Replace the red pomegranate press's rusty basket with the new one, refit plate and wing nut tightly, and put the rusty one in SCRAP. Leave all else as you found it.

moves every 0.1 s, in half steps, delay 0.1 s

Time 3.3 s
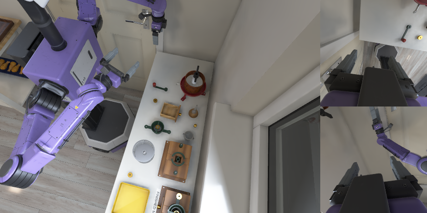C566 R469654374553507584417486554094e387664264 L499711456500600500475500403094e431616430

hold
R500494500 L500494500
R500480500e500482500 L500480500e500482500
R500462500e500464500 L500462500e500464500
R498446501e500448500 L500446500e498450501
R498442501e500446500 L498442501e496448502
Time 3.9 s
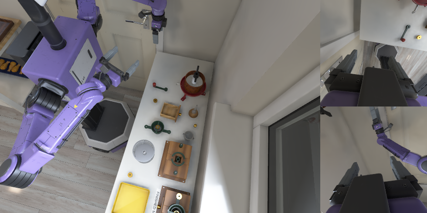C566 R469650374553507584417486554094e387662264 L499708456500600500475500403094e430613430

R498444501e500448500 L500444500e496450500
R500450500e500452500 L500450500e500452500
R500462500e500456500 L500462500e506454499
R502478499e499470498 L500478500e508466498
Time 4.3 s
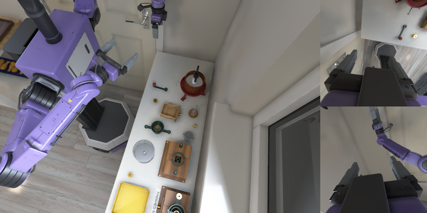C566 R469640374553507584417486554094e387652264 L499698456500600500476500403094e430604430

hold
R500500500 L500500500
hold
hold
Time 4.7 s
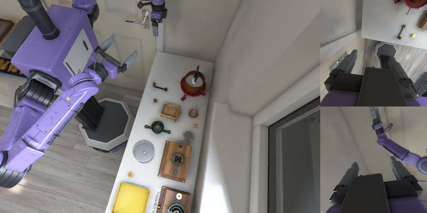C566 R469638374553507584417486554094e387648264 L499695456500600500475500403094e431599429

hold
R500498500
R504496498501502497500
R509492496501504493500
R514486493500506487500
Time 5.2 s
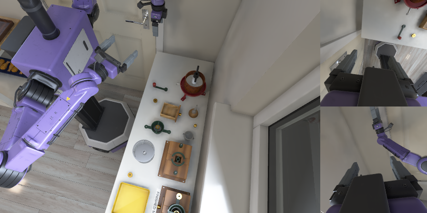C566 R470637374554506584417486554094e387648264 L499695456500600500475500403094e431599429

R517480489499506480500
R520474486500508473500e504508500
R522468482500510469500
R522460480501510462500
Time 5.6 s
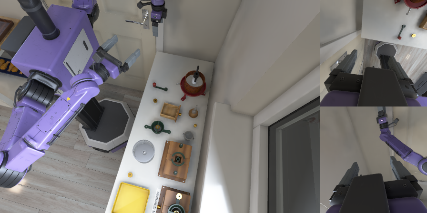C566 R473634372558499581419498558094e387648264 L499695456500600500475500403094e431599429

R518454482501508457500
R510450484500504451500
R500448487498502447500e505514497
R488452490494498443500
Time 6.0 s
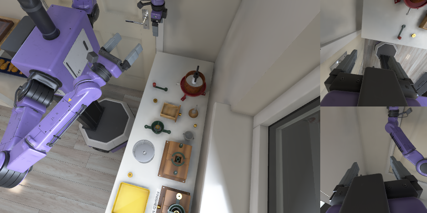C566 R476625369559482579424520562094e387649264 L499695456500600500475500403094e431599429

R475458499490492440500
R462470505487486437500
R451486513480480436500e507506501
R443508519473476437500e505510497
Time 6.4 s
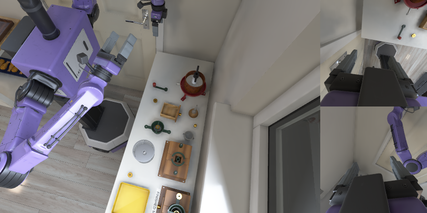C566 R471618369545467583434551555094e388650264 L499695456500600500475500403094e431599429

R439536521464472440500e506508499
R439564521455470444500e504506498
R442592518446470449500e504510498
R453618508437470453500e506508499
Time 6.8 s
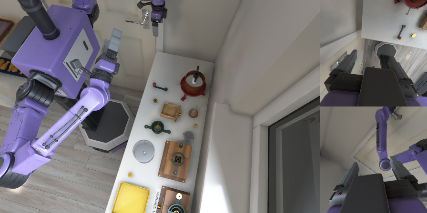C566 R460625372518477596452583529094e388651264 L499695456500600500475500403094e431599429

R466640494429472459500e506506499
R481656476422476465500e504504498
R500666455416484470500e504504500
R515668432413490474500e504506500
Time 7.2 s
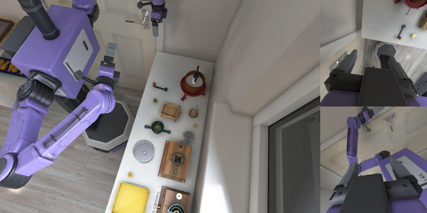C566 R454651371501518598473595483094e389653264 L499695456500600500475500403094e431599429

R530662412411496477500e504502500
R543648392412502479500e504502500
R552632379412510481500e504504500
R557612367416514484500e504506498
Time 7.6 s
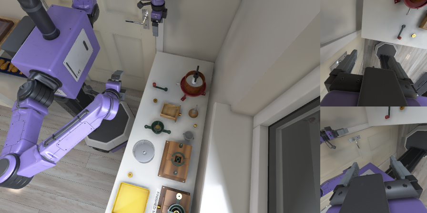C566 R459680354505566575487575435094e390654263 L499695456500600500475500403094e431599429

R557590363420518484500e502502499
R555566363425520484500e504502500
R551546368432522485500e502502499
R546530377441522485500e505502502
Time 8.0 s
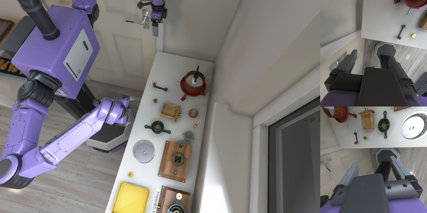C566 R469696329519592534483537409094e390655263 L499695456500600500475500403094e431599429

R540518391448520485500e502504499
R534508407455518486500
R527500424463514489500
R518498442473512491500
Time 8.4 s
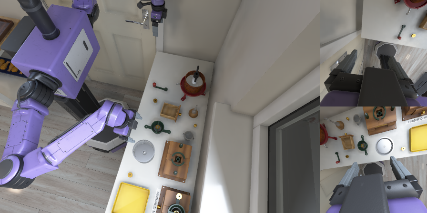C566 R477699310529596501473509404094e390656263 L499695456500600500475500403094e431599429

R511496463481508494500
R505498479
hold
hold
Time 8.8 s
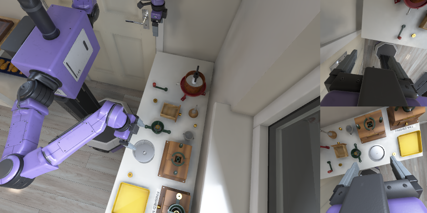C566 R479699303532594490469500405094e391655263 L499695456500600500475500403094e431599429

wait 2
L505502497502502499500
L520506486505506502500e514504502
L543516465511512504500e532510502
L568526439514520502500e550518502
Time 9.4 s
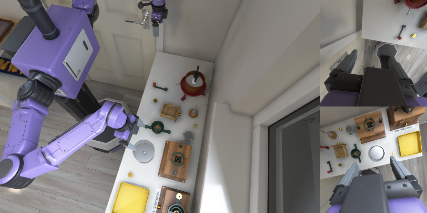C566 R478699303532594489469500405094e391655263 L500695455500600501474501403094e432600429

L591538408515526499500e565528501
R502500499 L608544375513530494500e577536502
L615550340507530488500e584546503
L613548314497528481500e587554504
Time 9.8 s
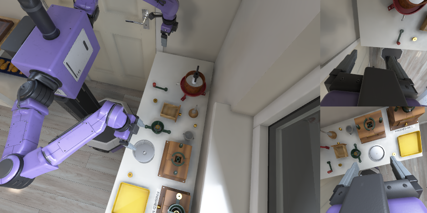C566 R479699303532594489469500405094e391655263 L515701441500599511460510409094e443604430

L607540297487524478500e585560505
L597524296477516476500e577564507
L587508310471506474500e569564508
L574494338468500476500e556558510
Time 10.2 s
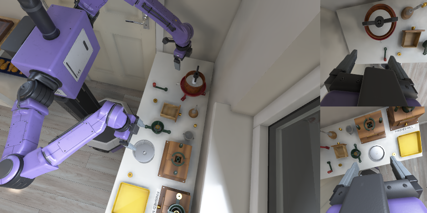C566 R479699303532594490469500405094e391655263 L535709406513599505448511415094e458615430

L560484374470496479500e543546510
L547482414474494484500e530534507
L529488450482494491500e517520507
L514494478
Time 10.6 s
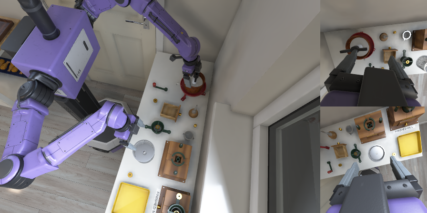C566 R479699303532594490469500405094e391655263 L546707381525596489450503413094e467625431

hold
hold
L500500500499500498500
hold
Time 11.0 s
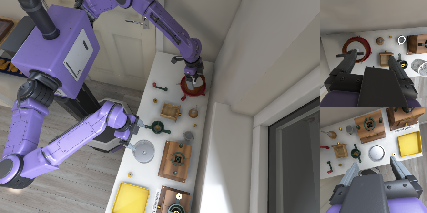C566 R479699303532594490469500405094e391655263 L548707378527595485452500413094e468626431

B501500502
B505500513
B512500530
R506500504 L504502504 B518501545
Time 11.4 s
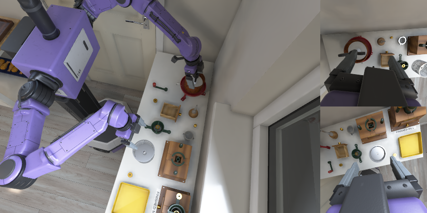C566 R481698305533594490471500404094e393655263 L549706382528595486454500411094e468626432

R510502506 L508504507 B520501550
B517501542
B510500523
R489496496 L489494496
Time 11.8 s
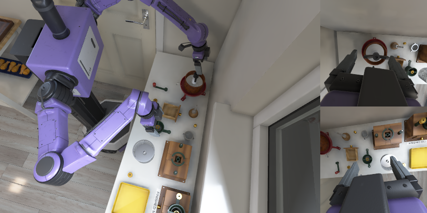C566 R504699319533594494484500401094e422655266 L560708405529595489466500406094e471625444

R487496491 L487492491
hold
hold
hold
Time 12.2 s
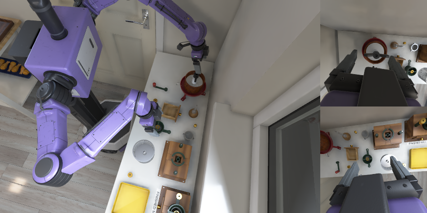C566 R501698317534594495484500401094e421655265 L557706403530595490466500406094e471625443

hold
hold
R495498498
hold
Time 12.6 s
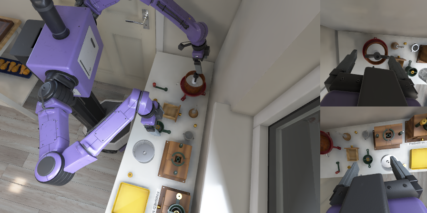C566 R502699318533594495484500401094e421655265 L558707404529595489466500406094e471625443

hold
hold
L503502501500500500460
L504506498500500500460
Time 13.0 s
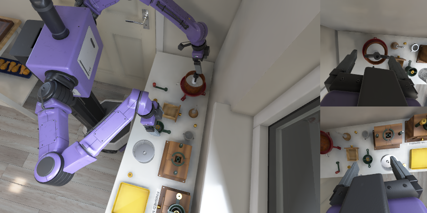C566 R502699318533594495484500401094e420655265 L558707404529595489466500406092e471625443

L508512494500500500460
L513518494500500500460
L517520494500500500462
L517520494
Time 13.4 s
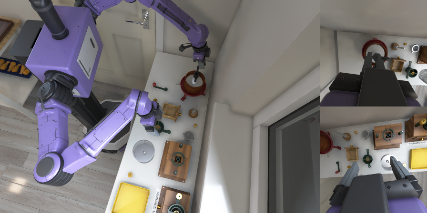C566 R501699318534594495484500401094e421655265 L560709403529595490466500406000e472628442

L515520495
L513520494
L513520494
L511526495
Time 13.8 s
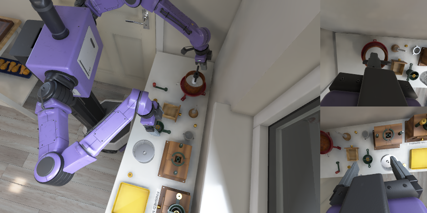C566 R501699318534594495484500401094e421655265 L563713402529595490466500406000e474633441

L510534497
L508546498
L503552501
L495538513
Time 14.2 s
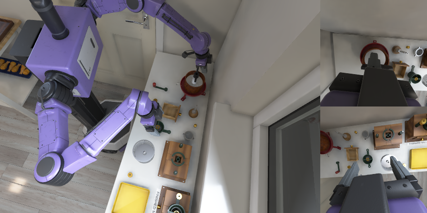C566 R501699318534594495484500401094e421655265 L564720401529595489466500406000e476638440

L488520530
L483504537
L477498534
L475498526
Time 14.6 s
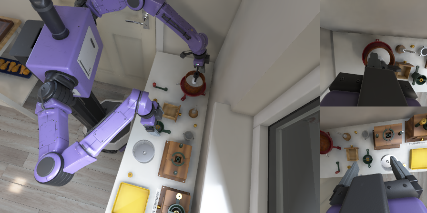C566 R501699318534594495484500401094e421655265 L562724406529595489466500406000e477637442

L474500520
L472500516
L470500512
L470500508
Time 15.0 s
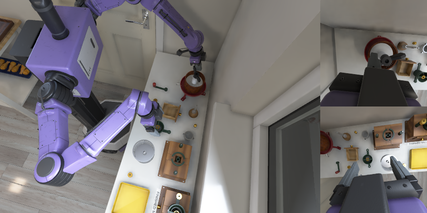C566 R501699318533594495484500401094e421655265 L557723409529595490466500406000e474630445

L473500504
L481500503
hold
L497500499
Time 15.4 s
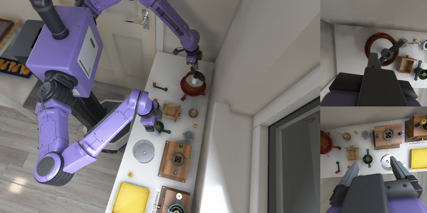C566 R501699318534594495484500401094e421655265 L553723410529595490466500406000e472627445

hold
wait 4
L501498497
hold
hold
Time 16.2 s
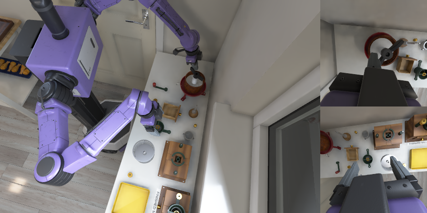C566 R501699318534594495484500401094e421655265 L553723410529595490466500406000e472627445

hold
L482500500
L463500494
L446498468
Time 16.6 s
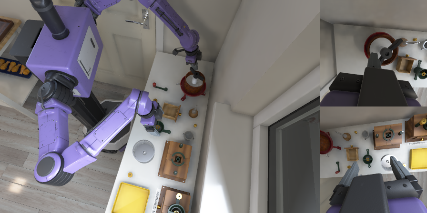C566 R502699318533594495484500401094e421655265 L552723409529595489466500406000e472627445

L446498440
L468498418
L499498407
L540498418
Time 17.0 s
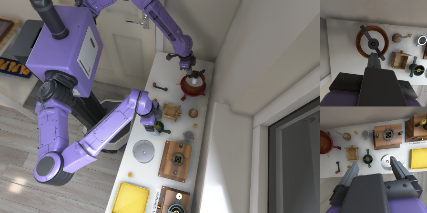C566 R501699318534594495484500401094e421655265 L544723399529595490466501406000e468623439

L571500440
L590500480
L593500516
L576498554
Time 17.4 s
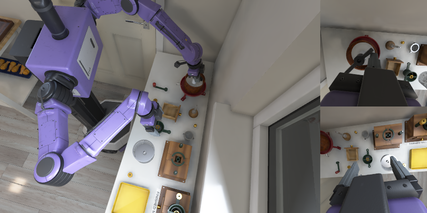C566 R501699318534594495484500401094e421655265 L557723389529595490466500406000e473635432

L549498581
L509498591
L475498590
L437498567
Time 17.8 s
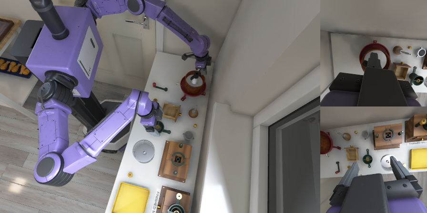C566 R501699318534594495484500401094e420655265 L564723403529595490466500406000e477640439

L414498538
L407498497
L414498462
L442498428
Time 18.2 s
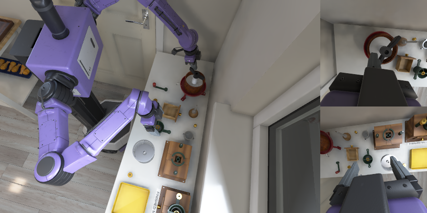C566 R501699318533594495484500401094e421655265 L550722408530595489466500406000e471625444

L474500412
L516500410
L548500421
L576498451
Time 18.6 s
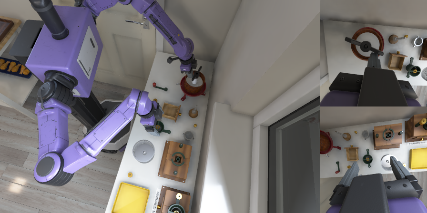C566 R501699318534594495484500401094e421655265 L546722394529595490466500406000e468624435

L591498486
L588500530
L571500563
L536498587
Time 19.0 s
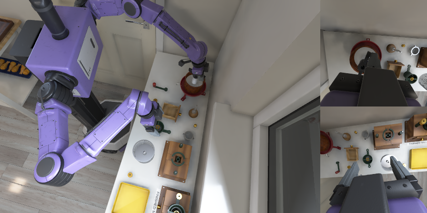C566 R501699318534594495484500401094e420655265 L561722392528595490466500406000e475639433

L502496595e502462562
L461498584
L430498561
L411498524
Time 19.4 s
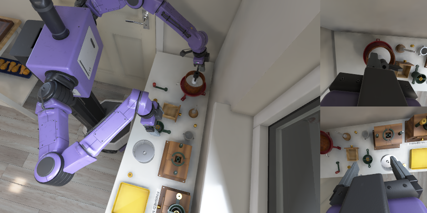C566 R502699318533594495484500401094e420655265 L561722408529595489466500406000e476635443

L407498488
L423498449
L448498423
L489500410
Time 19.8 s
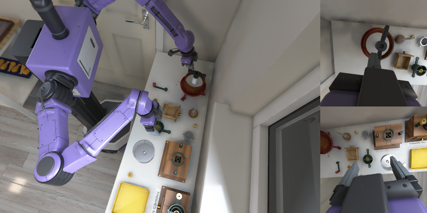C566 R501699318534594495484500401094e421655265 L546721405530595490466500406000e468622443

L522500409
L559500430
L582498459
L592498501
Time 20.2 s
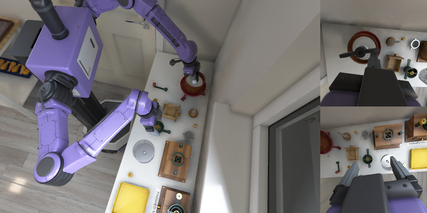C566 R501699318534594495484500401094e421655265 L551721390529595490466500406000e469628433

L586500538
L561500573
L528498589
L488498593
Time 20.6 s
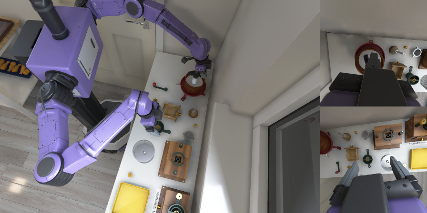C566 R501699318534594495484500401094e420655265 L564721397529595490466500406000e476641435

L452498579
L422498550
L408498517
L410498475
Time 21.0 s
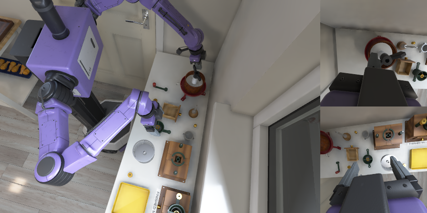C566 R502699318533594495484500401094e421655265 L556721409530595489466500406000e473629444

L427498442
L461500417
L497500408
L536500415
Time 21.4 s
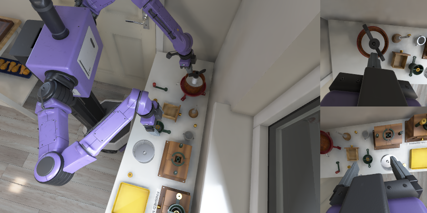C566 R501699318534594495484500401094e421655265 L544721400530595490466500406000e466621439

L566498436
L587498473
L592500510
L576500550
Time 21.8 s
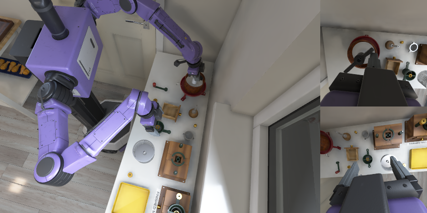C566 R501699318534594495484500401094e421655265 L556720389529595490466500406000e472633432

L551498575
L519490575
L499480561
L493456535
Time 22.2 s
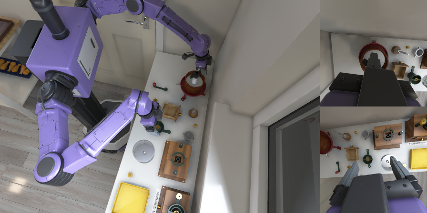C566 R501699318534594495484500401094e420655265 L564719402529595489466500406000e476637439

L495440516
L496450502
hold
L500494500
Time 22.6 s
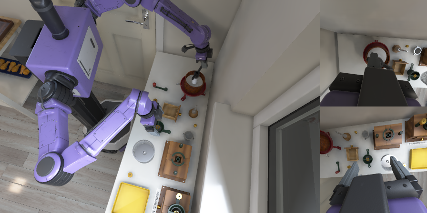C566 R501699318534594495484500401094e421655265 L563711404529595489466500406000e474632441

hold
hold
hold
L499500498
L499500498501506502540
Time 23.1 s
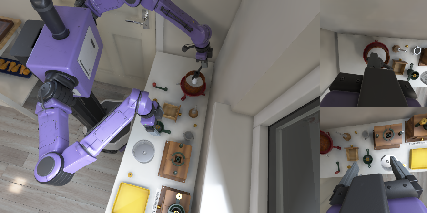C566 R501699318533594495484500401094e421655265 L563711404529595490466500406000e474632441

L496502497504518503540
L491502495506538504538
L486502494512558505500
L482500491514572506500
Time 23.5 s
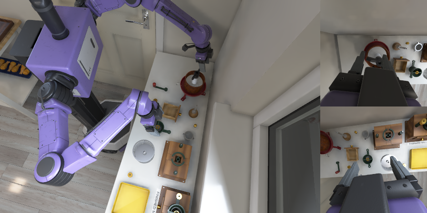C566 R501699318534594495484500401094e421655265 L563711403527596488456501410050e475633442

L482502491517580507500
L479502490518584509500
L480502492518584509500
L480502492518584509500
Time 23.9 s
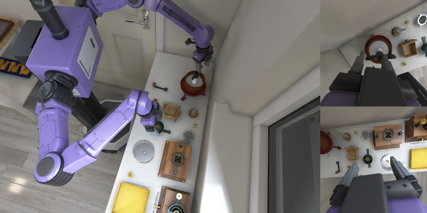C566 R501699318534594495484500401094e421655265 L559711402516598488419506441050e477637444

L480504492518584509500
L481504494515584508500
L484504495515582508500
L485508496514572506500
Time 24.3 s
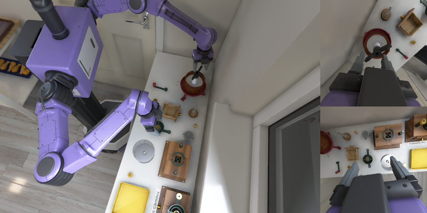C566 R501699318534594495484500401094e421655265 L556712400505600493400505492050e479643442

L487514497512554505500
L491526495506532504500
L496542497
L497552499
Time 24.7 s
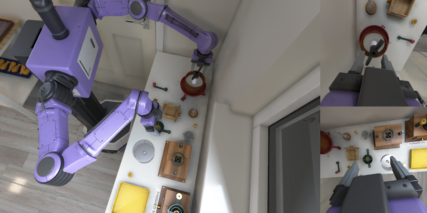C566 R501699318534594495484500401094e421655265 L554715400500600499404500529050e480650438

L501548502
L500534500500500500500
L500516500
L500504500502500499460
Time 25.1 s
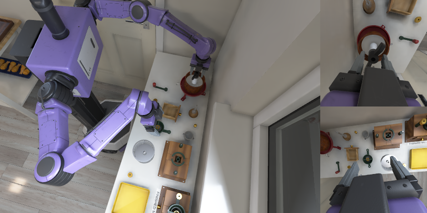C566 R501699318533594495484500401094e421655265 L554723400500600499405500530050e480652438

L498500501500500500460
L498500501500500500470
hold
hold
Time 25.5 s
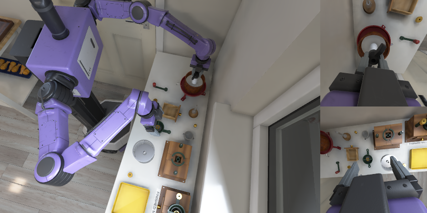C566 R501699318533594495484500401094e421655265 L554723400500600500405500530030e480653438

hold
L498500501500464500500
L498500501500428500500
L498500501500402500500
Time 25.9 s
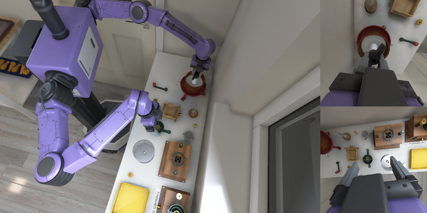C566 R501699318533594495484500401094e421655265 L554723400500600500402500519030e480652438

L498500501500396500500
L498500501500394500500
L500500500500400500500
L500494500501432502500
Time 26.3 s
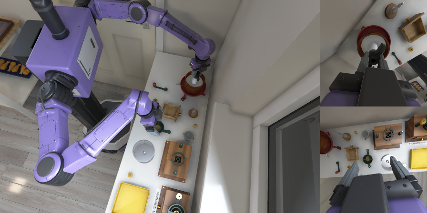C566 R501699318533594495484500401094e421655265 L554723400500600500410500456030e480651437

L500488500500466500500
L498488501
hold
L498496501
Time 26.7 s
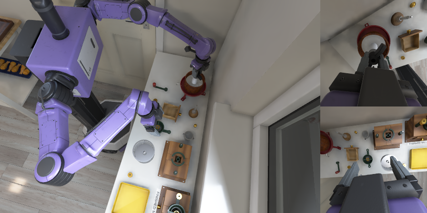C566 R502699318533594495484500401094e421655265 L553722400500600500423500437030e479650436

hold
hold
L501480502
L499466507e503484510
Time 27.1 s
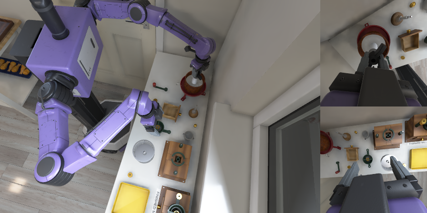C566 R501699318533594495484500401094e421655265 L553722400500600500423500437030e479650436

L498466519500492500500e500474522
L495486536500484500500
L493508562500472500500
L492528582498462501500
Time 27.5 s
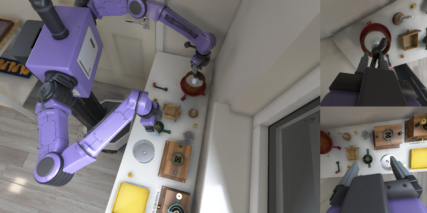C566 R501699318534594495484500401094e421655265 L553717404501600500427500432031e479646439

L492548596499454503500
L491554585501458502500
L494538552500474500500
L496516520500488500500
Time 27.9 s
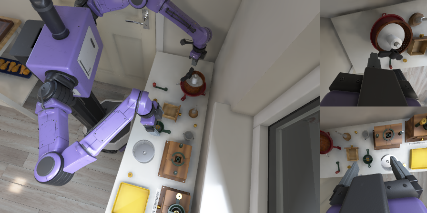C566 R501699318533594495484500401094e421655265 L552725419500600500447499415000e479640448

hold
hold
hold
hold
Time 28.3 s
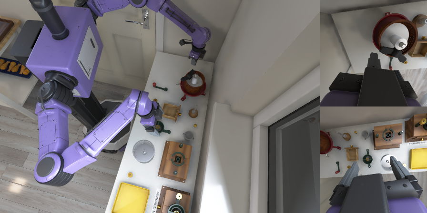C566 R501699318534594495484500401094e421655265 L551726420500600499449499414000e479640449

L496498496498514496500
L488498490496532493510
L483496484496552488506
L479494479495568485509
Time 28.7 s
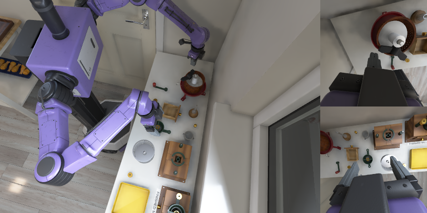C566 R502699318533594495484500401094e421655265 L550726419502600498439500421010e478638450

L475492477496578482500
L471492474497580479504
L471492472498580479500
L470492470500580478505
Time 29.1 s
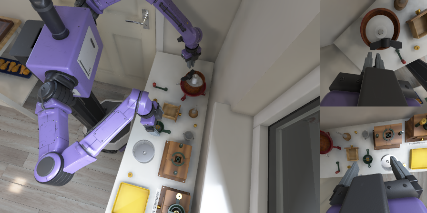C566 R501699318533594495484500401094e421655265 L546725415512599492410507458012e476631455

L471492472504582476500
L471494472505580473505
L470494475506580472500e487484533
L469492473508578471505e487486533
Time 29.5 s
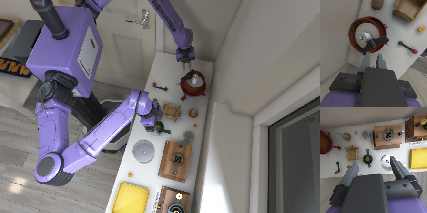C566 R501699318533594495484500401094e421655265 L540724410522597486403523507022e473626461

L469492473512578470500e488486526
L471492472512576470505e488484517
L474492475514574469500e487484511
L475494477514568471507e487486506
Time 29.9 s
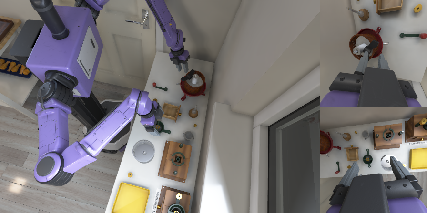C566 R501699318534594495484500401094e421655265 L534722404532592478428539558032e470623466

L480494481513556476500
L484496486509540482500
L492496493504522489500
hold
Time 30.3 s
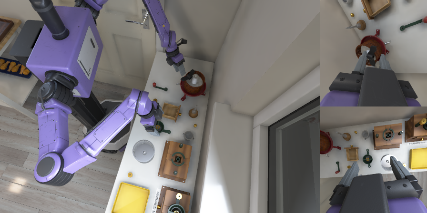C566 R501699318534594495484500401094e421655265 L531721402537589474452542577039e468621467

L500500500
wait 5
L501500502
hold
hold
hold
L507520492501500502500
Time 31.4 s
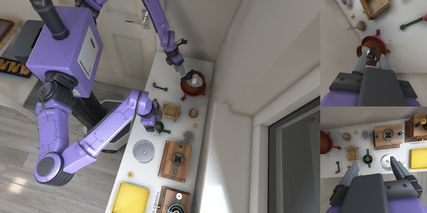C566 R501699318534594495484500401094e421655265 L531721402538589474454542578039e468621467

L517540485
L523556480501502502500
L524558481
L520550486
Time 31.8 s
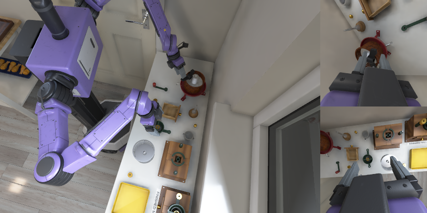C566 R501699318534594495484500401094e421655265 L534727400537589474454542578039e472625464

L515536490500500500500
L509520496
hold
hold
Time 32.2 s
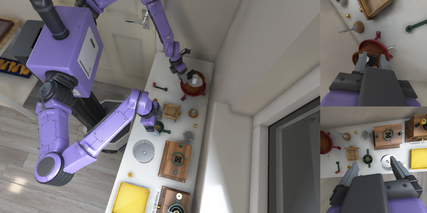C566 R501699318534594495484500401094e421655265 L537735397536590474454541579039e475631460

hold
L500500500500500500461
hold
hold
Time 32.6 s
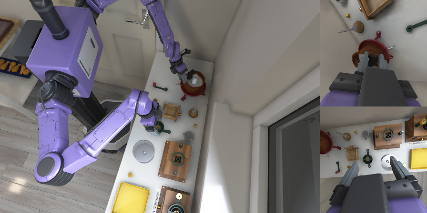C566 R501699318534594495484500401094e421655265 L537735397536590474454541579026e475631460

hold
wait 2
L498474501
L498448501
L500428504
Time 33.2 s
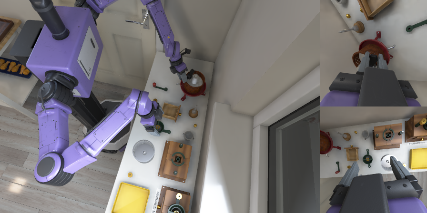C566 R502699318533594495484500401094e421655265 L537733397536590474454541578026e475631460

L500428509
L503448519509508496500
L504474527518518491500
L506500539530528488500
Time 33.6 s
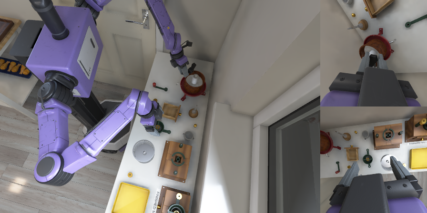C566 R501699318534594495484500401094e421655265 L537721400537590476456540581026e472626465

L510514551537534484500
L510522560542538481500e496492493
L508526565544540481500e497492490
L509526567545540482500e499496489
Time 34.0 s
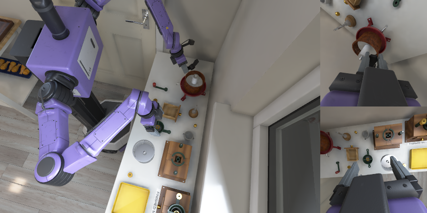C566 R501699318533594495484500401094e421655265 L539724409542590488479523595026e471624465

L510528569547540486500
L510530569548540489500
L509532567547540492500
L507534564548538494500
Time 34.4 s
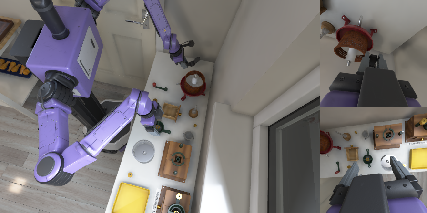C566 R501699318533594495484500401094e421655265 L541730421548588502505494600026e471624463

L508536561549538496500
L506540557550536498500
L507542555551536499500e516524470
L506542553551536499500
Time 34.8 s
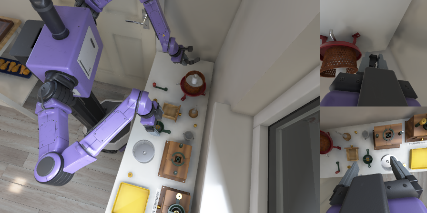C566 R501699318534594495484500401094e421655265 L542737432552584517528464589026e472626459

L508542552552536501500
L507544555552534506500
L506544553551532508500
L504544554552532510500
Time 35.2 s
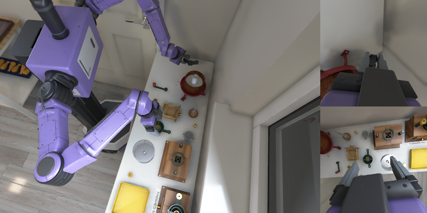C566 R501699318534594495484500401094e421655265 L544745442556577532547440565026e476631452

L505544551552530510500e517550471
L504552545545526509500
L503558534532520506500
L503562519518512505500
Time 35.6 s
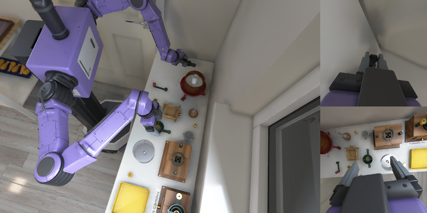C566 R501699318534594495484500401094e421655265 L545754451558569544560428534026e479640447

L500560509
L498550501
L497536499
L499520498499500498500
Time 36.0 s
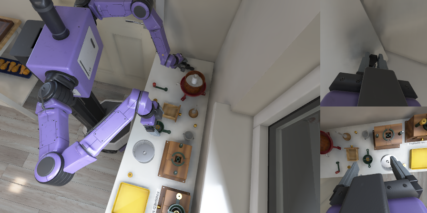C566 R501699318534594495484500401094e421655265 L545765453558567545563427528026e481651444

hold
hold
hold
L500494500500500500521
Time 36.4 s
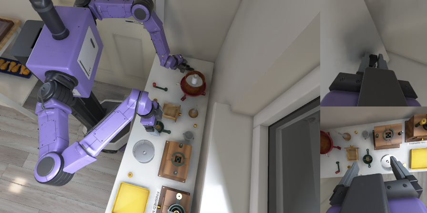C566 R501699318534594495484500401094e421655265 L545766453559567545562427528026e482653443

L500490500
L500490500
L492500497
L487492491e499490503
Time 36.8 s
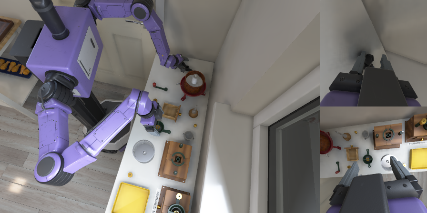C566 R501699318533594495484500401094e421655265 L545765453559567545562426528047e481652443

L476484483
L471474478
L468472476
L471468477
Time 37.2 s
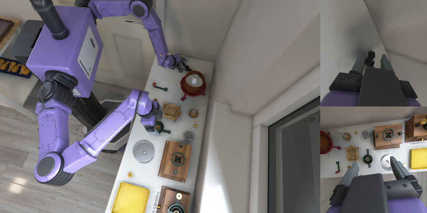C566 R501699318533594495484500401094e421655265 L541762450559567545562427528047e481648443

L474464479
L482448487
L489436492e481444507
L494434496e480444514
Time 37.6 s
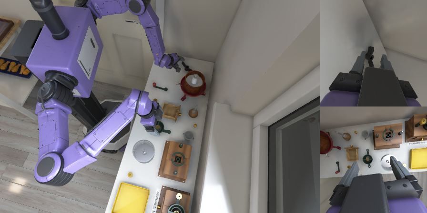C566 R501699318533594495484500401094e421655265 L537754446559567545562427528047e478641440

L497444499
L497466499
hold
hold
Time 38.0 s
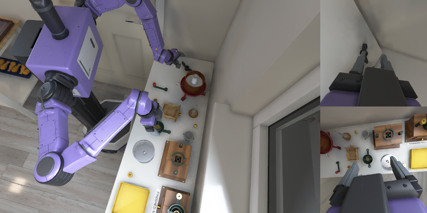C566 R501699318534594495484500401094e421655265 L536745446559567545562427528047e475633442

hold
L501500502
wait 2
L500476500
L500450500
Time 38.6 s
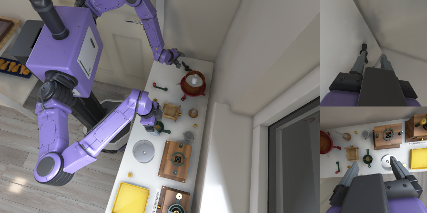C566 R501699318534594495484500401094e421655265 L536745446559567545562427528047e474632442

L500418500
L500400500e459430529
L502400495497498499500e458436532
L504416489495494498500
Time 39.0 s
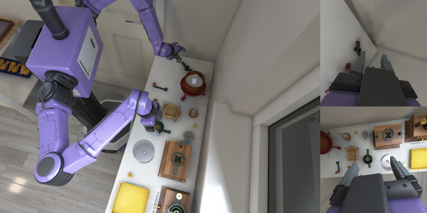C566 R501699318533594495484500401094e421655265 L536730446559567545562427528047e469623445

L505448487479480490500
L506472481463464483500
L507488479449452478500
L508494476444448477500
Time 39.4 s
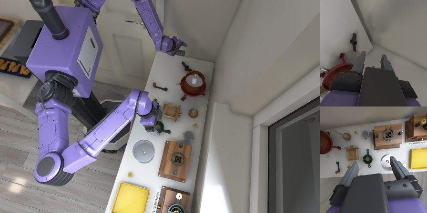C566 R501699318534594495484500401094e421655265 L537721443557570543551429548047e464616448

L508498471442446473500e499498507
L509500469442446473503
L511500468442446473500
L511502468443446475500
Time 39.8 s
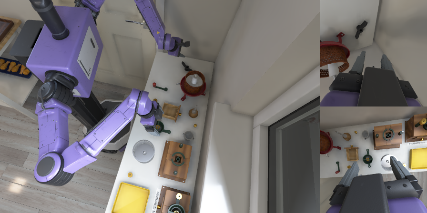C566 R501699318534594495484500401094e421655265 L538720438556575536518447583050e463615450

L509502469443442479500
L509500469443440484500
L509500469444440485500
L509502469444440485500e503502501
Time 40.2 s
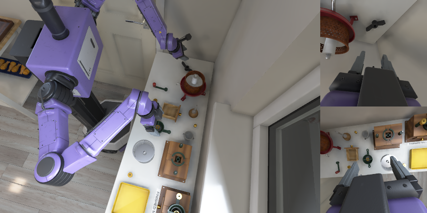C566 R501699318534594495484500401094e421655265 L540720432554579528479481596050e463615449

L509502469444440485500
L509500469445440487500
L509498469445438487500
L511498468445438489503
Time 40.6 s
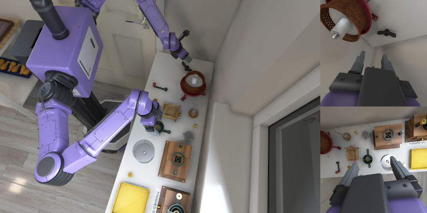C566 R501699318534594495484500401094e421655265 L542721426552583519444516581050e464615448

L509500469447436493500
L509500469447436497500
L509502469448434499500
L510500466448434499500
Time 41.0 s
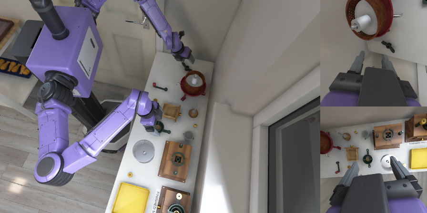C566 R501699318534594495484500401094e421655265 L544721420549586511419541543053e464616446

L510500466448434499500
L511498463448434499500e505508497
L509498464449434501500
L510500466451434504500
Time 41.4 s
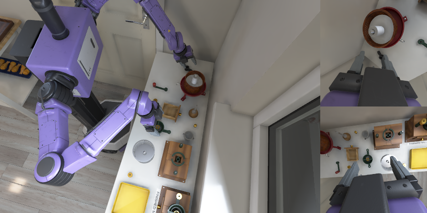C566 R501699318534594495484500401094e421655265 L546721414547588503412547491053e465617444

L509500469453434508500
L508500471452432511503
L508500471452432511500
L506500472453432512500
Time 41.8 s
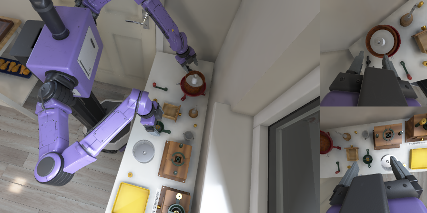C566 R501699318534594495484500401094e421655265 L547721408543590495425532443056e466619444

L506498472456436511500
L507498474459442511500
L507498479469454509500
L506500486477468507500
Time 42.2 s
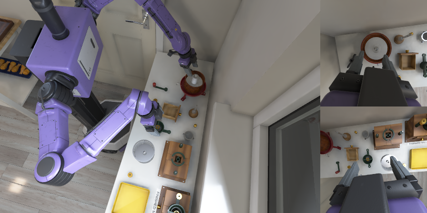C566 R501699318534594495484500401094e421655265 L549720403540591486453508412056e467621444

L503498492487482502500
hold
hold
hold
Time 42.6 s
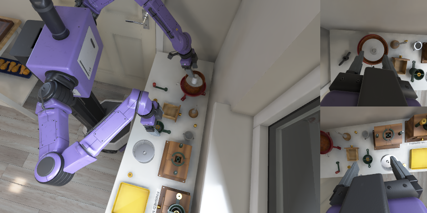C566 R501699318534594495484500401094e421655265 L549720402540590484463500407056e468621443

hold
L509522496
L519546493
L528568488500502500500
L533576486
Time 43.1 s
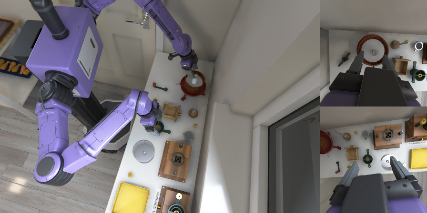C566 R501699318534594495484500401094e421655265 L550724401540590484463500407056e469624442

L530568488
L522552491
L511528495
hold
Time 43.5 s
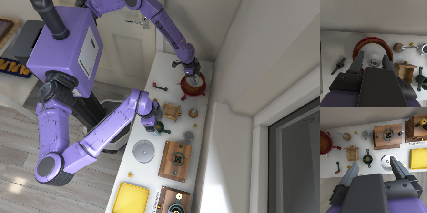C566 R502699318533594495484500401094e421655265 L556736399540590484462500407056e475635440

hold
hold
L501500502500500500460
L501500502500500500460
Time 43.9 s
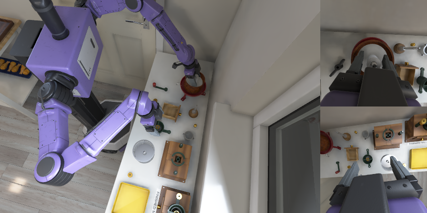C566 R501699318534594495484500401094e421655265 L556737399540590484462500407056e476637439

L500500500500500500462
hold
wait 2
R508504512500498500500 L500478500
R520510526500494500497 L500452500
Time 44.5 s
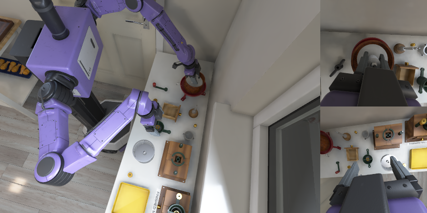C566 R501699318534594495484500401094e421655265 L556737398540590484462500407033e476637439

R537518548500488500500 L501414502
R549522567500484500494 L499388503
R560528582500480500500 L499384503
R568532589500480500493 L502394508e478454529
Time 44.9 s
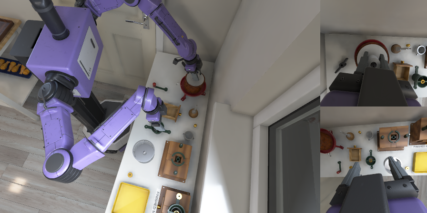C566 R507701325533594497490500400085e429653269 L556725399540590484462500407033e473629441

R571534594500478500500e594502559 L503424521500496500500e486466529
R574534595500478500493e590510565 L507454541500492500500e491476531
R572534596500476500500e584514570 L510488569500488500500e495486531
R572534596500478500493e580518576 L513508594500484500500
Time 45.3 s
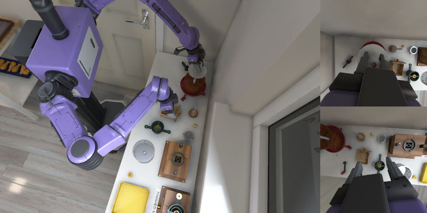C566 R520707341533595501503500400071e446653279 L557710402540590485464500407033e469622446

R571534594502478499500 L515526611501480502500
R572534596502478499493 L516536619501478502500
R573534593502476499500 L516546622500476500500
R573534593499476498492e557530597 L515550620500476500500
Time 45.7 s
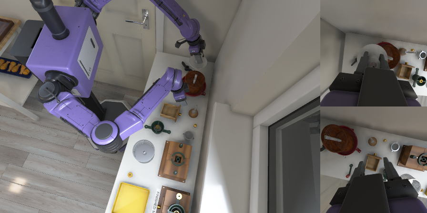C566 R533714358531595505517500401057e459656293 L560714420541590489475500403033e470622453

R571534594499478498500e551538604 L515550615500478500500
R568534593500478500493 L515546607502480499500
R563530583502480499500 L510538584502484499500
R552524568502484499494 L507526559502488499500
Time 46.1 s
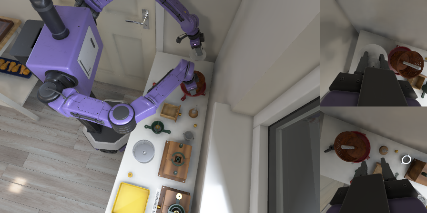C566 R546720375530595509531499405042e469662312 L563723442542590495489500401033e472625460

R536516547501488497500 L502512530
R523510529
R512504514
hold
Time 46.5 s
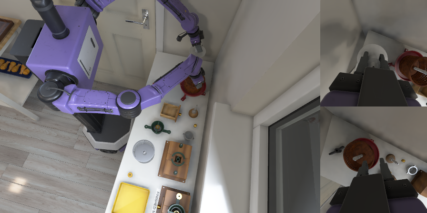C566 R554724385529595512539500408036e472665327 L564727450543590498494500400033e474627462

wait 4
L497496499
R499498498
hold
hold
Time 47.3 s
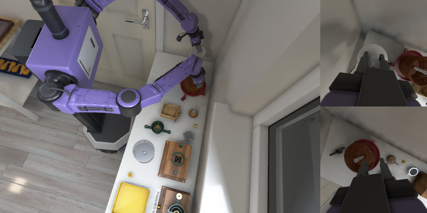C566 R555724386529595512539500408036e472665328 L564727449543590498494501400033e474627462

hold
R505522502
R513546505
R520570508e502544544
R525576510e494550552
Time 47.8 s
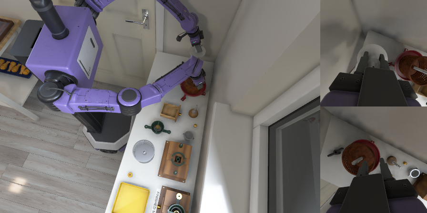C566 R556729386529595512539500408036e473667330 L564727449543590498494501400033e474627462

R521570510
R514554506
R508530503
hold
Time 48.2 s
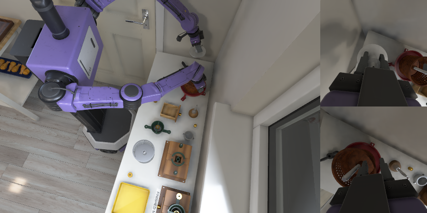C566 R560741388529595512539500408036e472675339 L564727449543590498494501400033e473627462

hold
hold
R500498500500500500464
hold
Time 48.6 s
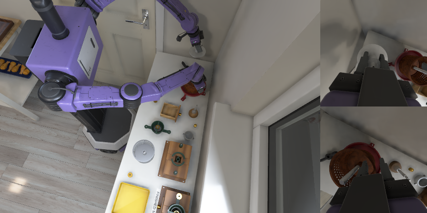C566 R560742388529595512539500408031e472676341 L564727449543590498494501400033e473627462

hold
hold
hold
hold
R499480498
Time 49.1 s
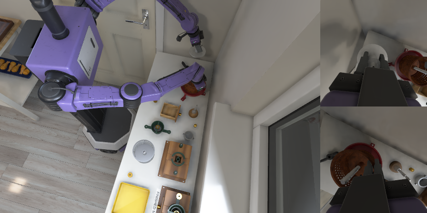C566 R560741388529595513539501408009e472676341 L564727449543590498494501400033e473627462

R499454498
R499416498
R498388496
R498368496e505442482
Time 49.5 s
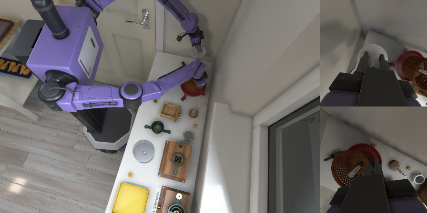C566 R560733389529595512539500408009e472672339 L564727450543590498494500400033e473627462

R500364496e501444488
R496374496
R491394491
R476426483
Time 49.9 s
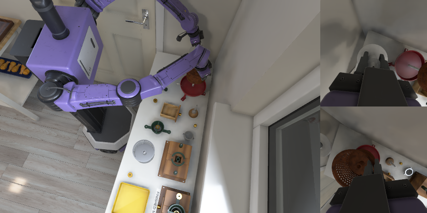C566 R560711388529595512539500408008e473662337 L564727450543590498494501400033e473627462

R457458477
R430490463503502501500e489490392
R407510452
R393528446504502503500
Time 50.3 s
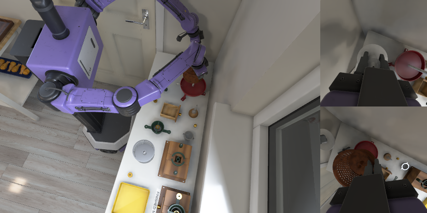C566 R552704383530595512538500408008e472657325 L564727449543590498494500400033e473628462

R389542443504502503500e461508381
R390554445502504504500e457516394
R393562446e452522403
R396566449502504504500
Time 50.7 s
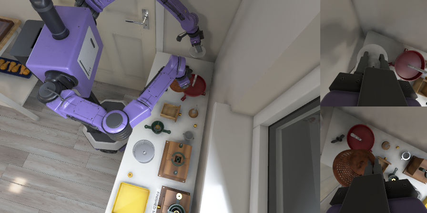C566 R532712373530595513537501407008e465658302 L564727449543590498494501400033e473627462

R399570449
R399574449504502503500
R402574450503502501500e441532431
R403576452503504501500e439536436
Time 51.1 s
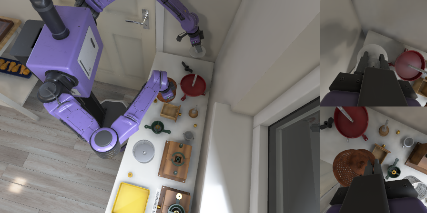C566 R512726363530595513535502406008e453663284 L564727449543590498494501400033e473627462

R405578451e437536444
R405578453e433534446
R411576455502502504500e435532454
R426578463
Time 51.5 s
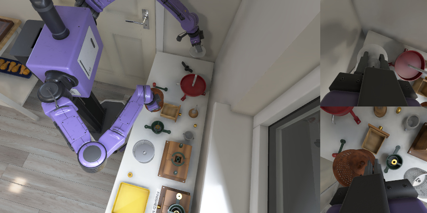C566 R497739355530595513534503406008e444668276 L564727449543590498494501400033e473627462

R447574475
R471570487
R487562495
R497548499
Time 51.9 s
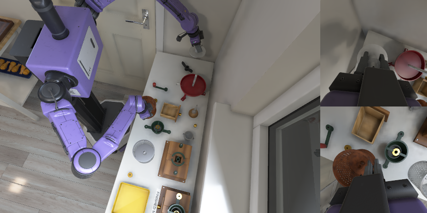C566 R489753350529595513533504406008e437673272 L564727449543590498494501400033e473627462

R498534501
R499518498502502499500
hold
hold
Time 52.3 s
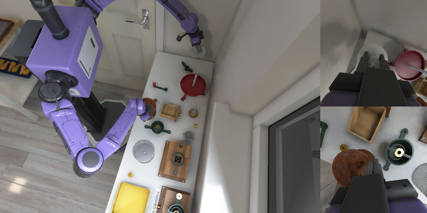C566 R489758350528595514532504405008e438675273 L564727449543590498494501400033e473627462

R496506502
hold
R496508502499500498522
hold
hold
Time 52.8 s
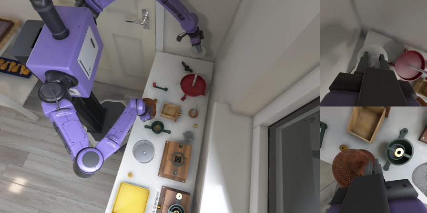C566 R488759350528595514532504405019e438676273 L564727449543590498494501400033e473627462

R500498500
R499494498
R494476496
R486454494
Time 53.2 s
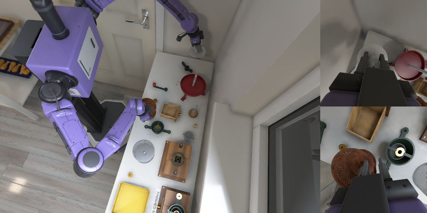C566 R488759350529595514532504405030e438676273 L564727449543590498494501400033e473627462

R479436484e463476476
R477430476500502500500e452476470
R481442453499520498500
R488460435497540499503
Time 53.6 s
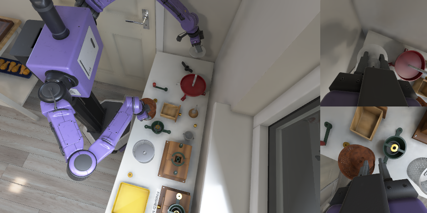C566 R485749348529595514532504405030e432672269 L564727449543590498494501400033e473628462

R490476407496560497500
R492486388496570496505
R491488377496574496500
R491490382496570496506
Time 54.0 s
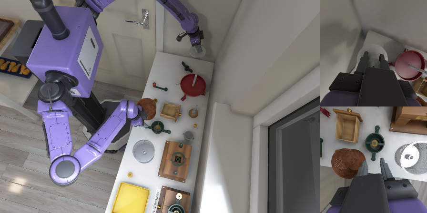C566 R483743333533594502500502400038e420669264 L564727449543590498494501400033e473628462

R491492406496556497500
R493494432496540497500
R497496462497524499500
hold
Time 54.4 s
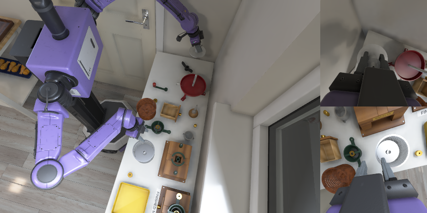C566 R482742315534593488464501407044e408668262 L564727449543590498494501400033e473628462

hold
hold
hold
hold
R508522498
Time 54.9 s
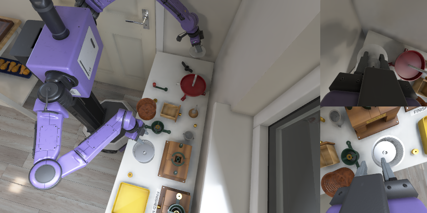C566 R482742313533593486460500408044e408668262 L564727449543590498494501400033e473628462

R517546494
R526570489
R530578488
R526568489
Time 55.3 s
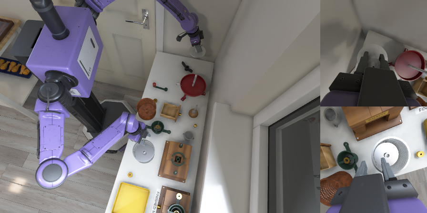C566 R485750312533593485460500408044e412669263 L564727449543590498494501400033e473628462

R519552493e527520509
R510530497e513514505
hold
hold
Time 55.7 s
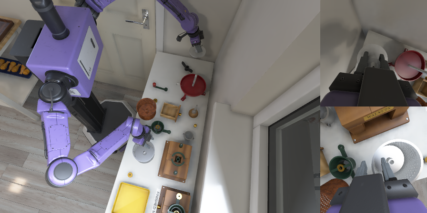C566 R489759310533593485460500408044e417672264 L564727449543590498494501400033e473627462

hold
R499498498499500498460
R499498498499500498460
R497500499500500500460
R498500501500500500486
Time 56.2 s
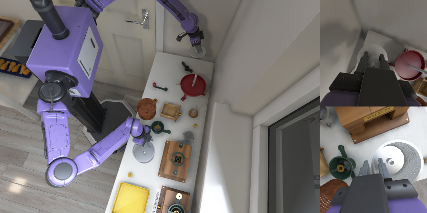C566 R489759310534593485460500408014e417672264 L564727449543590498494501400033e473627462

hold
hold
hold
hold
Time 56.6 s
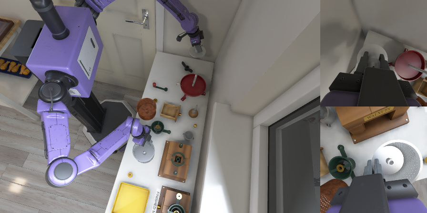C566 R488759310533593485460499408009e417672264 L564727449543590498494501400033e473627462

R500476500
R501448502
R505420506500498500500
R509408518498496501500
R522410540498490501500
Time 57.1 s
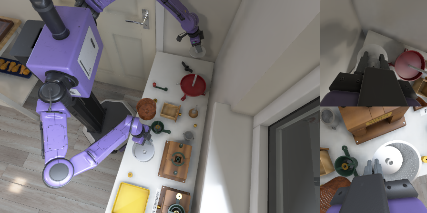C566 R489752311533593486460500408008e415670263 L564727449543590498494501400033e473628462

R536418560498484501500
R549424581498478501500
R556428591499476503500e589480532
R558430599499474503500e596482540
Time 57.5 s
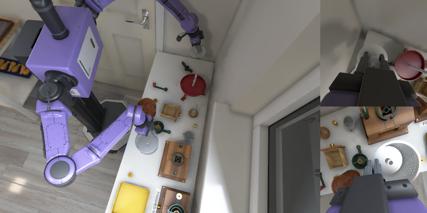C566 R494737320534593488468499405008e422667265 L564727449543590498494501400033e473627462

R559434602499474503500
R561440606500474500500
R562448608499476498500
R563456609499476498500e586482571
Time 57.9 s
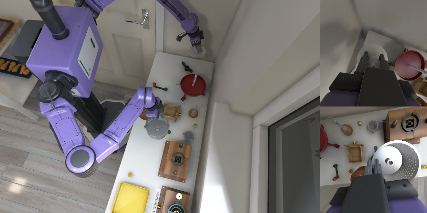C566 R506725338534594493483499401008e440662274 L564727449543590498494501400033e473627462

R564462611499476498500e585492581
R567466612499474498500
R567468612499474498500
R566470610499474498500e564496593
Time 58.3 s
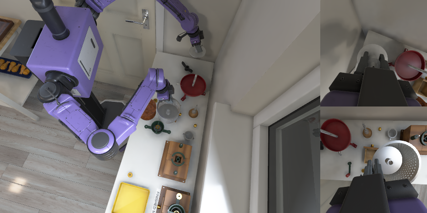C566 R518718359534594498499498400008e456660288 L564727449543590498494501400033e473627462

R566468610499476498500e556496600
R567470612499476498500e549500603
R567472612498476496500e544504612
R567472612498476496500e534504615
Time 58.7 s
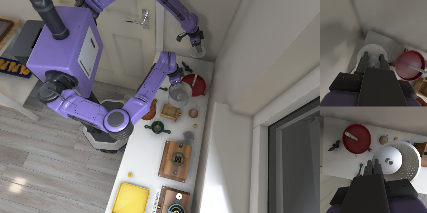C566 R530713379534594503515498401008e467659306 L564727449543590498494501400033e473628462

R567480612500476496500e526506621
R566486610500476496500e516510626
R563488605500476496500e507510631
R552492583500482496500e500512616
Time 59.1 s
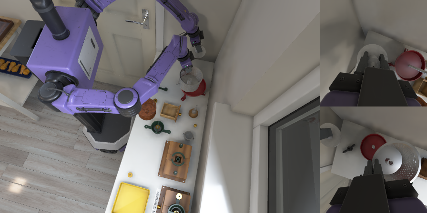C566 R542709400534594508530497405008e472660329 L564727449543590498494501400033e473628462

R539496561498488496500
R522500531498494496500
hold
hold
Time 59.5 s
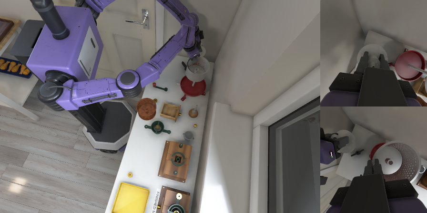C566 R550708413534593511539496408008e472661347 L564727450543590498494501400033e473628462

hold
hold
hold
hold
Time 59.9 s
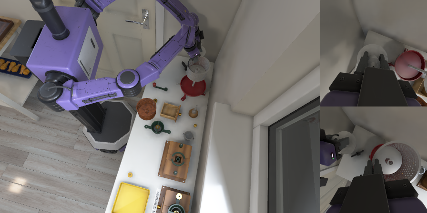C566 R550708413535593511539496408008e472661348 L564727449543590498494501400033e473628462

R501508497497500499500
R503518496
R503526496497500499500
R501528497
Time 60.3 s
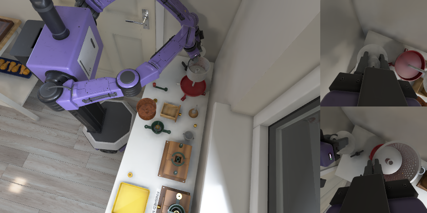C566 R550710413535593510539495408008e471662348 L564727449543590498494501400033e473628462

R499538498
R497550499
R497566499
R497580499e498544505
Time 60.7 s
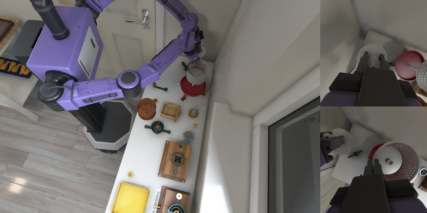C566 R551717413535593510539495408008e471665348 L564727449543590498494501400033e473628462

R499586498
R500586500
R498572501
R498556501
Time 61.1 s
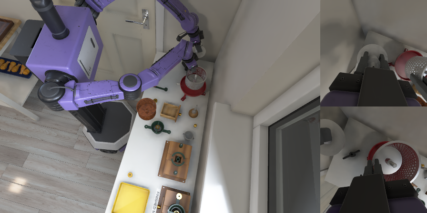C566 R551734413535593510539495408008e470674350 L564727449543590498494501400033e474627462

R497540499
R497528499
R497516499
R499506498
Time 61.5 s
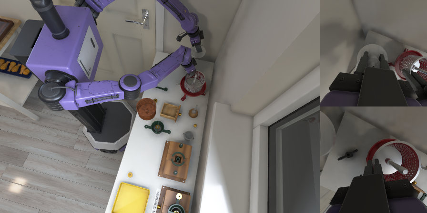C566 R551741413535593510539495408008e470676352 L564727449543590498494501400033e473627462

hold
hold
hold
R499504498500500500522
hold
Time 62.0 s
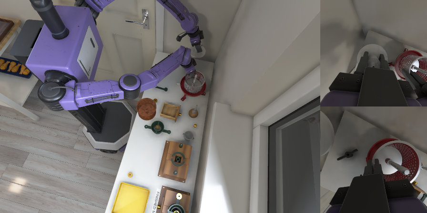C566 R551742413535593510539495408008e470677352 L564727449543590498494501400033e474627462

hold
R500500500
R495488498
R487466497
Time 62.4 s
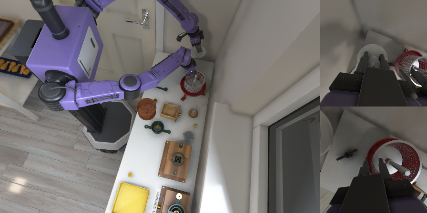C566 R551742412535593509539495408030e470677352 L564727449543590498494501400033e473627462

R478444491e515474450
R466432486e516468438
R457438472e513470422 L496492488
R447456457e507476410 L494484470500504500500
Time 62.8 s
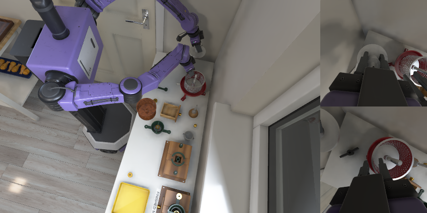C566 R547735411536593509539494408030e472673344 L564727449543590498494501400033e473628462

R435480441501502502500 L490474445500510500500
R423498425502502504500 L489464419500516500500
R415510413502504504500 L483458399500520500500e486486471
R410516408500504504500 L483456388500522500500
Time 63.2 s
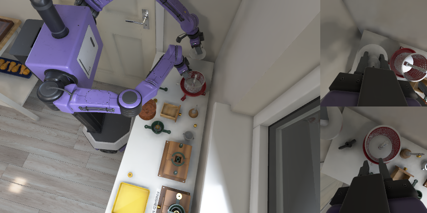C566 R537729402536593510538495408030e472669326 L563723441543590496489500401033e473625459

R410520408500504504500 L483458384500522500500
R411520410e459498395 L482462382500522500500
R411524410501504506503e453502396 L482470382500522500500
R411524410e445504402 L482480386500522500500
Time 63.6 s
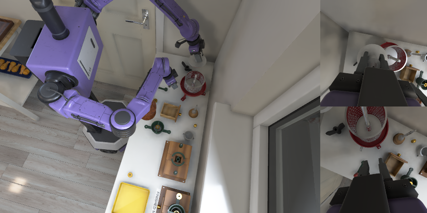C566 R521732386534593510536496407030e467668305 L560716420542590490476501403033e470622452

R410524408502504504500e438506406 L484488401500520500500
R411520410502504504500e430502408 L490490420500514500500
R411524410e421510412 L490498449498510501500
R412522412500502504500 L495498476
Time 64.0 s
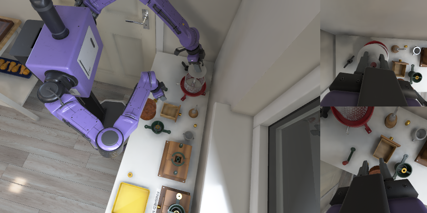C566 R505736369533594510534498406033e456669288 L557714402540591486464501407033e470624445

R415522415500502504500
R422520423500504504500
R438516437499504503503
R456512457
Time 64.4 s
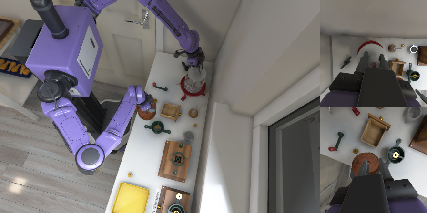C566 R490740354531594510533499406033e439669273 L556714398539591484462500408033e470624444

R474506475
R488504488
R496502496501500502500
hold
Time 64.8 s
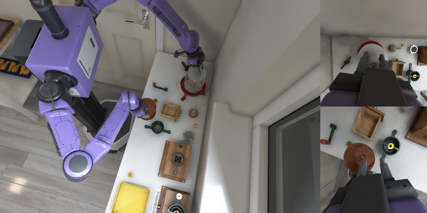C566 R484742348531595510532499405036e432669269 L556714398539591484462500408033e470624444

hold
hold
hold
hold
R506522504 L498506501
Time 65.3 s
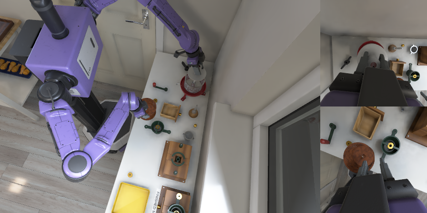C566 R483742348530595510532500405036e431669269 L556714398539591484462500408033e470624444

R514544506e519522511 L498516501
R520568508e527534518 L500524500502500499500
R522576509e531534522 L500528500
R520570508e526532521 L500534500
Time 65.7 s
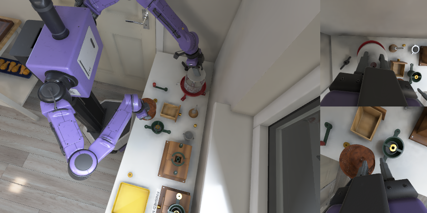C566 R486750349530595510532500405036e434672271 L556717399540591485462501408033e471626443

R514554506 L498546501
R509530505 L498558501
L498568501
L498564501
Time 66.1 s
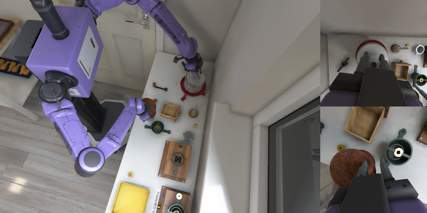C566 R489759350530595510532500405036e438677274 L557726399540591485462501408033e473629441

L498552501
L500538500
L498528501
L498516501
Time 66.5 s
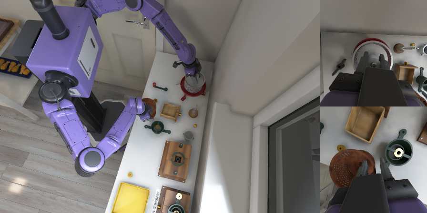C566 R489759350530595510532500405036e438677274 L557736399540591485462501408033e475635439

hold
hold
R498500501500500500464
hold
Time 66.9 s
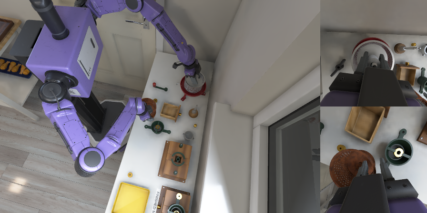C566 R489759350530595510532500405036e438677274 L557737399540590485462501408033e476637439

hold
hold
hold
hold
R499478498 L500500500500500500520
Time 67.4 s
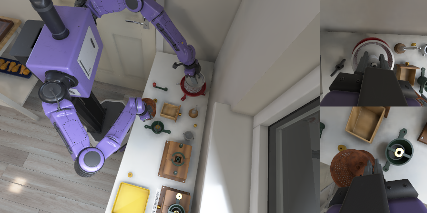C566 R489759350530595511532501405009e438677274 L557737399540590485462501408033e476637439

R499454498 L498498501
R502424495497500499500 L488478504
R502410486500504500500 L479454508
R499410462500512500500 L466428517
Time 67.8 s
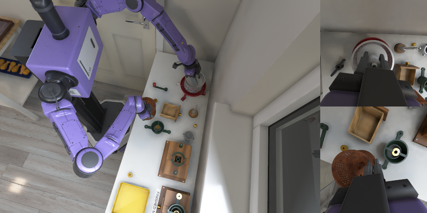C566 R489753350530595510532500405008e437674273 L556737399540591485462501408033e476636439

R495418440502522499500 L460418527
R497426417503530501500 L466434539501502502500
R501428403503536501500 L477460558502504504500
R503432394501538502500 L485494583503506505500
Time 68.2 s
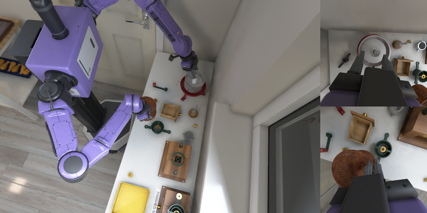C566 R488737340531595507521500402008e428667267 L550724403540590485462501408053e470624443

R503436389501538502500 L489522604504508507500
R501444386501538502500 L489546613502508508500
R500452382502538499500 L487566609504510507497
R500464377502538499500 L489584599504510507500
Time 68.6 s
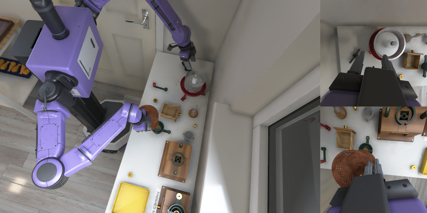C566 R489726321531595501498501400008e411664263 L548726420536592484457501409053e470622457

R500472373504538498500 L489594590504510509500
R501480375504536498500 L492596582504510509500
R501484386501532497500 L493594575504508507500
R500486411499526498500 L493576559503508505500
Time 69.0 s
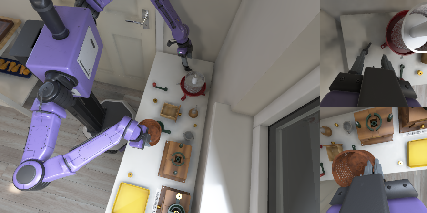C566 R489720298532595495475504403008e397666262 L546742437530594484452500412050e474631469

R499490436499518498500 L494556543
R498494465502510499500 L496530524
hold
hold
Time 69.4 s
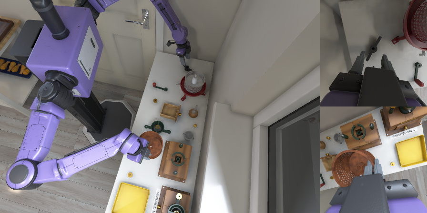C566 R489719285532594491463504407008e392667262 L545753446527595484448500414050e477639474

hold
hold
hold
hold
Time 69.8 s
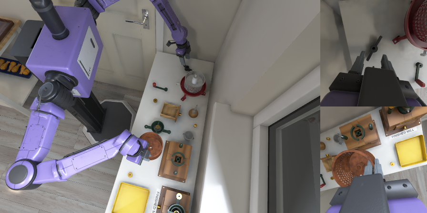C566 R489719285532595491463504407008e392667262 L545754446527595484449500414050e477639474

R501498502
hold
R499498503
R499500503
hold
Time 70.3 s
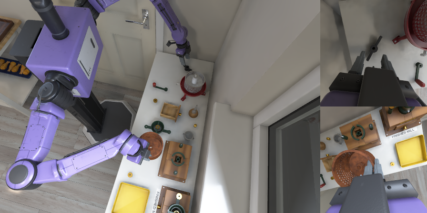C566 R489719285532595491463504407008e392667262 L545754446527595484449500414050e477639474

hold
L505520497
L512540492
L517562489e521560492
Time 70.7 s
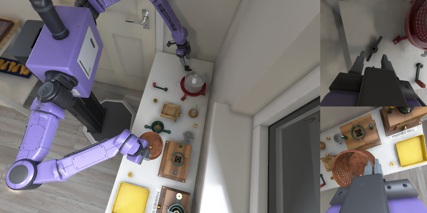C566 R489719285532594491463504407008e392667262 L546755446527595484449500414050e477640474

L519568488
L516562492
L512548492500500500500
L507526496
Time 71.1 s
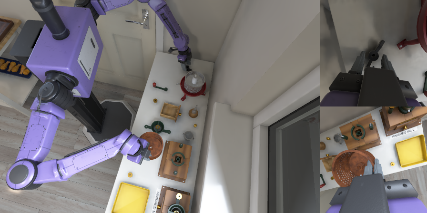C566 R489719285531595491463504407008e392667262 L549767444526595484449500414050e481651472

hold
L500502500
hold
L500500500500500500460
L500498500500500500460
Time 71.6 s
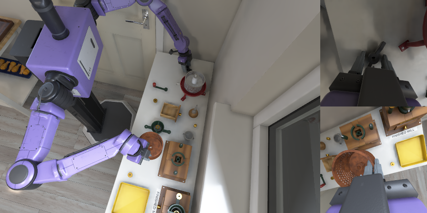C566 R489719285532595491463504407008e392667262 L549769443526595484449500414050e482655471

L500498500500500500460
L498498501500500500490
L500498500500500500490
L500498500500500500490
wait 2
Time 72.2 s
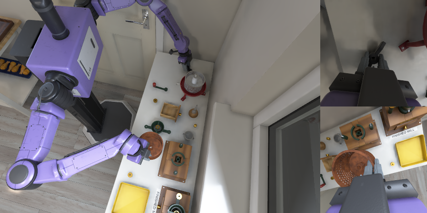C566 R489719285532595491463504407008e392667262 L549769443526595485449500414030e482655471

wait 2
L498478501
L500452500
L500422496
L501402488500496500500
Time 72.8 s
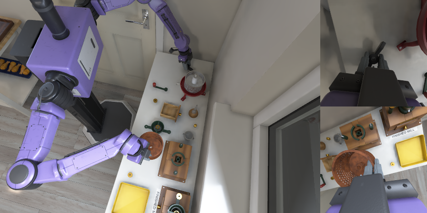C566 R489719285531595491463504407008e392667262 L550764443526595484449500414030e481652471

L502392472500488500500
L505392455501478502500
L506396439501472502500
L507400432501470502500
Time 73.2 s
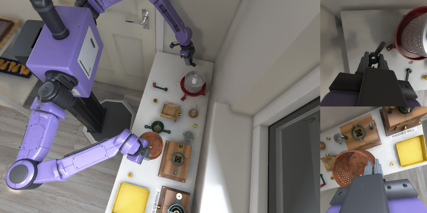C566 R489719285531595491463504407008e392667262 L550745437527595487456500410030e478638468

L508406427501470502500
L507412420498470501500
L508422413498470501500
L509432406500470500500
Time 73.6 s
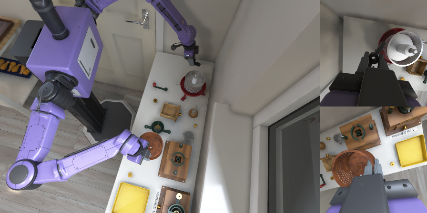C566 R489719285531595491463504407008e392667262 L552729424529595492475500403030e473627455

L511444401500472500500
R500498500 L509456402499472498500
L508472416499478498500e495518440
Re500492500 L505486437499484498500e498518456
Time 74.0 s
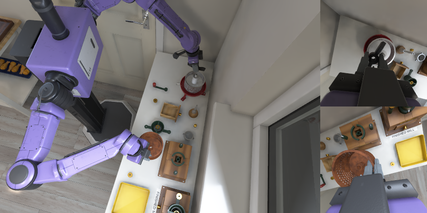C566 R489719285531595491463504407008e392667262 L553719406530595498493500400030e470626440

L503494465e502514477
Le501506488
hold
L498498501500500500500
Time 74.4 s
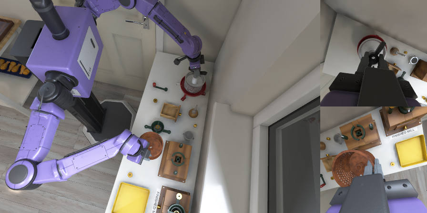C566 R489719285532595492463504407008e392666262 L554718400530595499498500400030e470629434

hold
L500500500
L500506500
L499514503502500499500
L499518503
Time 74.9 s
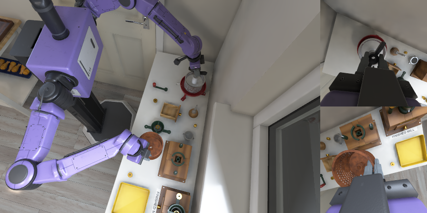C566 R489719285532595492463504407008e392666262 L554718400530595499498500400030e470629434

L498518501
L498516501
L498512501
hold
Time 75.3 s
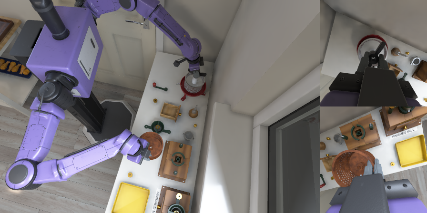C566 R489719285532595491463504407008e392666262 L554722400530595500498501400030e471631433

L498504501500502500500
L498504501500516500500
L498504501500532500500
L498504501500542500500
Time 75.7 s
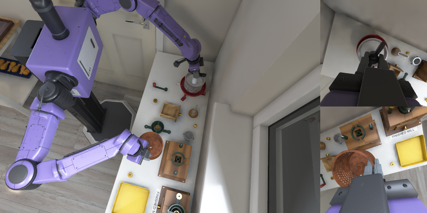C566 R489719285532595492463504407008e392666262 L554722400531595499495501400030e471631434

L498504501500546500500
L498504501501548502500
L498504501501548502500
L498502501501548502500
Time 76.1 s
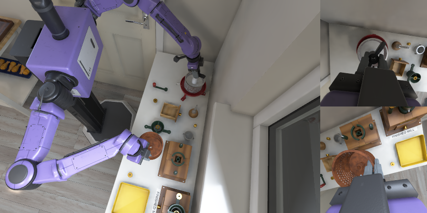C566 R489719285532595492463504407008e392666262 L554722399529595491468501405029e473631441

L498502501501546502500
L498502501500546500500
L498502501500544500500
L498502501500532500500
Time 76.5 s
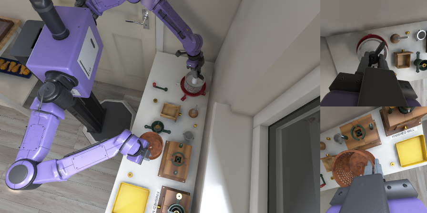C566 R489719285532595492463504407008e392666262 L554722399525595483443501418029e476633448

hold
hold
hold
L499504503500500500517
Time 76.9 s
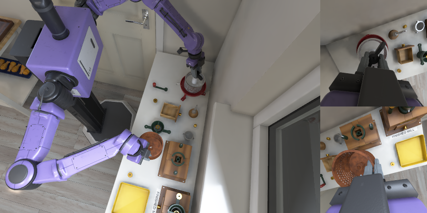C566 R489719285532595491463504407008e392666262 L554722399522595480432501427029e477634450

hold
hold
hold
L500494500
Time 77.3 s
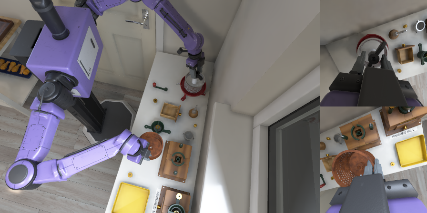C566 R489719285532595491463504407008e392666262 L554723400522595480432500427046e477635451

L499476498
L500454500
L500440500
L501442502
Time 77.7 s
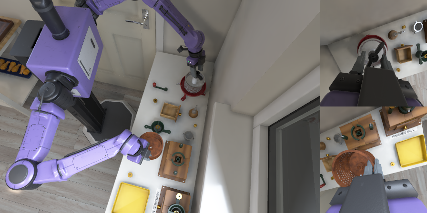C566 R489719285531595491463504407008e392666262 L554718399523595480432501427046e476633451

L507458501500492500500
L514476502500484500491
L524490504500474500500
L532498506500466500477
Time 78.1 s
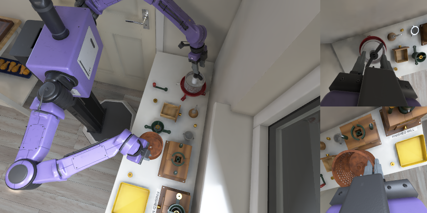C566 R489719285532595491463504407008e392666262 L556711400524595481437501423037e474630450

L536500509500462500500
L535500507499462498478
L529500508499468498500
L521500505499478498500
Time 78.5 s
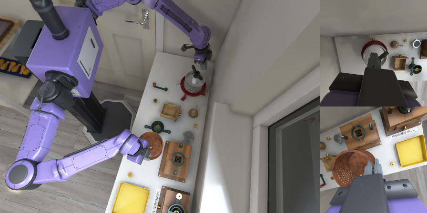C566 R489719285532595491463504407008e392666262 L562711401528595487456500410000e475633445

L511500504500488500500
hold
hold
hold
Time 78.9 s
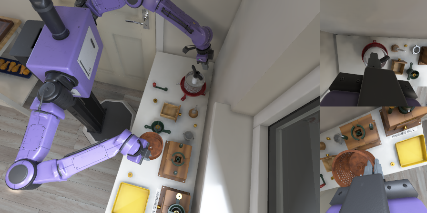C566 R489719285532595491463504407008e392666262 L564711401529595489463500407000e476635443

hold
hold
L501500502
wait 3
L499520498
L499542494
L499554476
L496546460
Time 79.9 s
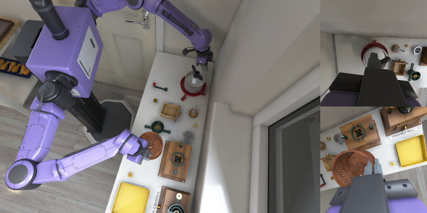C566 R489719285532594491463504407008e392666262 L564716401528595489463500407000e476637442

L475528441e499512471
L451512437
L422502456
L408500485
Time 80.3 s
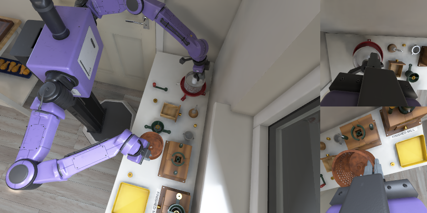C566 R489719285531595491463504407008e392666262 L559721391529595489463500407000e476639438

L411500528
L428502562
L466502588
L502502595
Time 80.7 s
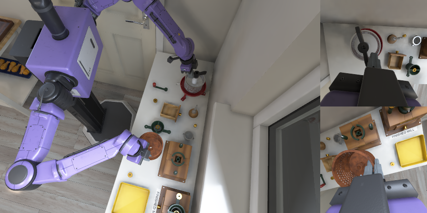C566 R489719285532595492463504407008e392666262 L545721396529595489463501407000e469625440

L543502583
L573502562
L589500523
L591500486
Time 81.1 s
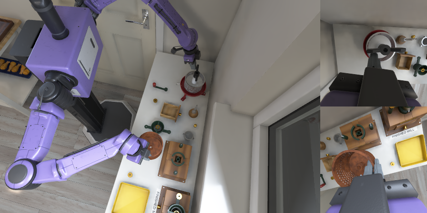C566 R489719285532594491463504407008e392666262 L552721410528595488463500407000e472625449

L574500446
L547502419
L505500406
L468500409
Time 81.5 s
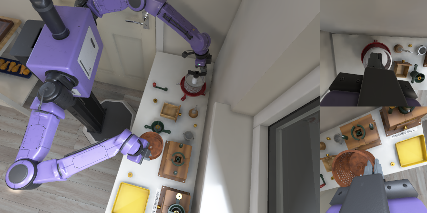C566 R489719285531595491463504407008e392666262 L564721400528595489463500407000e478639443

L434498434
L412500466
L407500510e461414517
L416502546
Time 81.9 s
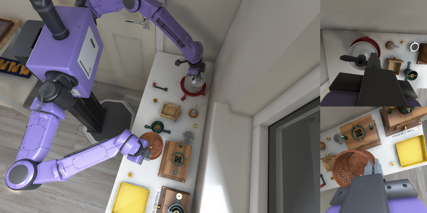C566 R489719285531595492463504407008e392666262 L553721389529595489463501407000e474635436

L447500578
L481500592
L523502591
L556502577
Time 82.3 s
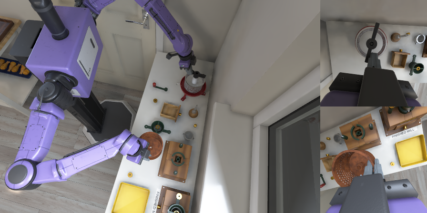C566 R489719285532595492463504407008e392666262 L544721402529595489463500407000e469623444

L584502543
L592502506
L584502463
L563502433
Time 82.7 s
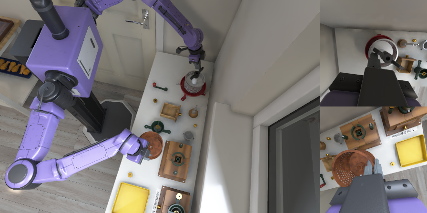C566 R489719285532594491463504407008e392666262 L559722409528595489463500407000e475631449

L525500410
L489500405
L449500420
L422500447
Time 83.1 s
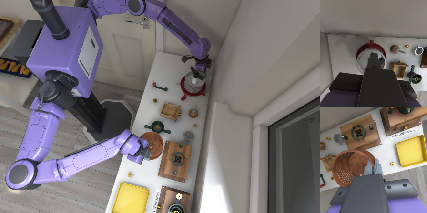C566 R489719285531595491463504407008e392666262 L563722394528595489463500407000e478642439

L409500487
L409500527
L431500563e471428545
L460500587
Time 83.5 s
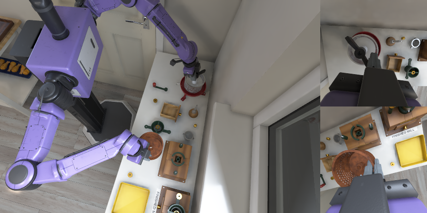C566 R489719285531595492463504407008e392666262 L547722392529595489463501407000e471629437

L502502595
L538502586
L572502560
L589502527
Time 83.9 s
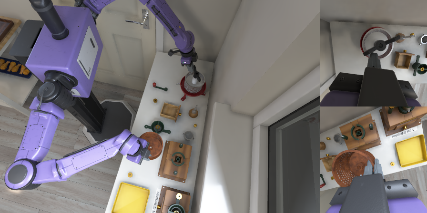C566 R489719285532594491463504407008e392666262 L548722408529595489463500407000e470624448

L590502484
L578502450
L545500420
L509500406
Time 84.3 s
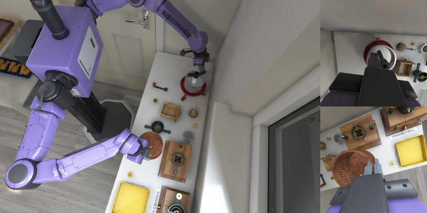C566 R489719285532595491463504407008e392666262 L563723405528595489463500407000e478637446

L467500411
L436498429
L413500465
L406500504
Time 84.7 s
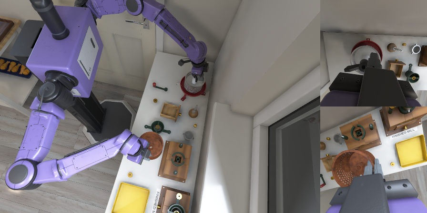C566 R489719285531595491463504407008e392666262 L557723390528595489463501407000e476639437

L418502547
L442500576e475438553
L481500592
L518502591
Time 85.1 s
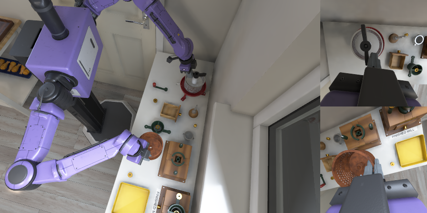C566 R489719285532595492463504407008e392666262 L544723398529595489463501407000e470625441

L556502573
L579502546
L576502514
L559502493
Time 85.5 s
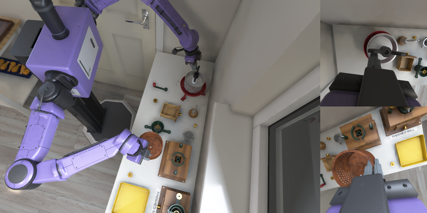C566 R489719285532594491463504407008e392666262 L554723410528595489463500407000e473627450

L534500488
hold
hold
hold
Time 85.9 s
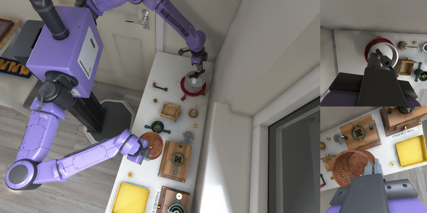C566 R489719285532595492463504407008e392666262 L560723408528595489463500407000e477634448

hold
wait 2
L499500498
hold
hold
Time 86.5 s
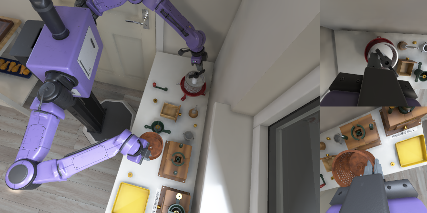C566 R489719285532595491463504407008e392666262 L560723408529595489463500407000e476634448

L514500479
L525500461
L526500445
L516500443
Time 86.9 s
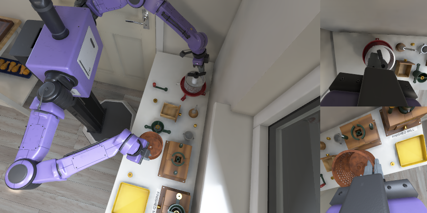C566 R489719285532594491463504407008e392666262 L562723404528595489463500407000e478637446

L501500453
L490500467
L486500471
L482500469
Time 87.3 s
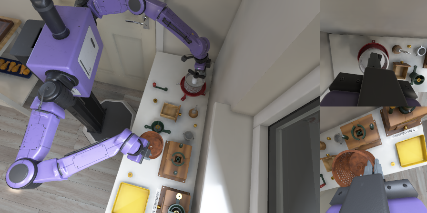C566 R489719286531595491463504407008e392666262 L564723398529595490463501407000e478642440

R496500493 L482500469
R494500492502502499500 L482500469
R493500490
L485500470
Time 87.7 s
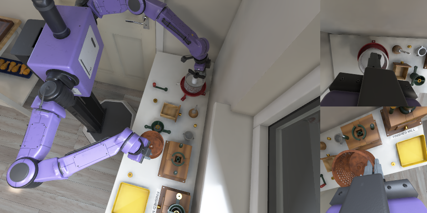C566 R490718286531595491463504407008e393666262 L563723398529595491463503407000e477641439

hold
hold
R484506472502506499500 L494500483
R472510449502512499500 L502496495
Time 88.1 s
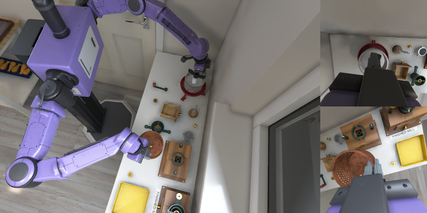C566 R489718286531595491462503407008e392666262 L563723398530595491463503407000e477641439

R456516419503520501500 L505482497
R448520403503524501500 L504462498
R441526393503528501500 L502432495
R435530391503532501500 L490416498
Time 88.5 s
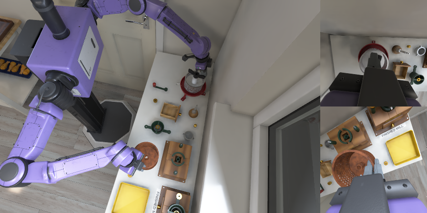C566 R481722272530595488451504413008e383668264 L565721398528595490462501407000e478642440

R433540392503532501500 L475426508497498499500
R438548397500532500500 L459448520497498499514
R442558401500532500500 L437470531497500499500e460416542
R447564406499532498500 L417480539499500498540e448406548
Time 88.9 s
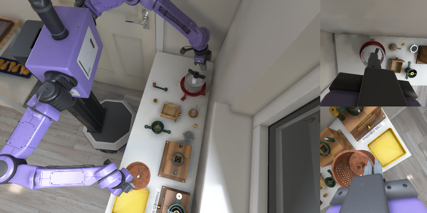C566 R470730252526595483434505425008e373669267 L559708399530595489463501407000e474632443

R445570407499532498500 L399484539498500496540
R445572411501530497500 L396484538498500496540
R453572427502524499500 L412486530499500498540
R468572449500518500500 L437490522498500501540
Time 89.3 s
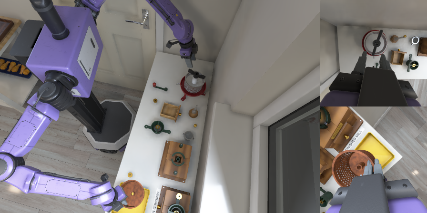C566 R460743235523595479421506439008e369670269 L542705406532594488463500407053e464615451

R485568474 L467498514
R497560490
R503546501 L500502504500500500500
R501534502
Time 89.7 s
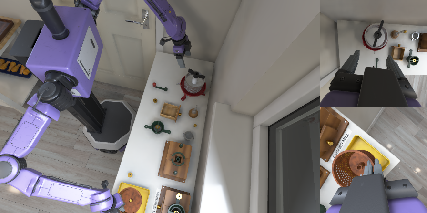C566 R457755230521595477417505444008e371670268 L537705409532594487463500407080e458609454

R499518503501500497500
hold
hold
L500500500
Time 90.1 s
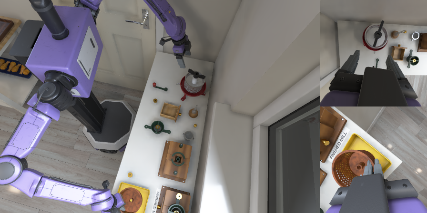C566 R457758230522595477417506444008e373671267 L536704409532594487463500407080e458609454

hold
R500500500500500500522
hold
hold
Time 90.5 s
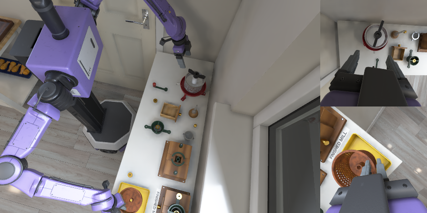C566 R457758230522595477417506444030e373671267 L536705409532594487463500407080e458609454

R501500502
R501496502
R496478506
R489452510
R484422517
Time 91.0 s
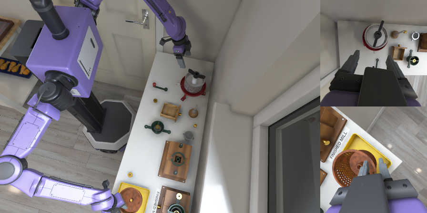C566 R457757230522595477417506444030e372670267 L537705409532594487463500407080e458609454

R482400518500500500511
R486388516
R492388511500500500539
R495408507
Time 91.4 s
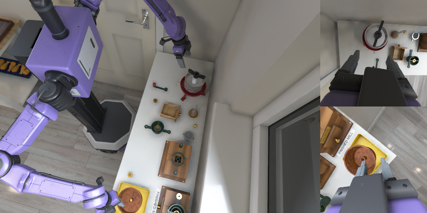C566 R454741233522595477417506444041e364669271 L536704409532594487463500407080e458609454

R497432504
R498462501
R500484500
hold
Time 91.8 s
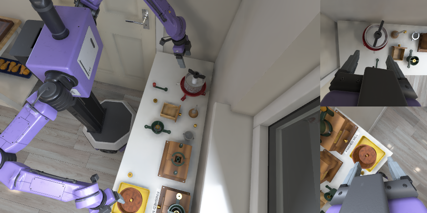C566 R453727234522595477417506444080e361668273 L536705409532594487463500407080e458609454

hold
hold
hold
hold
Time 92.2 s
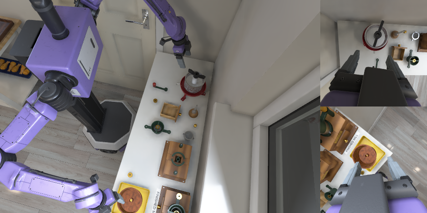C566 R453727234522595477417506444080e361668273 L537705409532594487463500407080e458609454

hold
hold
hold
hold
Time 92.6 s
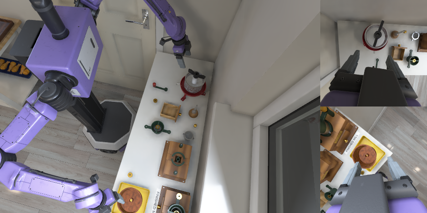C566 R453727234522595477417506444080e361668273 L536705409532594487463500407080e458609454

done
